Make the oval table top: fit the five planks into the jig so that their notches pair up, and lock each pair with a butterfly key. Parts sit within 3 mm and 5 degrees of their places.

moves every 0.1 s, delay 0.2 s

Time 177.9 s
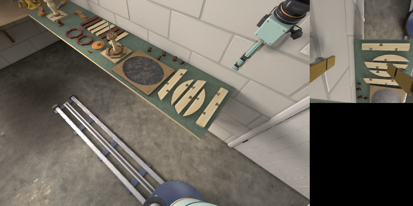C558 R616621391501598521426515435176e580462290

hold
B500501500
B500505500
B500511500
B500517500
B500522500
B500526500
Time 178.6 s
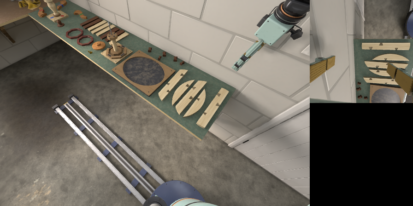C558 R615621391501598521426515435176e580462291

B500531500
B499536500
B499541500
B500545501
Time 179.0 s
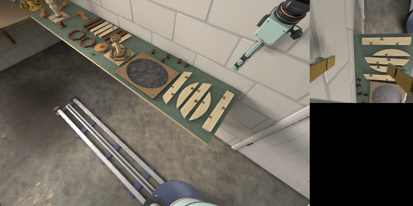C558 R615621391501598521426515435176e580462291

B500549501
B500553500
B500556500
B499559500
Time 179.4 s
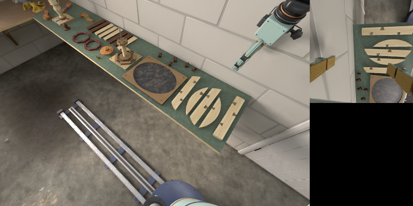C558 R615621391501598521426515435176e580462291

B499562500
B500564500
B500566501
B500568501
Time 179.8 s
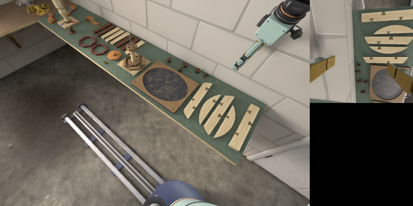C558 R616621392501598521426515435176e580462291

B500570500
B499571500
B499570500
B500570500
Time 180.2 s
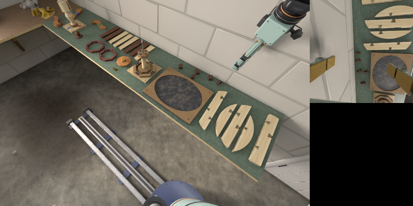C558 R616621391501598521426515435176e577462293

B500570501
B500569501
B500568500
B500567500
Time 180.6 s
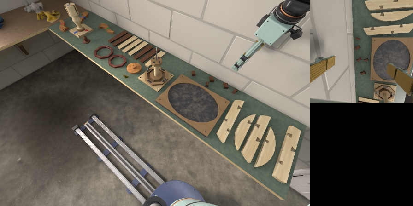C558 R616621391501598521426515435176e580462290

B500565500
B500563501
B500560500
B499556500
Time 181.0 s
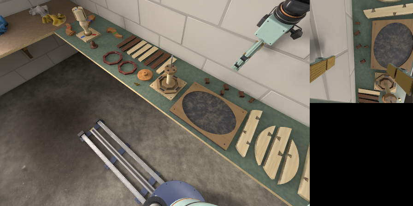C558 R616621391501598521426515435176e581462290

B499553500
B501549500
B501546500
B499541501
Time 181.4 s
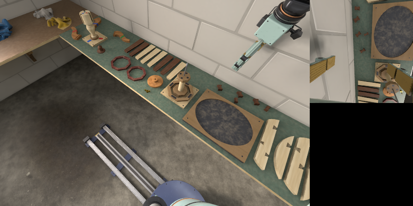C558 R616621391501598521426515435176e581462291

B499536501
B500532500
B500527500
B500522500
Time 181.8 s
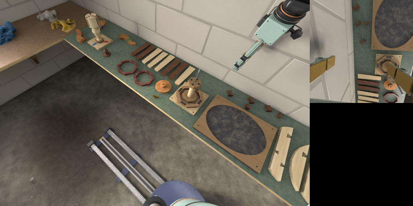C558 R616621391501598521426515435176e581462291

B500516500
B500511500
B500506500
hold
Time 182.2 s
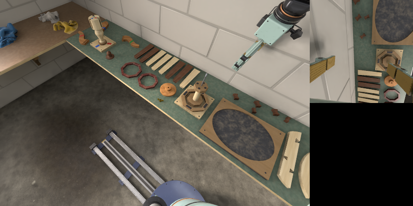C558 R616621391501598521426515435176e580462290

hold
hold
hold
R506503492499501500460
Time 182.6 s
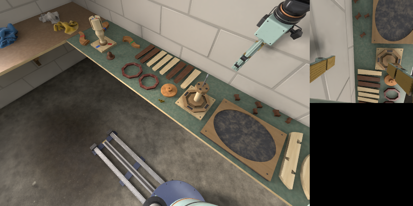C558 R616621391501598521426515435176e580462291

R512506483499500499460
R520510473498497497460
R525512466497493495460
R528514464496489492460
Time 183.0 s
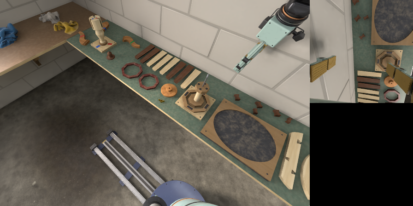C558 R617622389501598520425514435172e582461289

R527514463496486490460
R527513463495485490460
R528513462495485490460
R529514462494484490470
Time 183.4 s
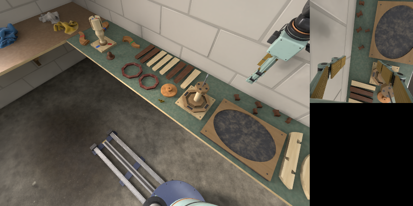C558 R629628373508598517438519423108e586460285

R528514461494484491500
R530514460494484492500
R531514459494483492500
R531515459494483493500
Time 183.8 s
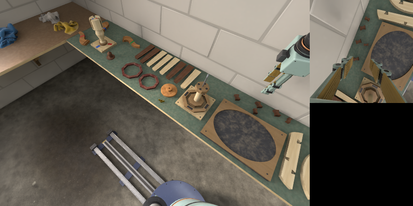C558 R642634357517597515461520410064e590459281

R531516459494484493500
R531515458495485494500
R530514459495485495500
R531514459495485496500
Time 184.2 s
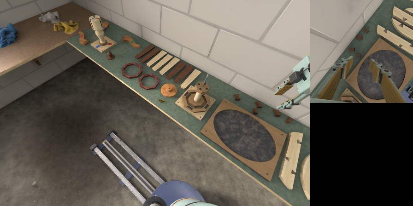C558 R655641339523597513487517402064e598460277

R532514459496485497500
R532514458497486497500
R531514459497486497500
R531513460497486497500
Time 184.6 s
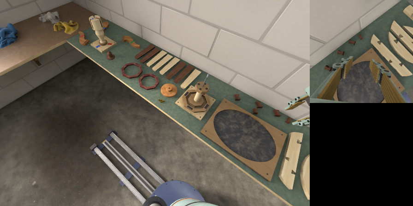C558 R668647321524596514511512401064e609461270

R533512459497487497500
R534512459497487497500
R534512460498487496500
R533511460498487495500
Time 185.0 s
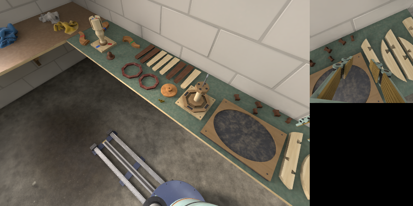C558 R681655303524596517532509406064e623465262

R533511460498487494500
R534512460498487494500
R535512459498488494500
R534513459499488494500
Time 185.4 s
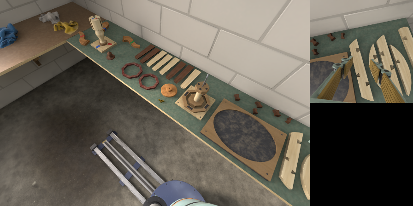C558 R693661286525595521552505415064e637470251

R532514460500488495500
R530518462500488495500
R525523469500490496500
R516525481500493498500
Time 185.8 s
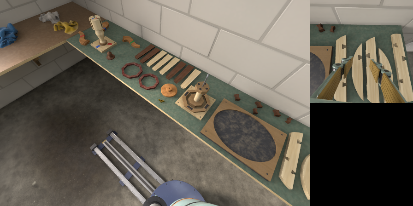C558 R707668268527593526568501427064e651477237

R509524491499497500500
R503519498
R501512500499500500500
R500505500
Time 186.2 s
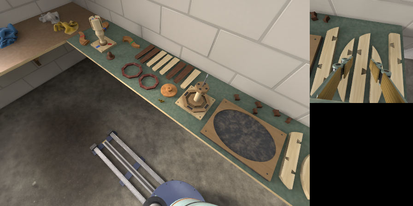C558 R714679259525592530576500436064e663486228

hold
R500500500
hold
R501501500
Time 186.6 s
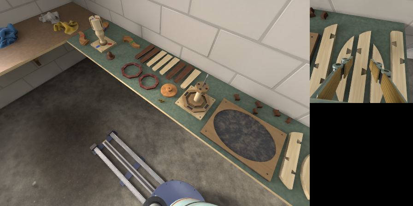C558 R715682259525592529577500436064e666489229

R501507500
R500513499500501501500
R500516499
R500514499
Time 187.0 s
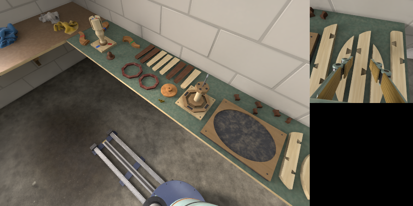C558 R715683258525592529576500436064e667490229

R500510500
R500505500500500500482
R500502500
R500502500
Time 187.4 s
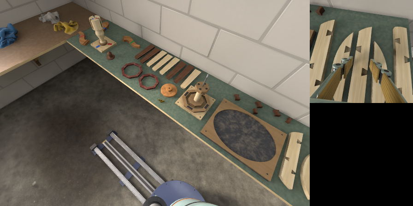C558 R715689258524593529576500435064e671495229

hold
hold
hold
hold
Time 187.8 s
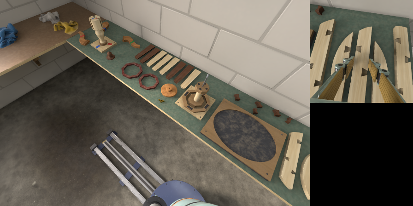C558 R715690258524593529576501435055e671496230

R500490500
R499479501500501500500
R492469507500505500500
R486468514500510500500
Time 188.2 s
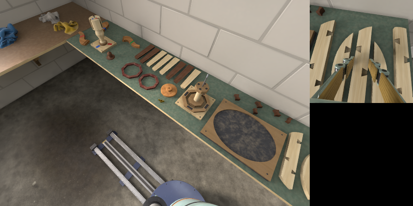C558 R715687258524593529576500435055e670495229

R482477518499512500500
R480488519499512500500
R479497520500512500500
R478498520501512500500
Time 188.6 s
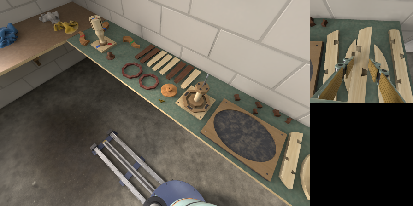C558 R709676264529593524565500424055e659483235

R477499521501513501500
R475500522500514501500
R473499524500514501500
R472500525500515501500
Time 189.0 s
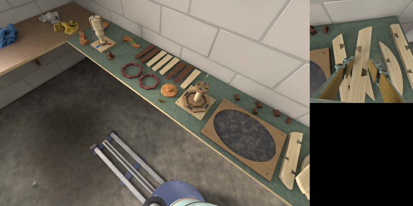C558 R699675273533592519549501413055e652481247

R471500527500517501500
R469500529499518501500
R468499528499518500500
R469500528500517500500
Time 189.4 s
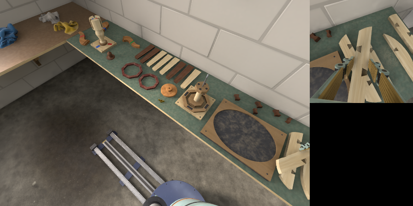C558 R686675284536593510526501403055e643480264

R470500527501517501500
R472500526501517501500
R473499525500516501500
R474500524500515501500
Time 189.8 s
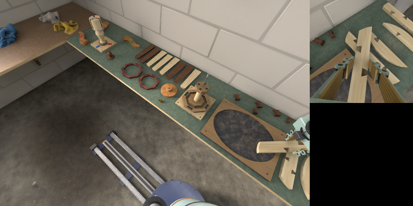C558 R673675296538592500499500400055e630480283

R474500523500515501500
R474500523501515500500
R474499524501515500500
R473499524500515501500
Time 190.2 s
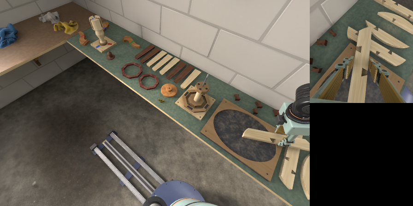C558 R662675306537592490475500403055e618481295

R472500525500516501500
R472501526501517501500
R471502526501517501500
R473504524501514501500
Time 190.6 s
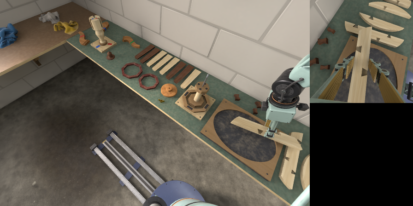C558 R650675317534592482453500412055e607483305

R477507521501510501500
R485509514501506501500
R494510505501503501500
R500508500
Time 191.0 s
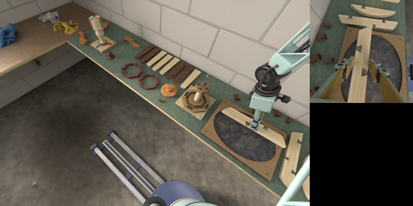C558 R639677327530592476437500423055e598486314

hold
hold
hold
R500501500
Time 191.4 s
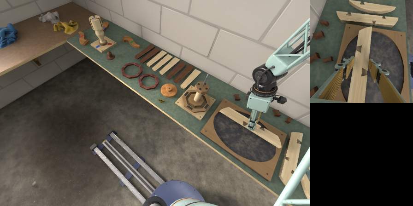C558 R638680328528593476436500424055e599489316

R500503500
R501504501500500499500
R501505501
R500505501
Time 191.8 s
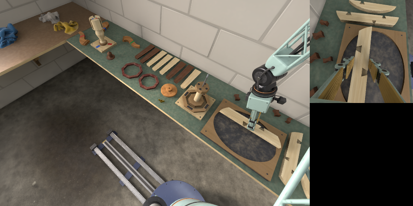C558 R638681328529593476435500424055e599489317

R500504500
R500503500
R500502500
R500502500
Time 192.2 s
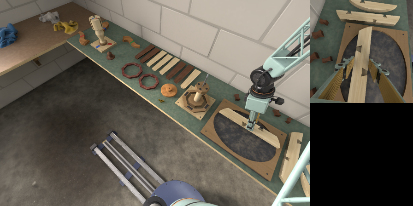C558 R638683328529593476435501424055e599491318

R500503500
R500504500
R500505500
R500504500
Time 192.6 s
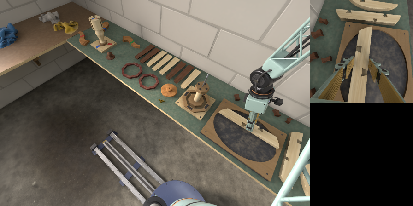C558 R638685328529593476435501424055e600492319

R500503500
R500502500
R500501500
hold
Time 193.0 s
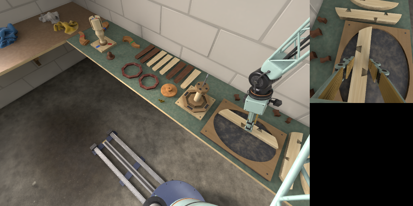C558 R638686328529593476435501424055e600494320

hold
R500500500500500500510
R500500500500500500508
hold
hold
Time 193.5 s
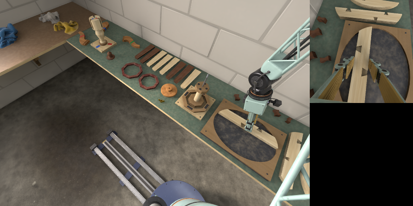C558 R638687328529593476435501424056e600494321

R500495500
R500485500
R504474496501496498500
R513468489501491496500
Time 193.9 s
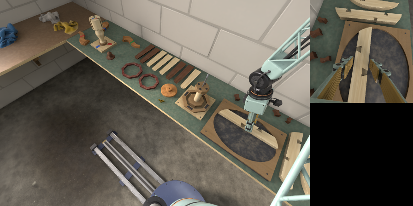C558 R638685328529593476436501424063e600494320

R522472481500487495500
R530484475499484496500
R534494472498483496500
R536498471498485497500
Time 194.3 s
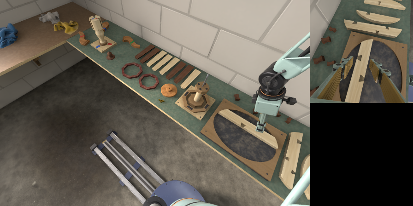C558 R645673322537591482448505415063e598483311

R535499471499486497500
R535500471499486498500
R535500470500487499500
R536500471501488499500
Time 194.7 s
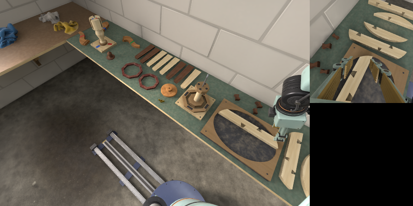C558 R660672310543590490469505405063e609480301

R535501470502489500500
R534500471503489500500
R535500470504490500500
R535500471504490500500
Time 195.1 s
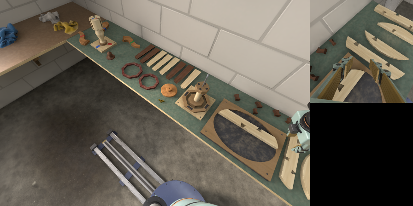C558 R676672297543590500487506401063e625479287

R535500472504490500500
R535500472504490500500
R535499471504490500500
R534499471504490499500
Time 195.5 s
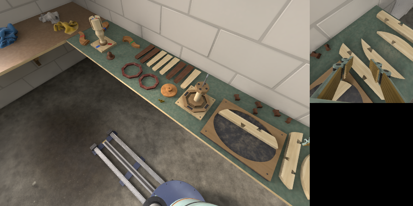C558 R691672284541590512502512401063e640479268

R534500472503489499500
R533500473503489499500
R533500472502488498500
R533499472501488497500
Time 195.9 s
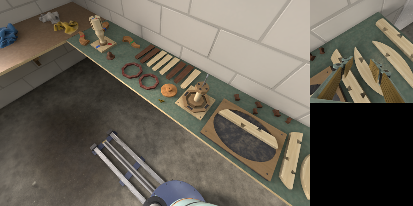C558 R706672272538590523518517403063e652480247

R533500473500487497500
R534500472500486497500
R534499471499486497500
R534500471497485496500
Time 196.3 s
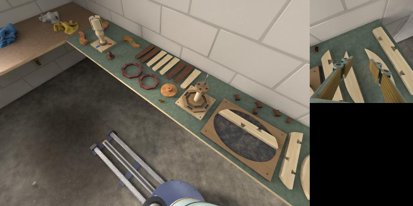C558 R720672259536588531536517409063e660483230

R534500471495484495500
R535500471494483495500
R534502472493483496500
R532506473492484496500
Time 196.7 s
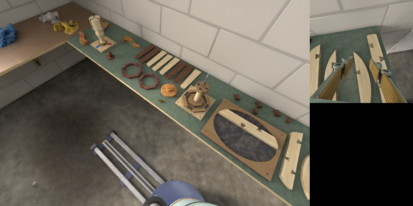C558 R735672247532588535558511419063e666487216

R526511478493487496500
R519517485495491498500
R511519493497496499500
R504515498498499499500
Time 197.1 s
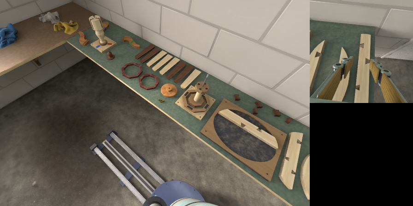C558 R747676236527590533575502434063e671493208

R500508500
hold
hold
hold
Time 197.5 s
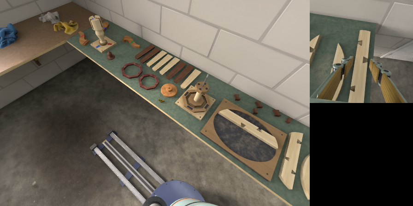C558 R749682235527591532577500436063e675499207

hold
R501507500500500501500
R501514500499500501500
R501518500
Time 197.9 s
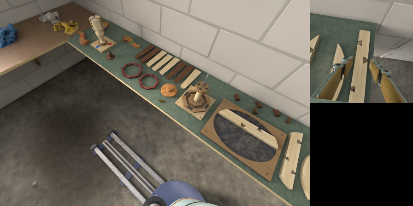C558 R749682235527591532576500436063e676499207

R499515500
R500509500
R500505500500500500483
R500502500
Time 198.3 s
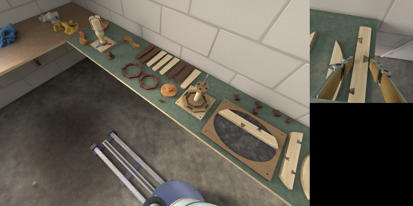C558 R749689235526591531577500436063e679503208

R500502500
hold
hold
hold
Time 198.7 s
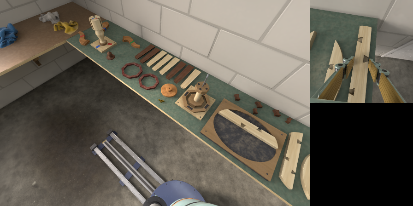C558 R750689235526591532577500436055e680504208

hold
R500492500
R498481501
R490470506500497500500
R482466512500494500500
R470475520500489501500
R461487527500485501500
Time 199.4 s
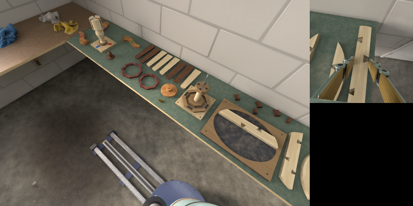C558 R748682236526591532578500437055e675498208

R457496530500483501500
R455499531501483501500
R455500530501483501500
R455501531501482502500
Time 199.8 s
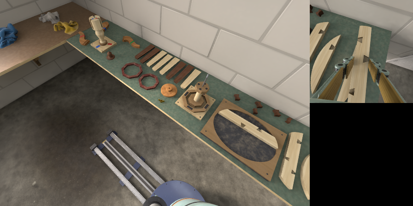C558 R733675246520591535588499453055e668490214

R455501531501482502500
R455501530501483502500
R455500530501483502500
R455500530501483502500
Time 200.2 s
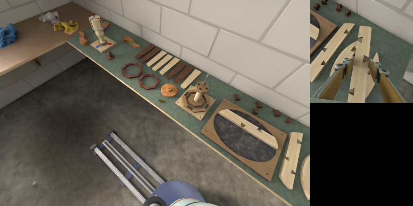C558 R714675259511591539597499477055e665487221

R455501531500482501500
R455500531500482501500
R455500530501483502500
R456500530501483502500
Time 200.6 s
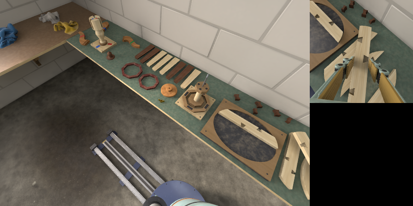C558 R695675272501592540600499501055e661485231

R456500530501483502500
R455500530501483501500
R455500530501483501500
R455500530501483501500
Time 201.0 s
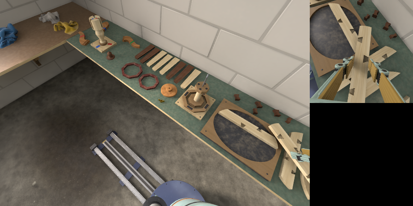C558 R676675285490592539597500526055e656483243

R456500530501483501500
R456500530501483502500
R456500530501483502500
R456500530501483501500
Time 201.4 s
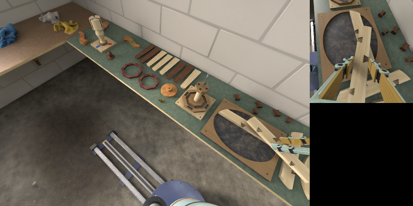C558 R657675298481592535587499549055e650482257

R458501528501484501500
R462502526501487501500
R469505521501491501500
R477508516501494501500
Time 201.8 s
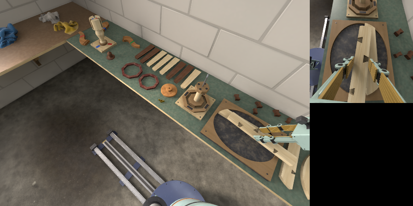C558 R638675310472592529572500569055e641482272

R488510508
R497509502
R501505500
hold
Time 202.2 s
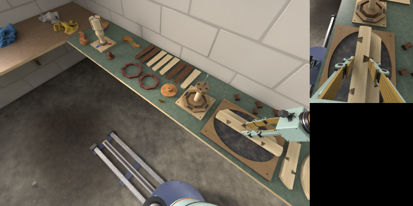C558 R628679317469592526565500576055e637485282

hold
hold
R500502499
R501505499
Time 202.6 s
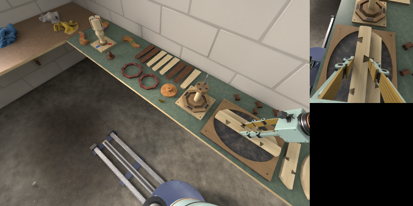C558 R628680318469591527565500576055e639487282

R501506499
R501505500
R501504500
R501504501
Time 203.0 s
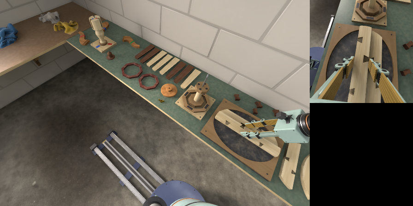C558 R628682317469591527565500576055e640488283

hold
R501502501
R501502501
R500503500
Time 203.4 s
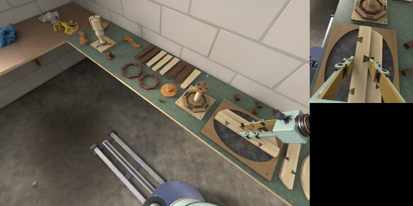C558 R628684318469591527565500576055e641490284

R499503500
R500503500
hold
hold
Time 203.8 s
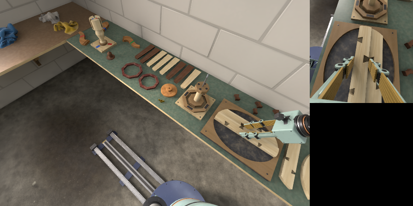C558 R628685318469591527565500576055e642491285

hold
hold
R500500500500500501510
R500500500500500500508
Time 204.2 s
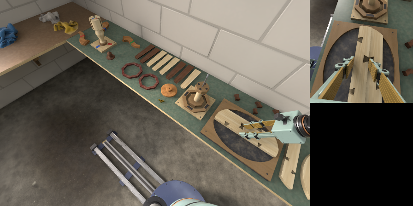C558 R628686318469591527565500576055e642491285

R500500500500500500500
hold
R500495500
R500485499
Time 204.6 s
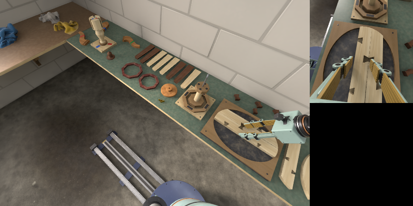C558 R628685318469591527565500576063e642492285

R504477497500505500500
R511475494500512500500
R518479490500517500500
R523487488500518500500
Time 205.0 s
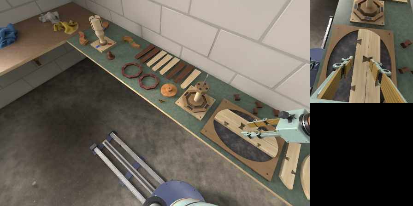C558 R630679317470591528569500572063e639486281

R526493486499519500500
R526497486499519500500
R526498486500519500500
R527500486500519499500
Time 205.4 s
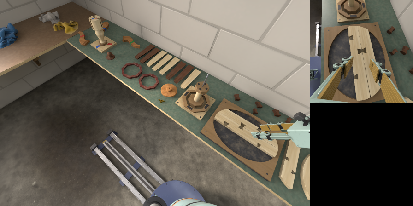C558 R640673312479591535586501550063e639480271

R527500485499519499500
R527499485499519499500
R527499485499519499500
R527500485499519499500
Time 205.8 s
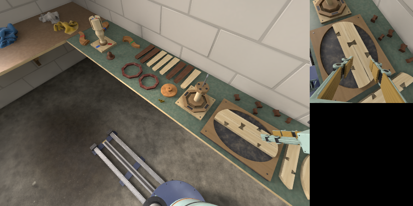C558 R651673305490591539597501524063e643479263

R527500486499519499500
R527500486499519499500
R527499485498520499500
R527500485498520499500
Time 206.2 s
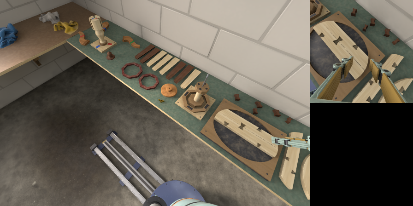C558 R663673299501591540600501495063e646479257

R527500486499519499500
R527501486499519499500
R527503486499519499500
R525506487499518499500
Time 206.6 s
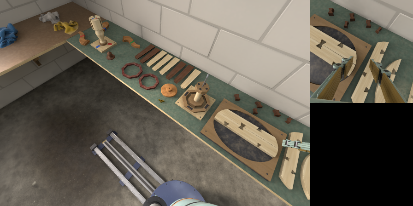C558 R674673292512592538594501467063e647479253

R520510489499516499500
R513515493499513499500
R507516497498509499500
R504514500499505499500
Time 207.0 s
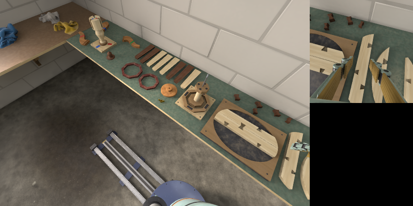C558 R684677287520592533583502444063e651481252

R500508500
R500504500
hold
hold
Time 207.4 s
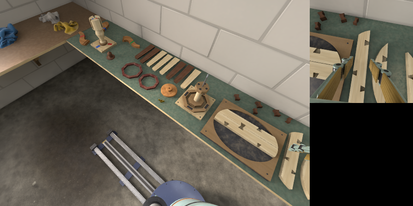C558 R685682286523592531579501439063e655486255

hold
R500507501
R500514501500499500500
R500517501
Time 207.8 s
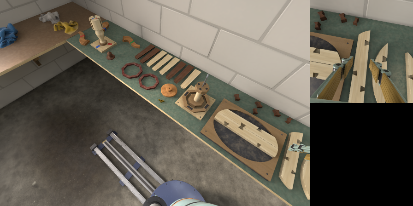C558 R685682286523592531579501439063e655486256

R499515500
R500510500
R500505500500500500483
R500501499
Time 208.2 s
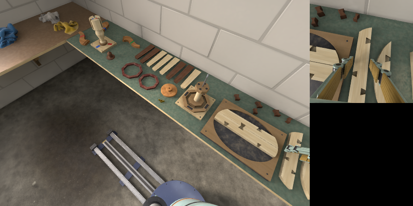C558 R685689287523592531580501440063e659492258

R500501500
hold
hold
hold
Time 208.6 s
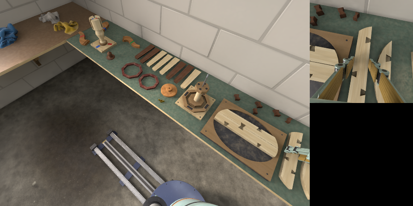C558 R685690287523592531580501440055e661494258

hold
R500491500
R499481500500499500500
R494473501500494500500
R489471504500489500500
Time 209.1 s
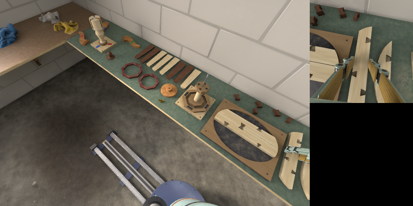C558 R685689287523592531580501440055e659493258

R481477506500485500500
R475486507500483501500
R474494509501482501500
R472497508501482501500
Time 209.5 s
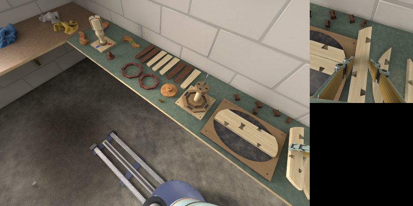C558 R680677288519592533588500452055e651482254

R471499508501482501500
R471500509501482501500
R470500508501481501500
R470501508500481501500
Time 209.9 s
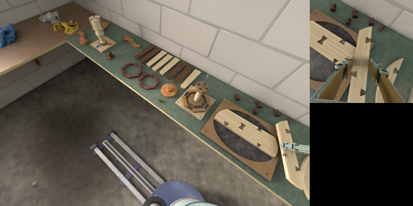C558 R669675292510592537597499476055e648480255

R470501508500482502500
R471501509500482502500
R471500508501482501500
R471500509501481501500
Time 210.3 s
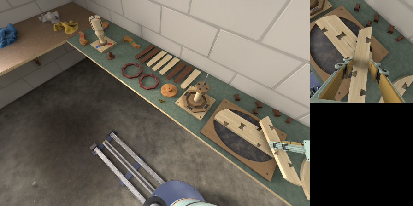C558 R656675295499593538600500504055e646479258

R471500509500482501500
R471501508500482501500
R471501508500482501500
R472500508500482501500
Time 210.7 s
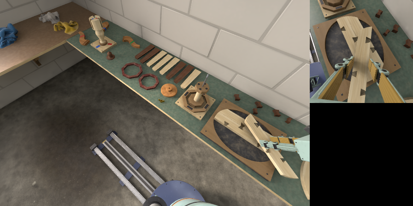C558 R644675299488593536595500531055e643479263

R472500509500482501500
R472501509501482501500
R473502508501483501500
R475503507500485501500
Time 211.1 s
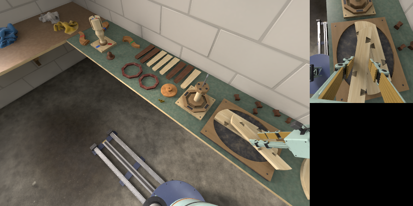C558 R632675303479593531583501555055e639480270

R479505506500488501500
R483508505500490501500
R490509502
R497508501
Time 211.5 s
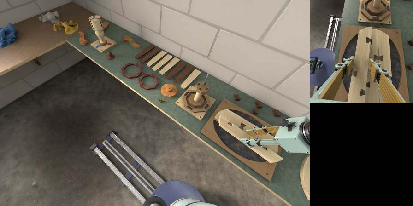C558 R621677306472593525569501573055e636481277

R500505499501500500500
hold
hold
hold
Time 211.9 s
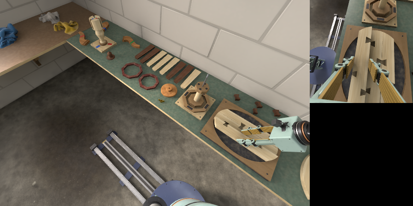C558 R618680307470592524565501576055e637485281

R500502500
R501504500
R501505500
R501505500
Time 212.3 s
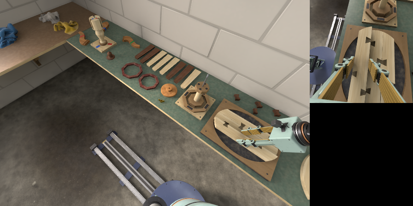C558 R618681307470592524565501576055e637485281

R501504501
R501503501
R501502501
R501502501
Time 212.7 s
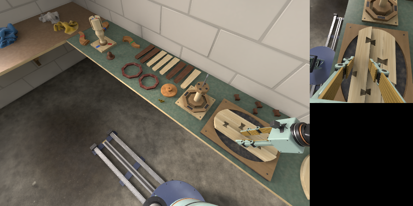C558 R619683307470592525565501576055e639487282

R501502501
R500503500
R500503500
R500502500
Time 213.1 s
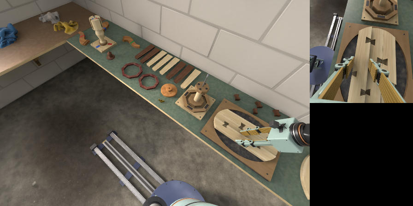C558 R619684307470592524565501576055e640488283

hold
R500500500
hold
hold
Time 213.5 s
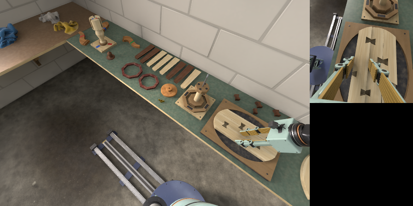C558 R619685307470592525565501576055e640489284

R500500500500500500510
R500500500500500500508
hold
hold
R500498500
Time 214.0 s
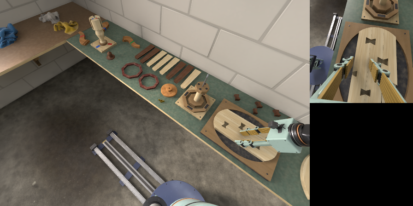C558 R619685307470592524565501576063e641489284

R500490500
R502480498500501500500
R510471493500505500500
R521468487500510500500
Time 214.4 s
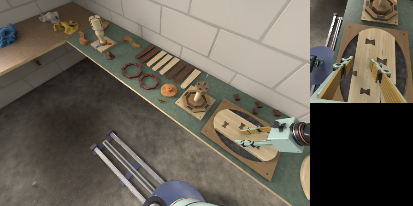C558 R619682307470592525565501576063e639488283

R532477478500515501500
R541489473500518501500
R545497471500519501500
R546499470500519500500
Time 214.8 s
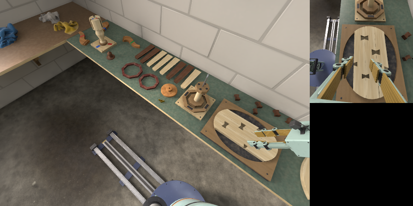C558 R630671300475592529577501564063e636477269

R546501470499519499500
R546501470499519499500
R546501470499519499500
R548501470499519499500
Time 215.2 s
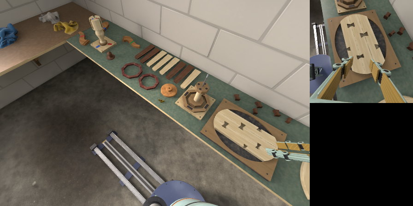C558 R649671287483592536592501539063e645476252

R548501470498519499500
R546500470498519498500
R547500470499519498500
R547501470499519499500
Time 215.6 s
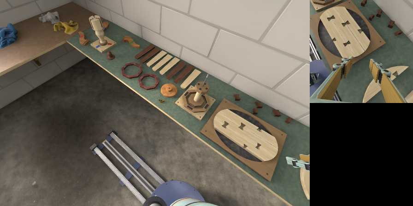C558 R669671274493592539599502512063e652477237

R548501470499519499500
R547500470498519498500
R547499470498520498500
R547499471499520498500
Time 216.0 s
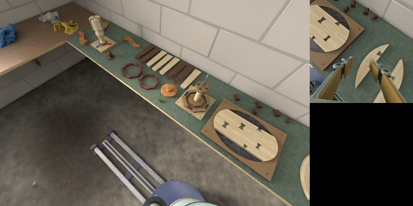C558 R689671261504592539599502485063e656479225

R547500470499519498500
R548501470499519498500
R545506472499519499500
R540511475499518499500
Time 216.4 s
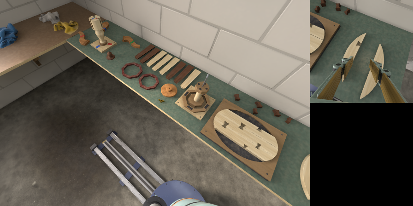C558 R706671250513592536592502461063e659481216

R529517483498513498500
R516522491498508498500
R507519497
R503513499
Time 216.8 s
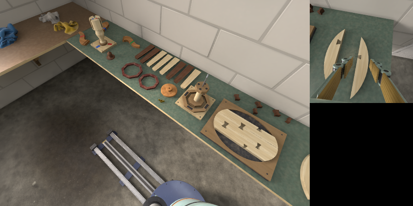C558 R723677239521593531579502439063e665486211

R501505501
hold
hold
hold
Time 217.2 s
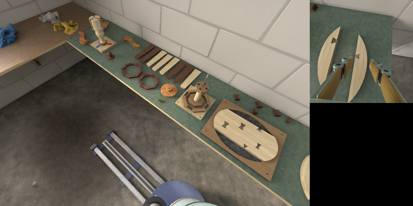C558 R724682238523593530578501437063e669491212

R500508500500501499500
R499514501
R499517501
R500514500
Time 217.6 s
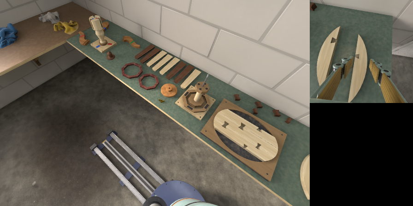C558 R724684238524592530577500437063e670492212

R501509500
R500506500500500500483
hold
R500501500
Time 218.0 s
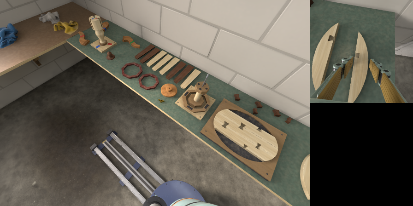C558 R724689239524592530577500437063e674496212

R500501500
hold
hold
hold
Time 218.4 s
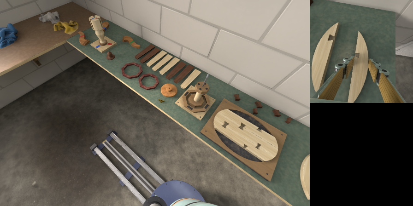C558 R724690239524592530578500437055e674497212

hold
R500490500
R499479501500501500500
R491470504500506500500
R485470508500511500500
R481478510500512500500
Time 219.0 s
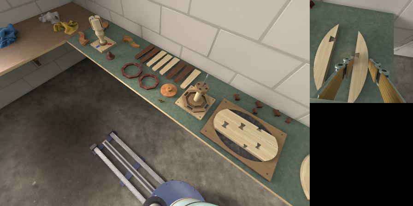C558 R723687239525592530577500437054e671493212

R481489510500512501500
R481497510500513501500
R479499510500513501500
R479499510500513500500
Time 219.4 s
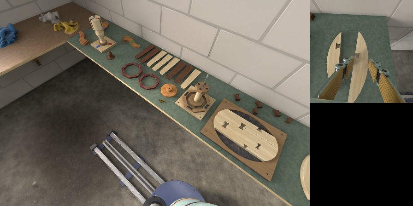C558 R716676242530592525565500424054e662483219

R478499511500513501500
R475499512500514501500
R473500514500516501500
R470501516500518500500
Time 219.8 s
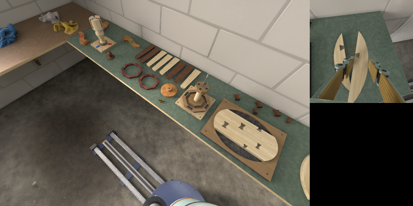C558 R707675247534592519548500412054e658481227

R466500517500519501500
R464500517499519501500
R463500518499519501500
R462500520499519501500
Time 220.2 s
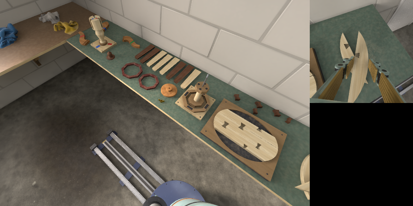C558 R694675253538592510523501403054e653480242

R460500520500518501500
R458500521500518501500
R458500521500518501500
R457500522500518501500
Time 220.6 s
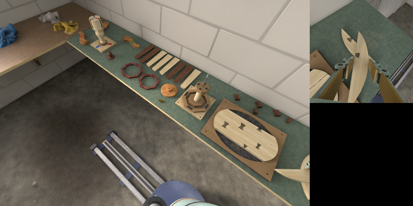C558 R677675261539592498494500400054e643479262

R456501522500517501500
R454501524500516501500
R453500524500515502500
R452500525500514502500
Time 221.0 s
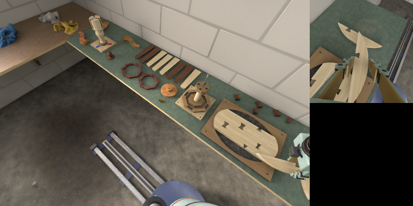C558 R659675271538592488468501405054e629479283

R452501525501513502500
R451501526501512502500
R451501526501511502500
R453501525501509502500
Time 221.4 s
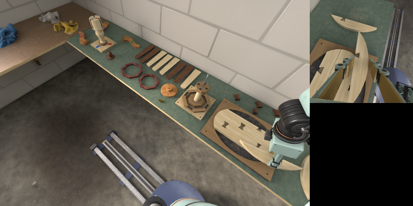C558 R638675281535592479448500415054e610479299

R457503523501507502500
R464506519501505502500
R474509515501503502500
R486511508
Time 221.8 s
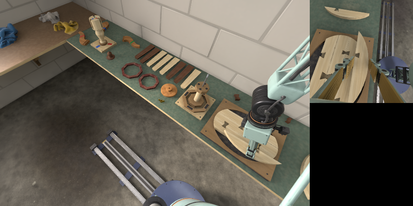C558 R617675291532591475437501423054e590480311

R496511503
R501507502501500502500
hold
hold
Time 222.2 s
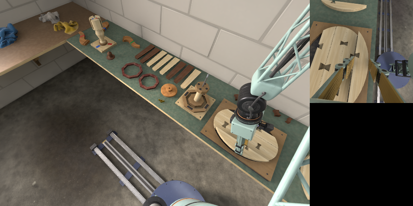C558 R610680295530592474435501424054e584484317

hold
hold
hold
R501500500
hold
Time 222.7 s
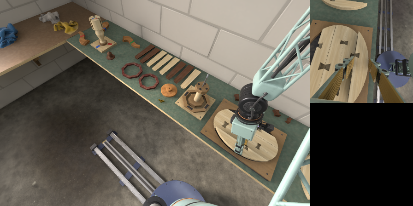C558 R610680295529592475434500424054e586484317

hold
hold
R500502500
R500505500
R500506501
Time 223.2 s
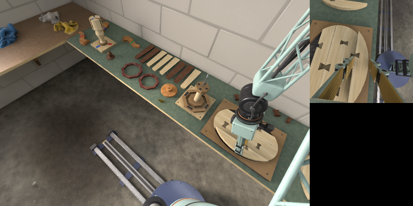C558 R610680295529592475434500424054e586484317

R500505501
R501504501
R502503501
R501502501
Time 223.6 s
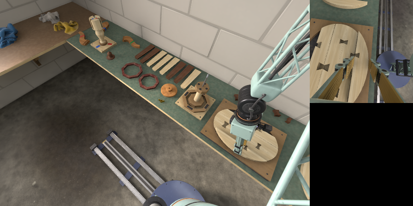C558 R610683295529592475434500425054e586486319

R501502501
R501503501
R500503500
R500503500
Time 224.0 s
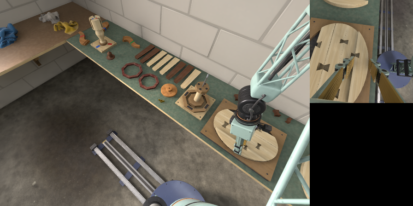C558 R611684296529592475434500425054e587488320

R500503500
hold
hold
hold
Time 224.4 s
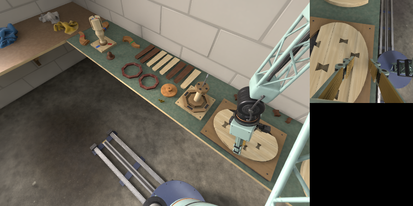C558 R611686296529592475434500424054e588489321

R500500500500500500510
R500500500500500500509
hold
hold
hold
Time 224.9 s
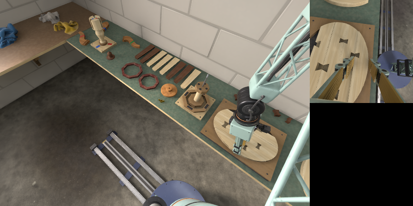C558 R611686296529592475434500424055e588490321

hold
R500495500
R500486500
R505476498500499500500
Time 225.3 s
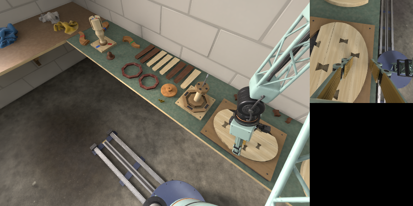C558 R611685296529592475434500424064e588489321

R516469495500496500500
R530473491500493500500
R542483487500490500500
R549494485499487499500
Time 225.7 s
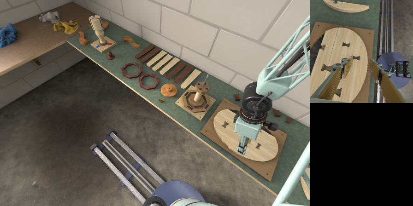C558 R614676295530592476437500423064e587480312

R551498484499485499500
R549499485500483498500
R548499486500482498500
R544500488500481498500
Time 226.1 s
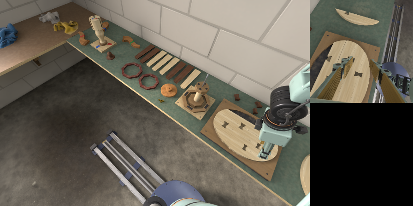C558 R634671289533593481452499412064e603475299

R542500488500481498500
R539500488500481498500
R537500490501481498500
R534500491501481498500
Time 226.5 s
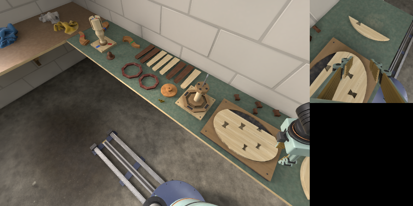C558 R653671283536593491477500403064e618475286

R533500491500481499500
R532500491500482499500
R530500491501482499500
R528500491501481499500
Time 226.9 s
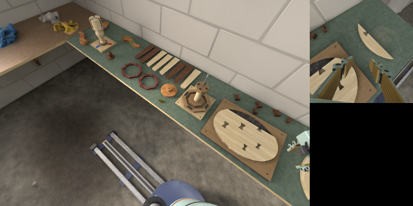C558 R668671279538593502506500400064e631475273

R528500491501481499500
R527501492501482499500
R526501492501482500500
R525502493500482500500
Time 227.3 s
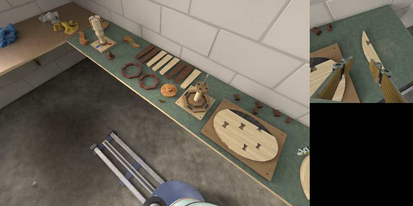C558 R681671275536592513534500406064e641476259

R524504493500482499500
R522506494501482499500
R520508494501483500500
R514512495501485500500
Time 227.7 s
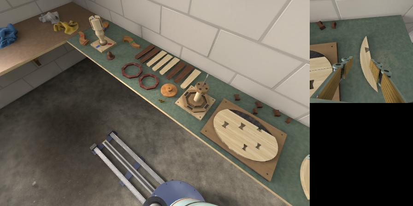C558 R692672271531593522558500418064e649477246

R508517497500488499500
R504518499500492499500
R502514500
R500508499
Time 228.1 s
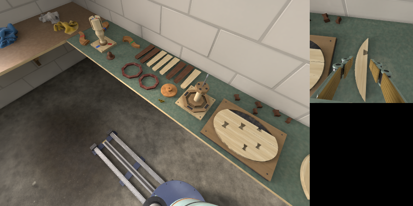C558 R698678269525592529575500434064e658483240

hold
hold
hold
hold
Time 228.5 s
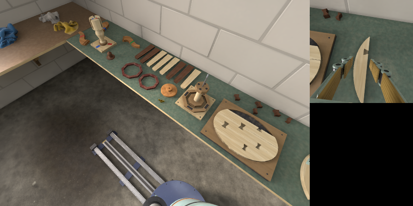C558 R699682269524592530577500436064e661487239

R499507500
R499514500500500501500
R500518500
R500514500
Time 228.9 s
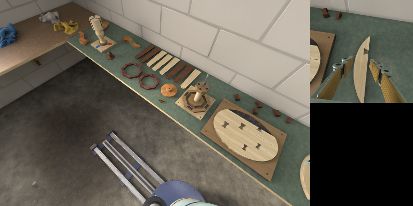C558 R699683269525592530577500436064e662488240

R500509500
R500505500499500500482
R500502500
R500501500
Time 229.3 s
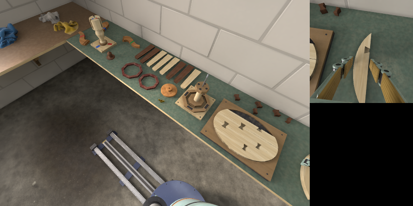C558 R698689269524593530577501436064e667493241

hold
hold
hold
hold
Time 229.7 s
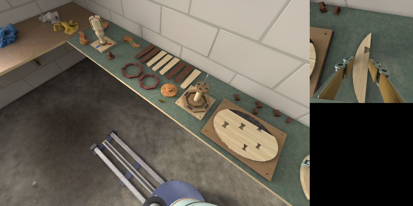C558 R698690269524593529577500436054e667494241

R500490500
R499480501500501500500
R494471507500506500500
R491470514500511500500
R485477521500515500500
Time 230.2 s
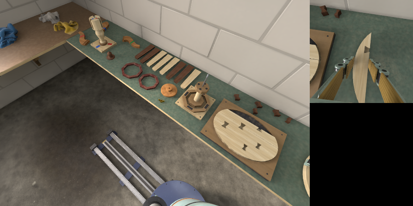C558 R698684270524593529575501434054e664490241

R483487525500516500500
R481495528500517500500
R480497528500518500500
R480499528500518500500
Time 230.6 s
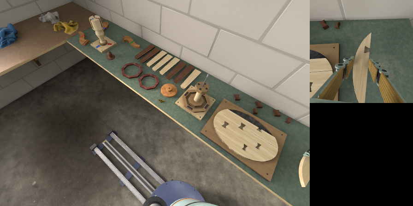C558 R692676279530593523559501419054e651481250

R479501529500518501500
R479500529500518501500
R480499527500517500500
R481500526500516500500
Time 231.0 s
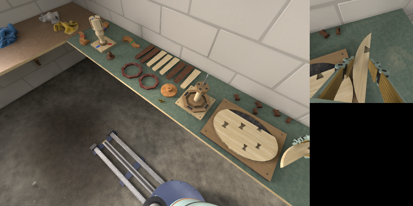C558 R683675291535593513534501406054e641480268

R482500525500516500500
R483500524500515500500
R483499523500515501500
R484499522501514501500
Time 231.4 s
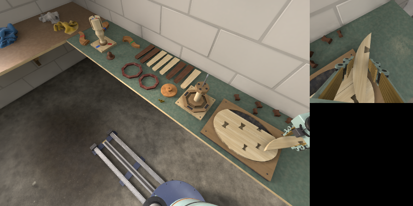C558 R676675301537593505512500401054e630480283

R484500523501514500500
R484500522501514500500
R484500523500514500500
R484500523500515500500
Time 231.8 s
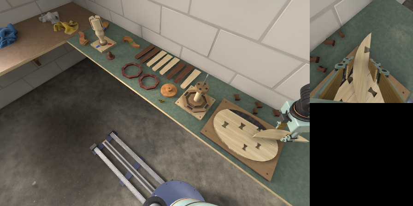C558 R667675312537593496488501401054e620482294

R483500524500515501500
R481499526501516500500
R480500528501518500500
R479501528500518500500
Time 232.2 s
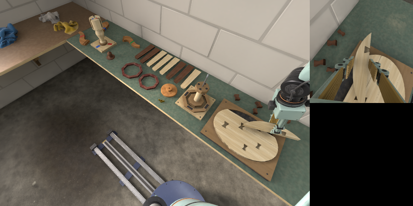C558 R660675323535593487466500406054e612484303

R480503527500517501500
R482505524501514501500
R485507520501511501500
R491509513501507500500
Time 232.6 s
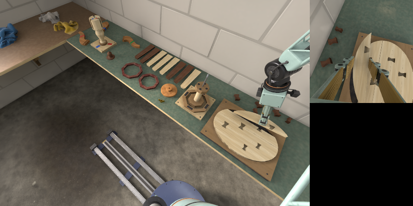C558 R651676335531592478442500419054e604488312

R496510505
R500508501
hold
hold
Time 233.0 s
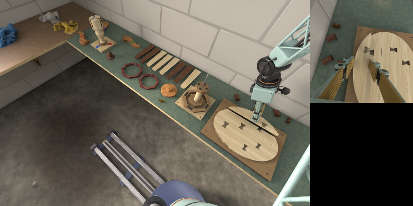C558 R648680339529592476435500424054e602493318

hold
R500502500
R500505500
R500506500
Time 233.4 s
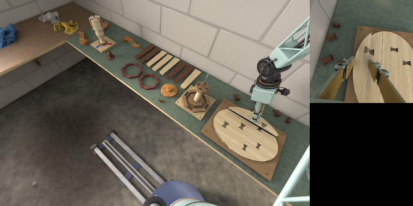C558 R648680339529593476435501424054e602493318

R500505500
R499504500
R499503499
R499502498
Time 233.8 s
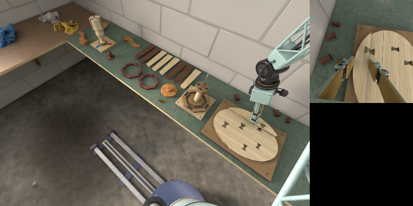C558 R648683339529593476435501424054e603495320

R499502499
R499503500
R499503500
R500503500
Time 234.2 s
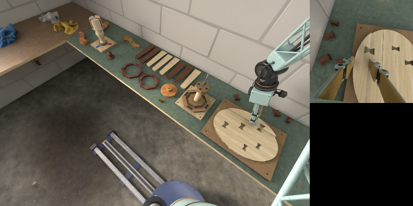C558 R647684339529593476435501424054e603495320

R500503500
hold
hold
hold
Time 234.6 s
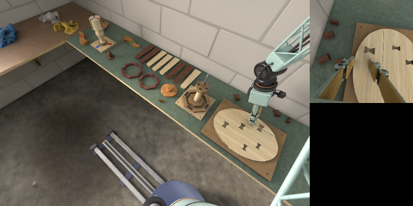C558 R647685339529593476435501424054e604497321

R500500500
R500500500500500500510
R500500500500500500509
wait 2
R500498500
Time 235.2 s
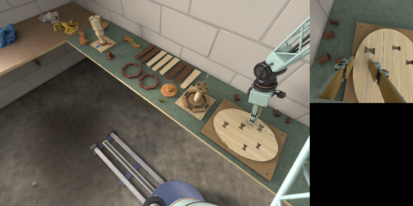C558 R647685339529593476435501424060e604497321

R500490500
R500481502500499500500
R498476515500493500500
R495476531500487500488
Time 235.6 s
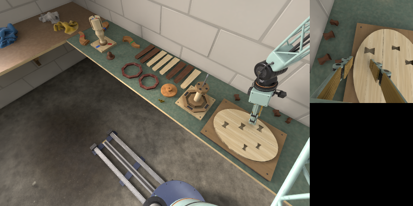C558 R647684339529593476435501424064e603495320

R493483543499483499500
R493492550499482499500
R492499553499481499500
R492501553501481499500
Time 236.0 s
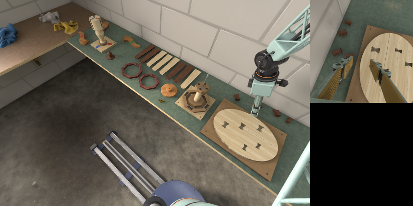C558 R646674350533593481449501414063e596490319

R493503550502482499500
R494507545502484499500
R495513534501486500500
R497518521501489500500
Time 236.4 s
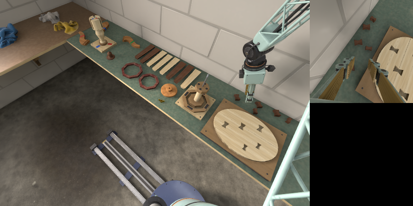C558 R642674373537592489474499404052e590495325

R500517510
R499512503502498500500
R500506500502499500500
hold
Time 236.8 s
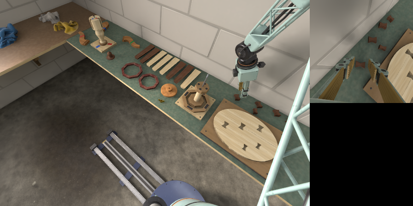C558 R641680383539592494488499401052e588501331

hold
hold
R500507500
R500514500
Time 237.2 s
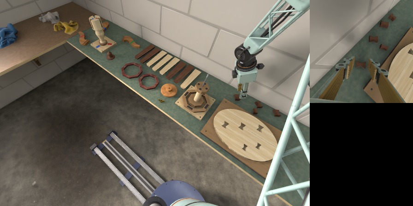C558 R641682383539592496489500401052e589501331

R500518500
R500515500
R500510500
R500505500500500500480
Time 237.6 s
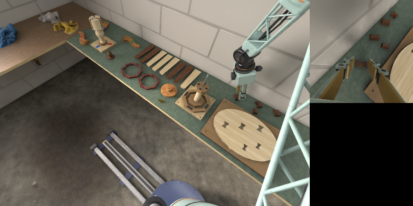C558 R641687383539592496489500401052e590505334

hold
R500501500
hold
hold
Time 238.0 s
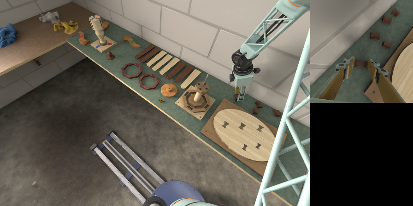C558 R641690383539592496489500401047e590507335

hold
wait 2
R500491500
R500481498500501500500
R497470488500506500500
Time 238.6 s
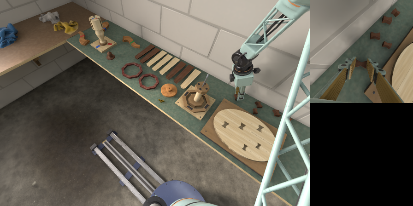C558 R641690383539592496489500401040e590507335

R495469477500512500500
R492477463500514500500
R490489453499515500500
R489497447498516500500
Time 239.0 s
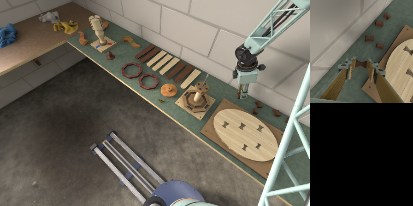C558 R640679378539592494481502402040e588498329

R488499447498516501500
R488500446497516501500
R489501447497516501500
R489502449498516501500
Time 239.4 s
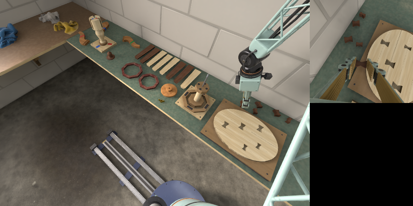C558 R635676357537592487460503408040e587490322

R490503452498515501500
R491504460498512501500
R493505470498509501500
R496507482
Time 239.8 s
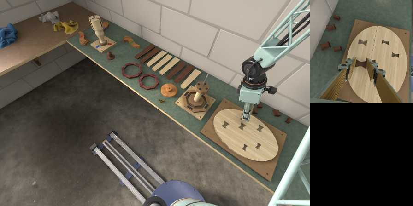C558 R630676336533592479441502419040e589486318

R499508492
R500506498499501500500
hold
hold
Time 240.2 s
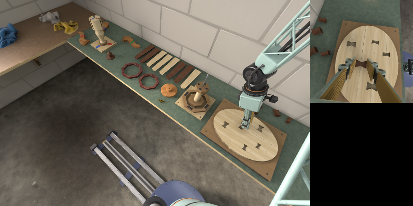C558 R628678327530592475435501424040e591487318

hold
R500503499
R500505499
R500506500
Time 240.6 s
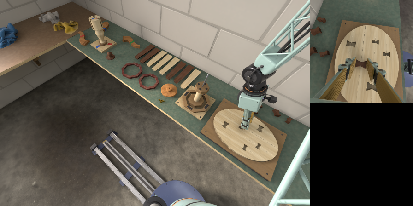C558 R628679327530592475435500424040e591488319

R500505500
R500505501
R500504500
R500504500
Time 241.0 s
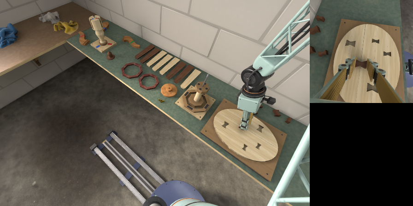C558 R628682327530592474435500424040e591490320

R500504500
R500504500
R500504500
R500504500
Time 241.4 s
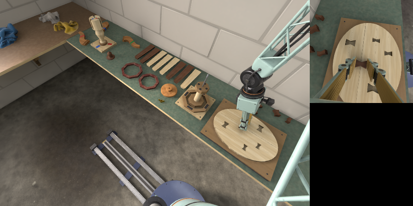C558 R628683327530592475435500424040e592491321

R500504500
R500502500
hold
hold
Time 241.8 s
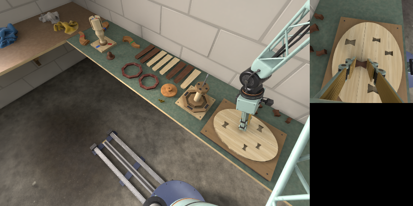C558 R628685327530592475435500424040e592492322

R500500500
hold
hold
hold
R500500500500500500510
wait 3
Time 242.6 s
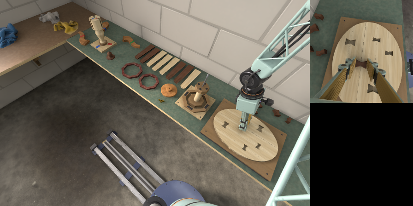C558 R628685327530592475435500424040e592492322

hold
hold
R500497500
R500489500
R505481501500499500500
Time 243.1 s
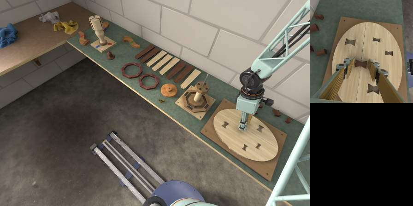C558 R628685327530592475435500424051e592492322

R517474505501495499500
R530474510501491499496
R540483513501489499500
R547493516501488499500
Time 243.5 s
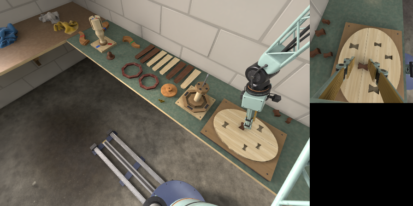C558 R633676329532592477439502421051e592486317

R549499517501488499500
R550499517502488498500
R550500518502488497500
R550501517502488497500
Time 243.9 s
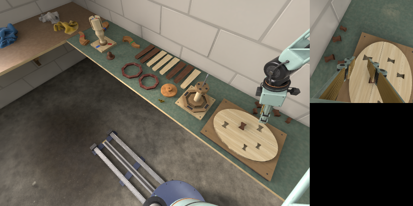C558 R653672335534592484453502412047e601485311

R550501518503487497500
R548504518503487498500
R543508518503488498500
R536514518502490498500
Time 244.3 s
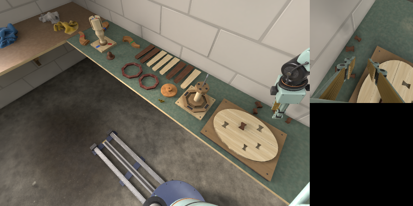C558 R674673342538592492470504405047e612488308

R525517516502493498500
R515518512502496498500
R508514509
R503509506
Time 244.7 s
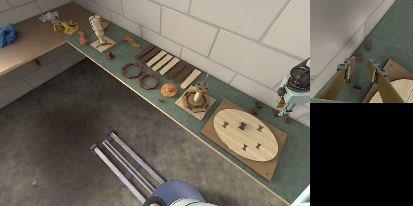C558 R688679349538592498481506402047e622495308

R501504503
hold
hold
hold
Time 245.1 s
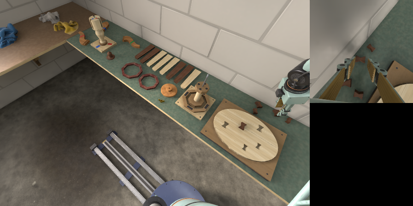C558 R689682351540592500482507402047e624499310

hold
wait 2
R499500500
hold
hold
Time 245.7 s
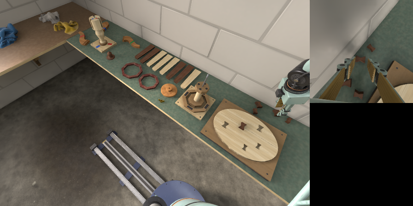C558 R689682351540592500482507402047e624499310

hold
R502506503
R504513505499500500500
R504517504
R501515502
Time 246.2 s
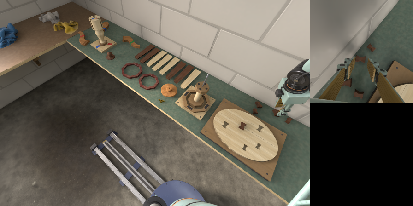C558 R690683352540592500483508402047e625499311

R500509501
R500506501501500500485
R500503500
hold
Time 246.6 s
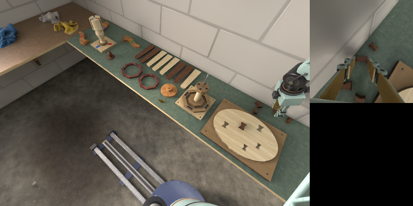C558 R690689352540592499482506402047e627505314

hold
hold
hold
hold
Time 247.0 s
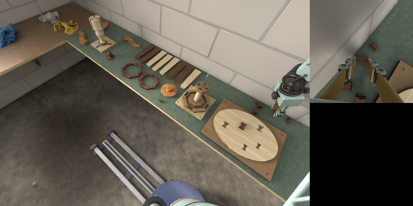C558 R690690353540592499482507402041e627505314

R498491497
R494482493
R485472487500505500500
R477471481499511500500
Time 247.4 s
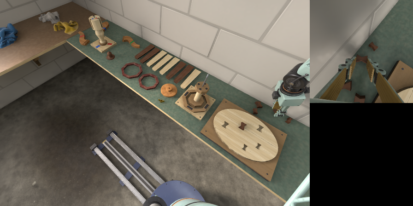C558 R690688352540592500482507402040e626504313

R466477476498515500500
R459487473498517501500
R455496472498518501500
R454500472498518501500
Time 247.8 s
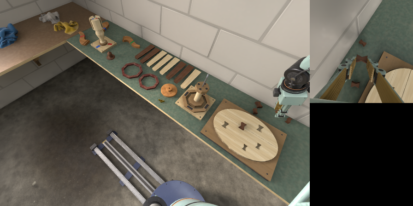C558 R678677344540591494467509406040e618493309

R456502474499517501500
R460503475498515502500
R466505479498513502500
R474507484499510502500
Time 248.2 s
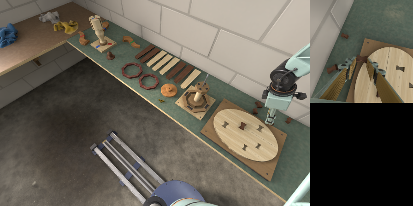C558 R660676332538591485445509417040e608488310

R484508490499506501500
R494509496
hold
R500503499
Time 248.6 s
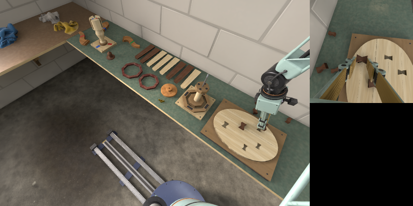C558 R650679327535591480436508424040e604488313

R500499500500500501500
R500500500
hold
hold
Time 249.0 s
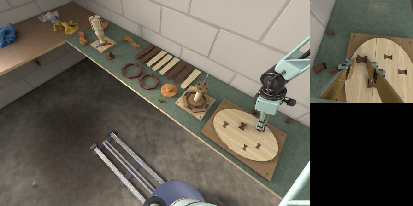C558 R650680327534592479436507424040e604489314

hold
R500501500
R500503501
R500505501
R500506501
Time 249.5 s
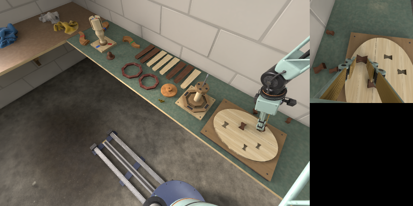C558 R650680327534592479436507424040e605490314

R500505500
R500504500
R500504500
R500505500
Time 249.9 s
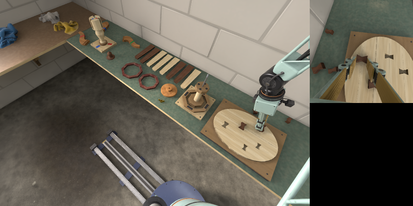C558 R650682327534592479436507424040e605491315

R500505500
R500505500
R500504500
hold
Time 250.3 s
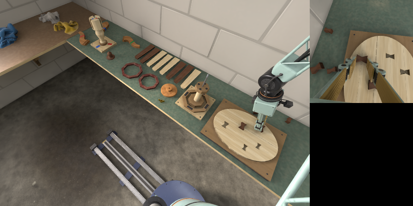C558 R650684327534592479436507424040e606493317

hold
R500500500
hold
hold
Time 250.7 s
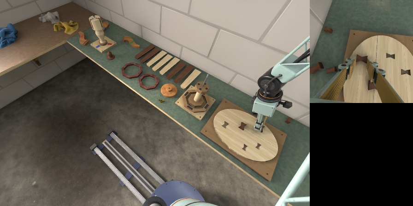C558 R650685327534592479436507424040e606494317

hold
R500500500500500500510
hold
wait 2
R500497500
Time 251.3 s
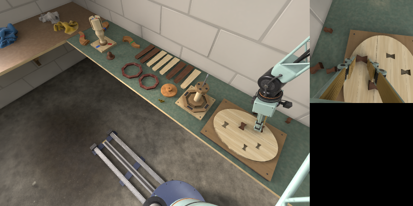C558 R650685327534592479436507424050e606494317

R500489500
R502481504500497500500
R506477513499492500500
R511478523499487501500
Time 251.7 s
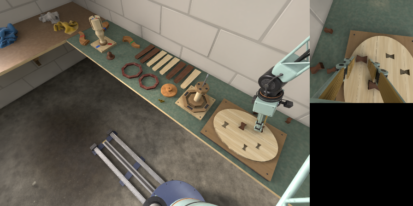C558 R650683327534592479436507424051e605492316

R515485531498484501500
R518492535498483501500
R519498538499483500500
R519500538500482500500
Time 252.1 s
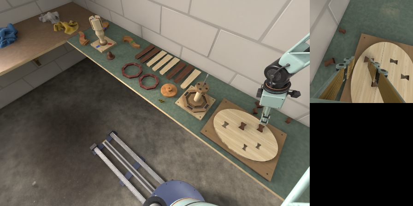C558 R654674336536592484450505413051e603487312

R519502538500482500500
R519504537500483499500
R518507533500484499500
R516510528500486499500
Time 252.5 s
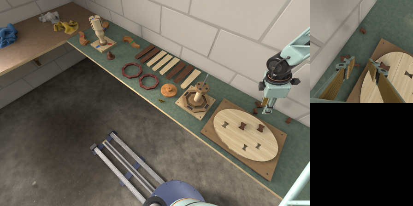C558 R662674352538592491474501404051e605490314

R514514521501490499500
R510514514501493499500
R507512508
R504508505
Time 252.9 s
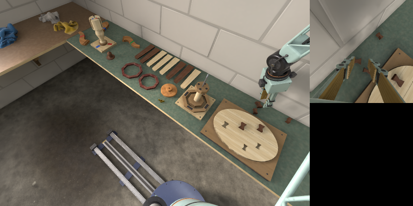C558 R669678364539592496493499400051e609496318

hold
R500501500501500500500
R500500500
hold
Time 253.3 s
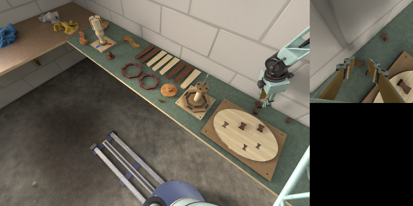C558 R671682366539592498496500400051e610500320

R501503501
R503508502
R504514504
R503516503
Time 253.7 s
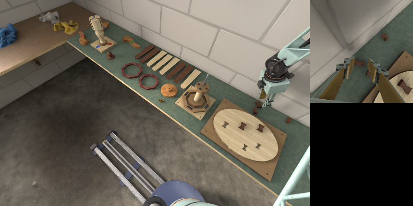C558 R671682367539592499496500400051e611500320

R501513502
R500509501
R500505500500500500481
hold
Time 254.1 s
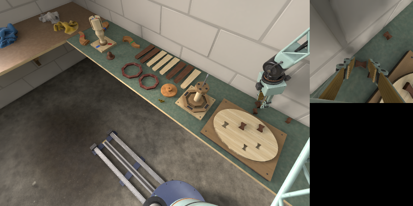C558 R672688368539592498496500400051e613505323

R500500500
hold
hold
hold
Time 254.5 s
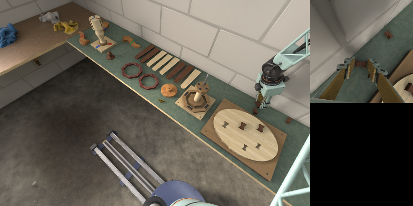C558 R672690368539592498496500400042e613506324

hold
R498492497
R494483494
R486473488500503500500
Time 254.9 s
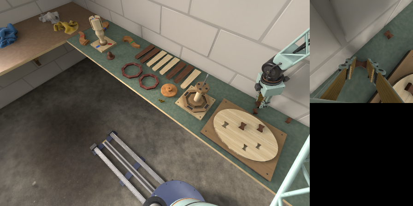C558 R672690368539592498496500400040e613506324

R479471483500507500500
R469476479499511500500
R461486476499513501500
R456495476498513501500
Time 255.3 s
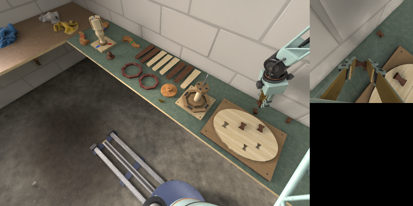C558 R667680363540592498491501400040e608496319

R455498475498514501500
R454501475498514501500
R454502475498514501500
R454501475498514502500
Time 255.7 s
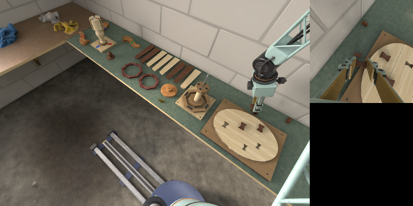C558 R647675352539592490470502405040e597489318

R454501476498513502500
R454501475498514502500
R455501476499514502500
R457502477499513502500
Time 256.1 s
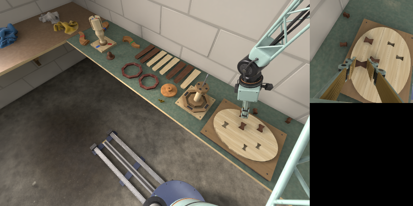C558 R627675342536592483453502412040e585487320

R460503479499512502500
R467505483498509502500
R476507486498506502500
R486508492499504502500
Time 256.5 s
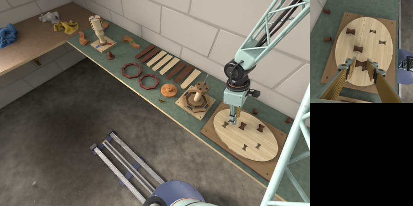C558 R609676332533592477438502421040e575485321

R494509497
R499506499
hold
hold
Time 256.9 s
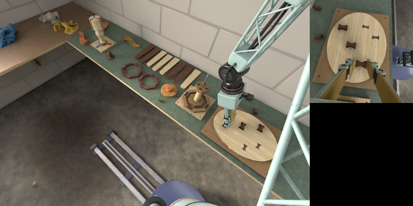C558 R604679330530592474435500424040e572486323

hold
hold
R500502500
R500505500
R500506500
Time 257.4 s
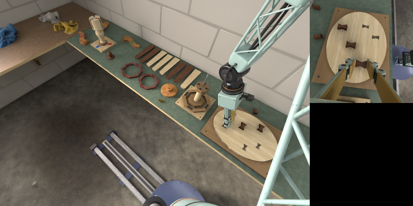C558 R604679330530592475435500424040e572487323

R500506500
R500505500
R500504500
R500503500500500501500
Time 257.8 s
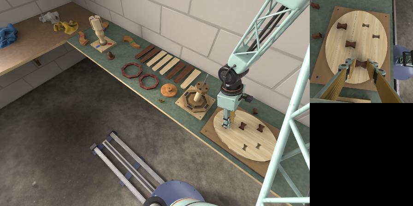C558 R604681330530592474435500424040e573489325

R500504500
R500504500
R500504500
R500504500
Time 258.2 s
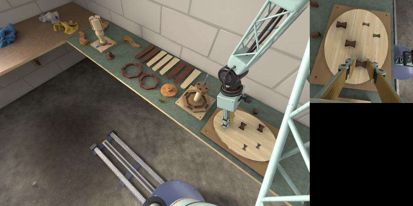C558 R604683330529592474435499424040e574490326

R500504500
hold
R500502500
hold
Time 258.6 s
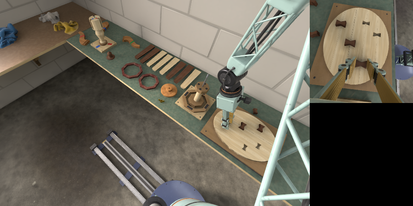C558 R604685330529592474435500424040e574491327

hold
R500500500
hold
hold
hold
R500500500500500500510
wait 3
R500497500
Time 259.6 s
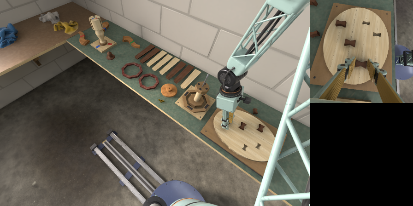C558 R604685330529592474435499424050e574491327

R500489500
R504480502500499500500
R515474507500496500500
R528475512500494500493
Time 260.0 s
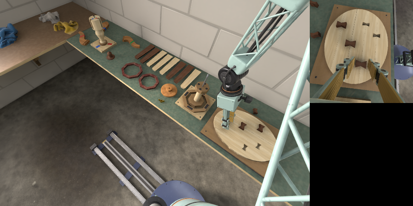C558 R604682330529592474435500424051e573490326

R539483517500492500500
R545493520500492499500
R548499522500491499500
R548500522500491498500
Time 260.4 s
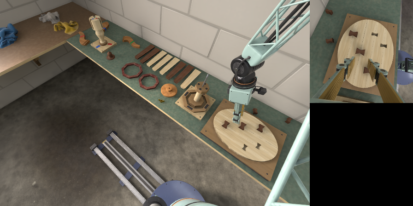C558 R617673335531593478443499418044e578483318

R548500521501491498500
R548500522501490498500
R548500522501490498500
R546503522501491498500
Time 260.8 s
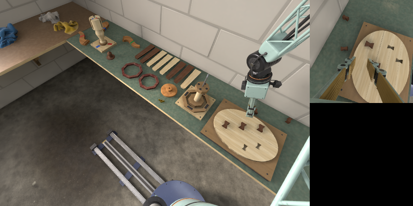C558 R638672344533593481454498411044e590486317

R544507520502491498500
R537511516502492497500
R523516511501494497500
R512520507501496498500
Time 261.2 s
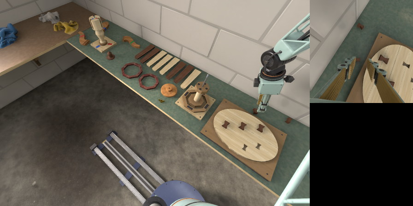C558 R657674353535593486465499406044e601491317

R504517503
R501510501
R499504501501499499500
hold
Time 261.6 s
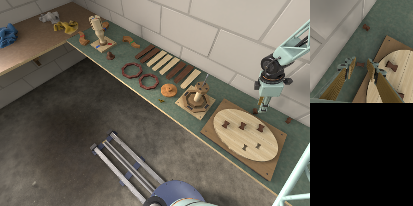C558 R662681355537592488469499405044e606497320

hold
R500507500
R500514500501499500500
R500517500
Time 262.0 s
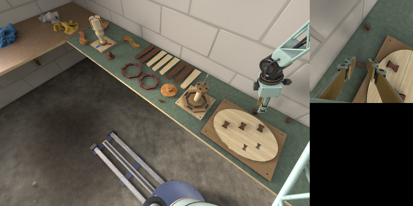C558 R662682356537592489470500405044e606498320

R500515499
R500511500
R500505500500500500480
R500501500
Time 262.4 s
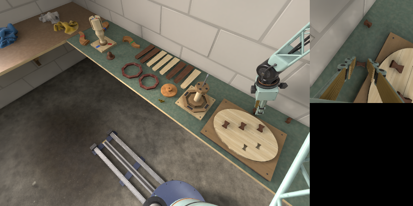C558 R662689355537592489471501404044e608502323

R500502501
hold
R500501500
hold
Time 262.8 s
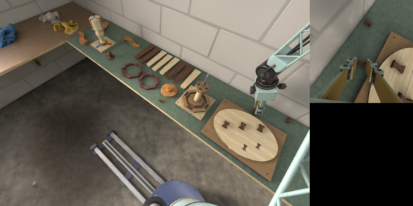C558 R662690356538592489471501404033e608503324

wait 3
R500491500
R499479498500501500500
R495469487500504500500
R491469474500508500500
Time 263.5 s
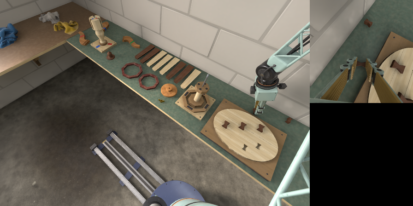C558 R662689355538592489471501404032e608502323

R486478461500510500500
R483489451499510501500
R482498447498510501500
R482500446498511501500
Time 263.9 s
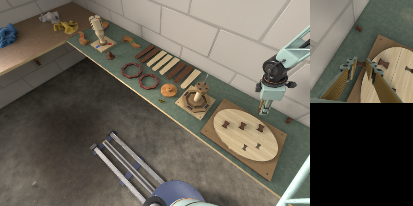C558 R658676346537592488462503408032e604490315

R482501447498511500500
R482501447498511501500
R482502448497511501500
R483503452497510501500
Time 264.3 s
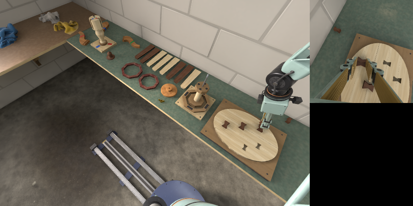C558 R650676323535592483449503414032e604484309

R485504459498508501500
R489505468499506501500
R494508481499504501500
R498510491498502500500
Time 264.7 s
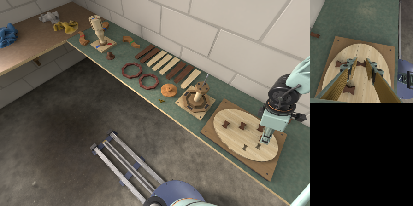C558 R643676303532592478438502421032e605482305

R499507497
hold
hold
hold
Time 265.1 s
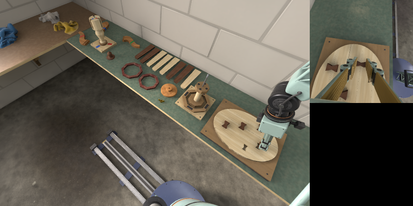C558 R641679297531592475436501424032e607484306

R500501500
R501503500
R501505501
R500505501499500501500
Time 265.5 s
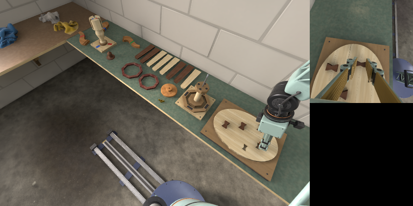C558 R641679298531592476436501424032e607484307

R500504501
R500504500
R500504500
R500504500
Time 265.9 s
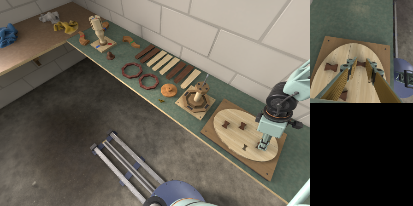C558 R641681298530592474436500423032e609486308

R500504500
R500504500
R500504500
R500504500
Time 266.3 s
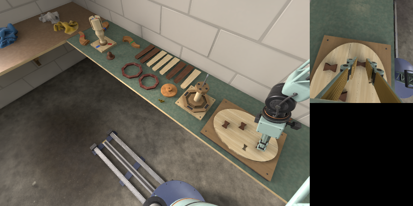C558 R641683298530592475436500423032e609488309

R500504500
hold
hold
R500500500500500500500
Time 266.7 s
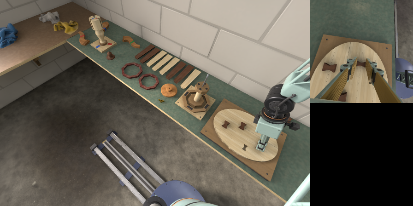C558 R641685298530592475436500423032e610489311

hold
hold
hold
R500500500500500500510
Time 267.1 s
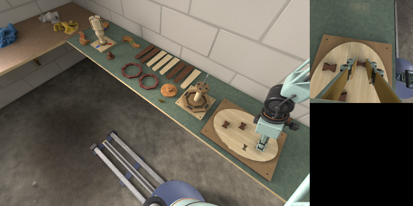C558 R641685298530592475436500424032e610489311

hold
hold
hold
hold
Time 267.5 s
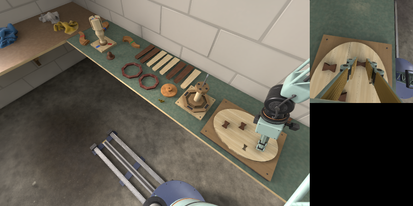C558 R641685298530592475436500424038e610489311

R500493500
R501485500501500500500
R505477503506502501500
R512474507511503502497
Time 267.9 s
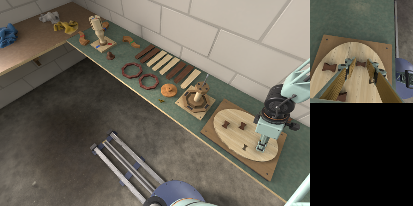C558 R641684298530592475436500423043e609488310

R520479510515505503500
R526487515516506504500
R533494518516506506500
R536496520516506507500
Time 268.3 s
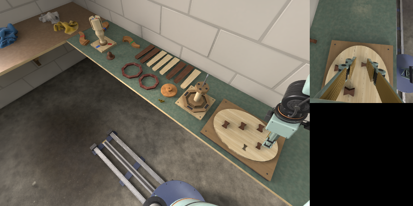C558 R646674301528595487432510427040e611477296

R536497520515505507500
R532497518513503507500
R531496518512503507500
R538496522514503507500
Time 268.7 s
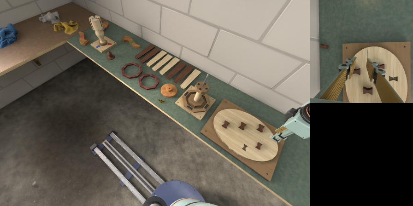C558 R660673308518598506425518436040e623476283

R545496526515502508500
R547496527515500508500
R545496526513499509500
R544498526511498509500
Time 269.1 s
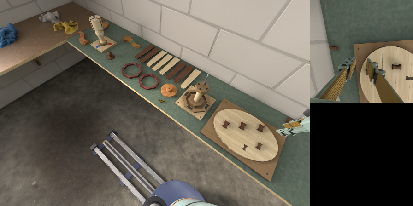C558 R674673317508597523420520443040e636479274

R546501526509496509500
R542507525506494509500
R538512524503493508500
R529517520501494505500
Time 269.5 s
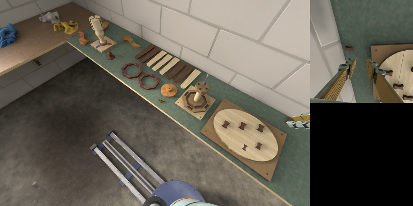C558 R693672327493593536420516442040e651489269

R518520515500497502500
R509518510501499500500
R505513507
R502507504
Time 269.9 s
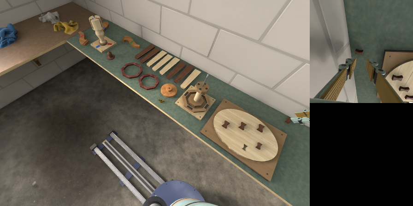C558 R705677335480592534424508436040e662505273

hold
hold
hold
R502507502
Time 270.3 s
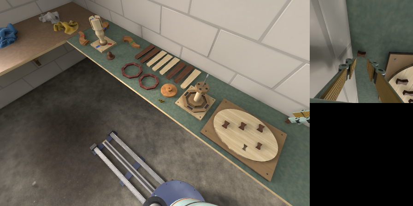C558 R707682337480592535424508435040e664508274

R504514503
R503517503
R502514502500500500500
R501509501
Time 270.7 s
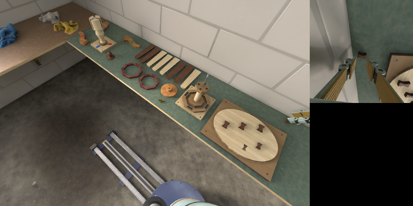C558 R708685338481592535424509435040e666511275

R500506500500500500484
R500502499
hold
R500501500
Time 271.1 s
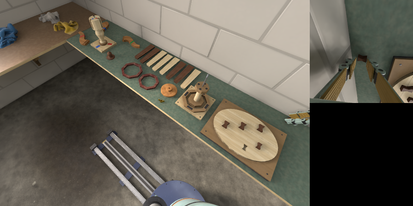C558 R708690339480592535424508435040e668514276

hold
hold
hold
hold
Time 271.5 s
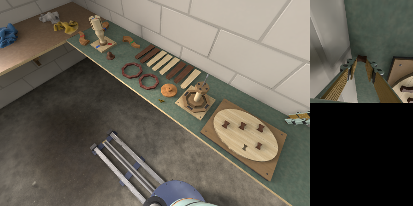C558 R708690338480592535424508435033e668514276

R497491497
R493481493
R485471487
R475470482500499500500
R463477478499497501500
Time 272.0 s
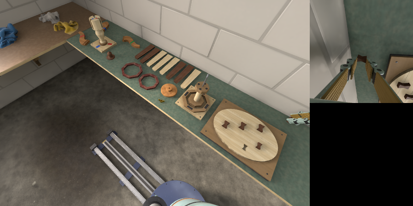C558 R706684336481592536424509436033e666511275

R455487477499497501500
R451496478499497502500
R450498477499496502500
R451500477499496502500
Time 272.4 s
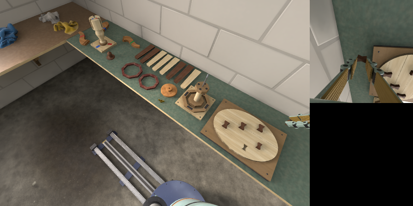C558 R690676327482592536425511434033e657496269

R450501477499497502500
R450501478499497502500
R450501478499496502500
R450501478
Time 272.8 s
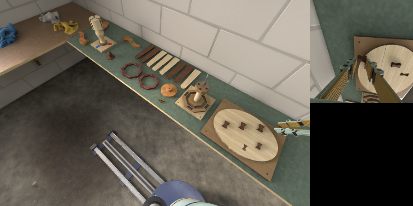C558 R669676317481592535428511432033e651488267

R450501477500497502500
R450501477500496501500
R450501477
R451501478499497502500
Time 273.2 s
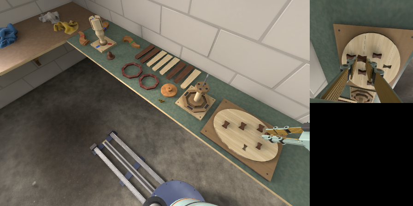C558 R648676307480591535430512429033e646483266

R455503480499497502500
R463505484499497502500
R471507487
R483509492
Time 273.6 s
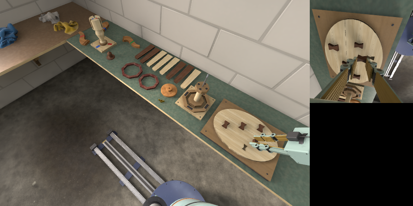C558 R628676298479592534433512427033e642480267

R493509497
R498506499
hold
hold
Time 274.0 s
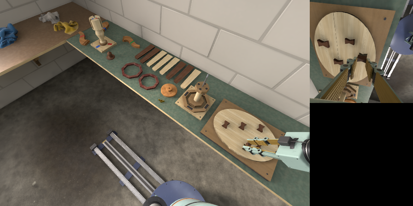C558 R622679295477592533434511426033e644483269

hold
hold
R500502501
R500505501
R500506501499500500500
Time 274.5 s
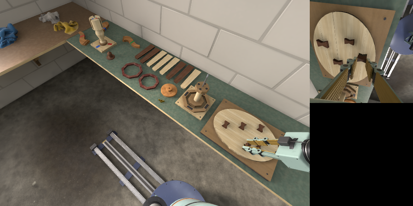C558 R622679295477592533434511426033e645484270

R500505500
R500504500
R501504500
R500504500
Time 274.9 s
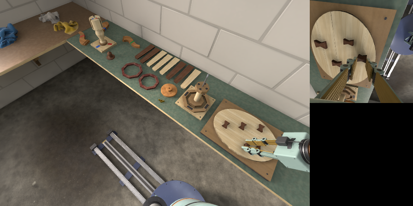C558 R622682295477592532434510426033e646486271

R500504500
R500504500
R500504500
R500503500
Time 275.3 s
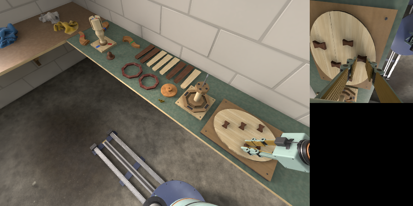C558 R622684295477592533434510426033e647488272

R500503500
R500502500
hold
hold
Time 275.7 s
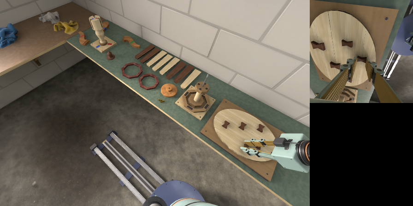C558 R622685295477592532434510426033e649490273

R500501500500500500510
hold
hold
hold
hold
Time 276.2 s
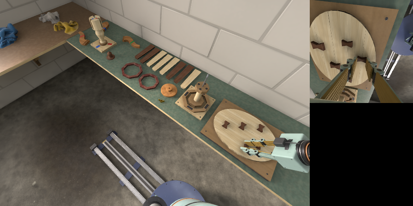C558 R622685295477592532434510426035e649490273

hold
R500496501
R500488501
R499478499
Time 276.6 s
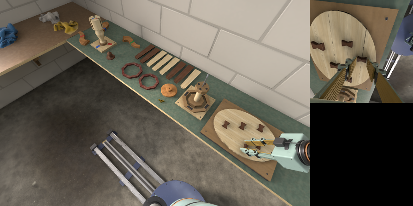C558 R622685295477592532434510426043e649490273

R499470498
R497470496500500500517
R494477493
R494487493
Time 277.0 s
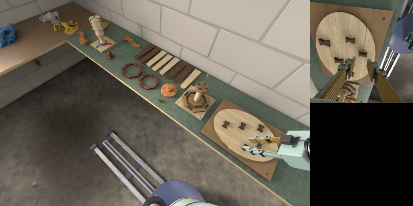C558 R621674295478592533434510426043e642481268

R497495496
hold
hold
hold
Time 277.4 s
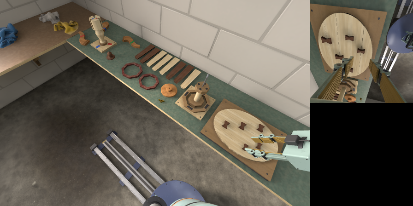C558 R620669293478592533434510426060e636474264

hold
hold
hold
hold
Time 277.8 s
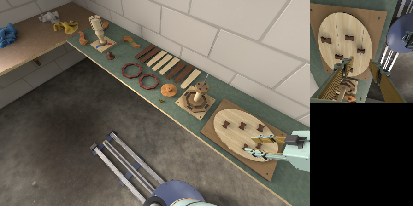C558 R620670293477592532434510426060e636474264

hold
hold
hold
hold
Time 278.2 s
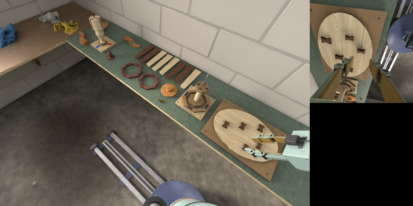C558 R620670293477592532434510426060e636474264

hold
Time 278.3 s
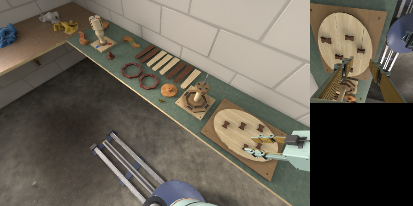C558 R620670293477592532434510426060e636474264

hold
hold
hold
hold
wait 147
done
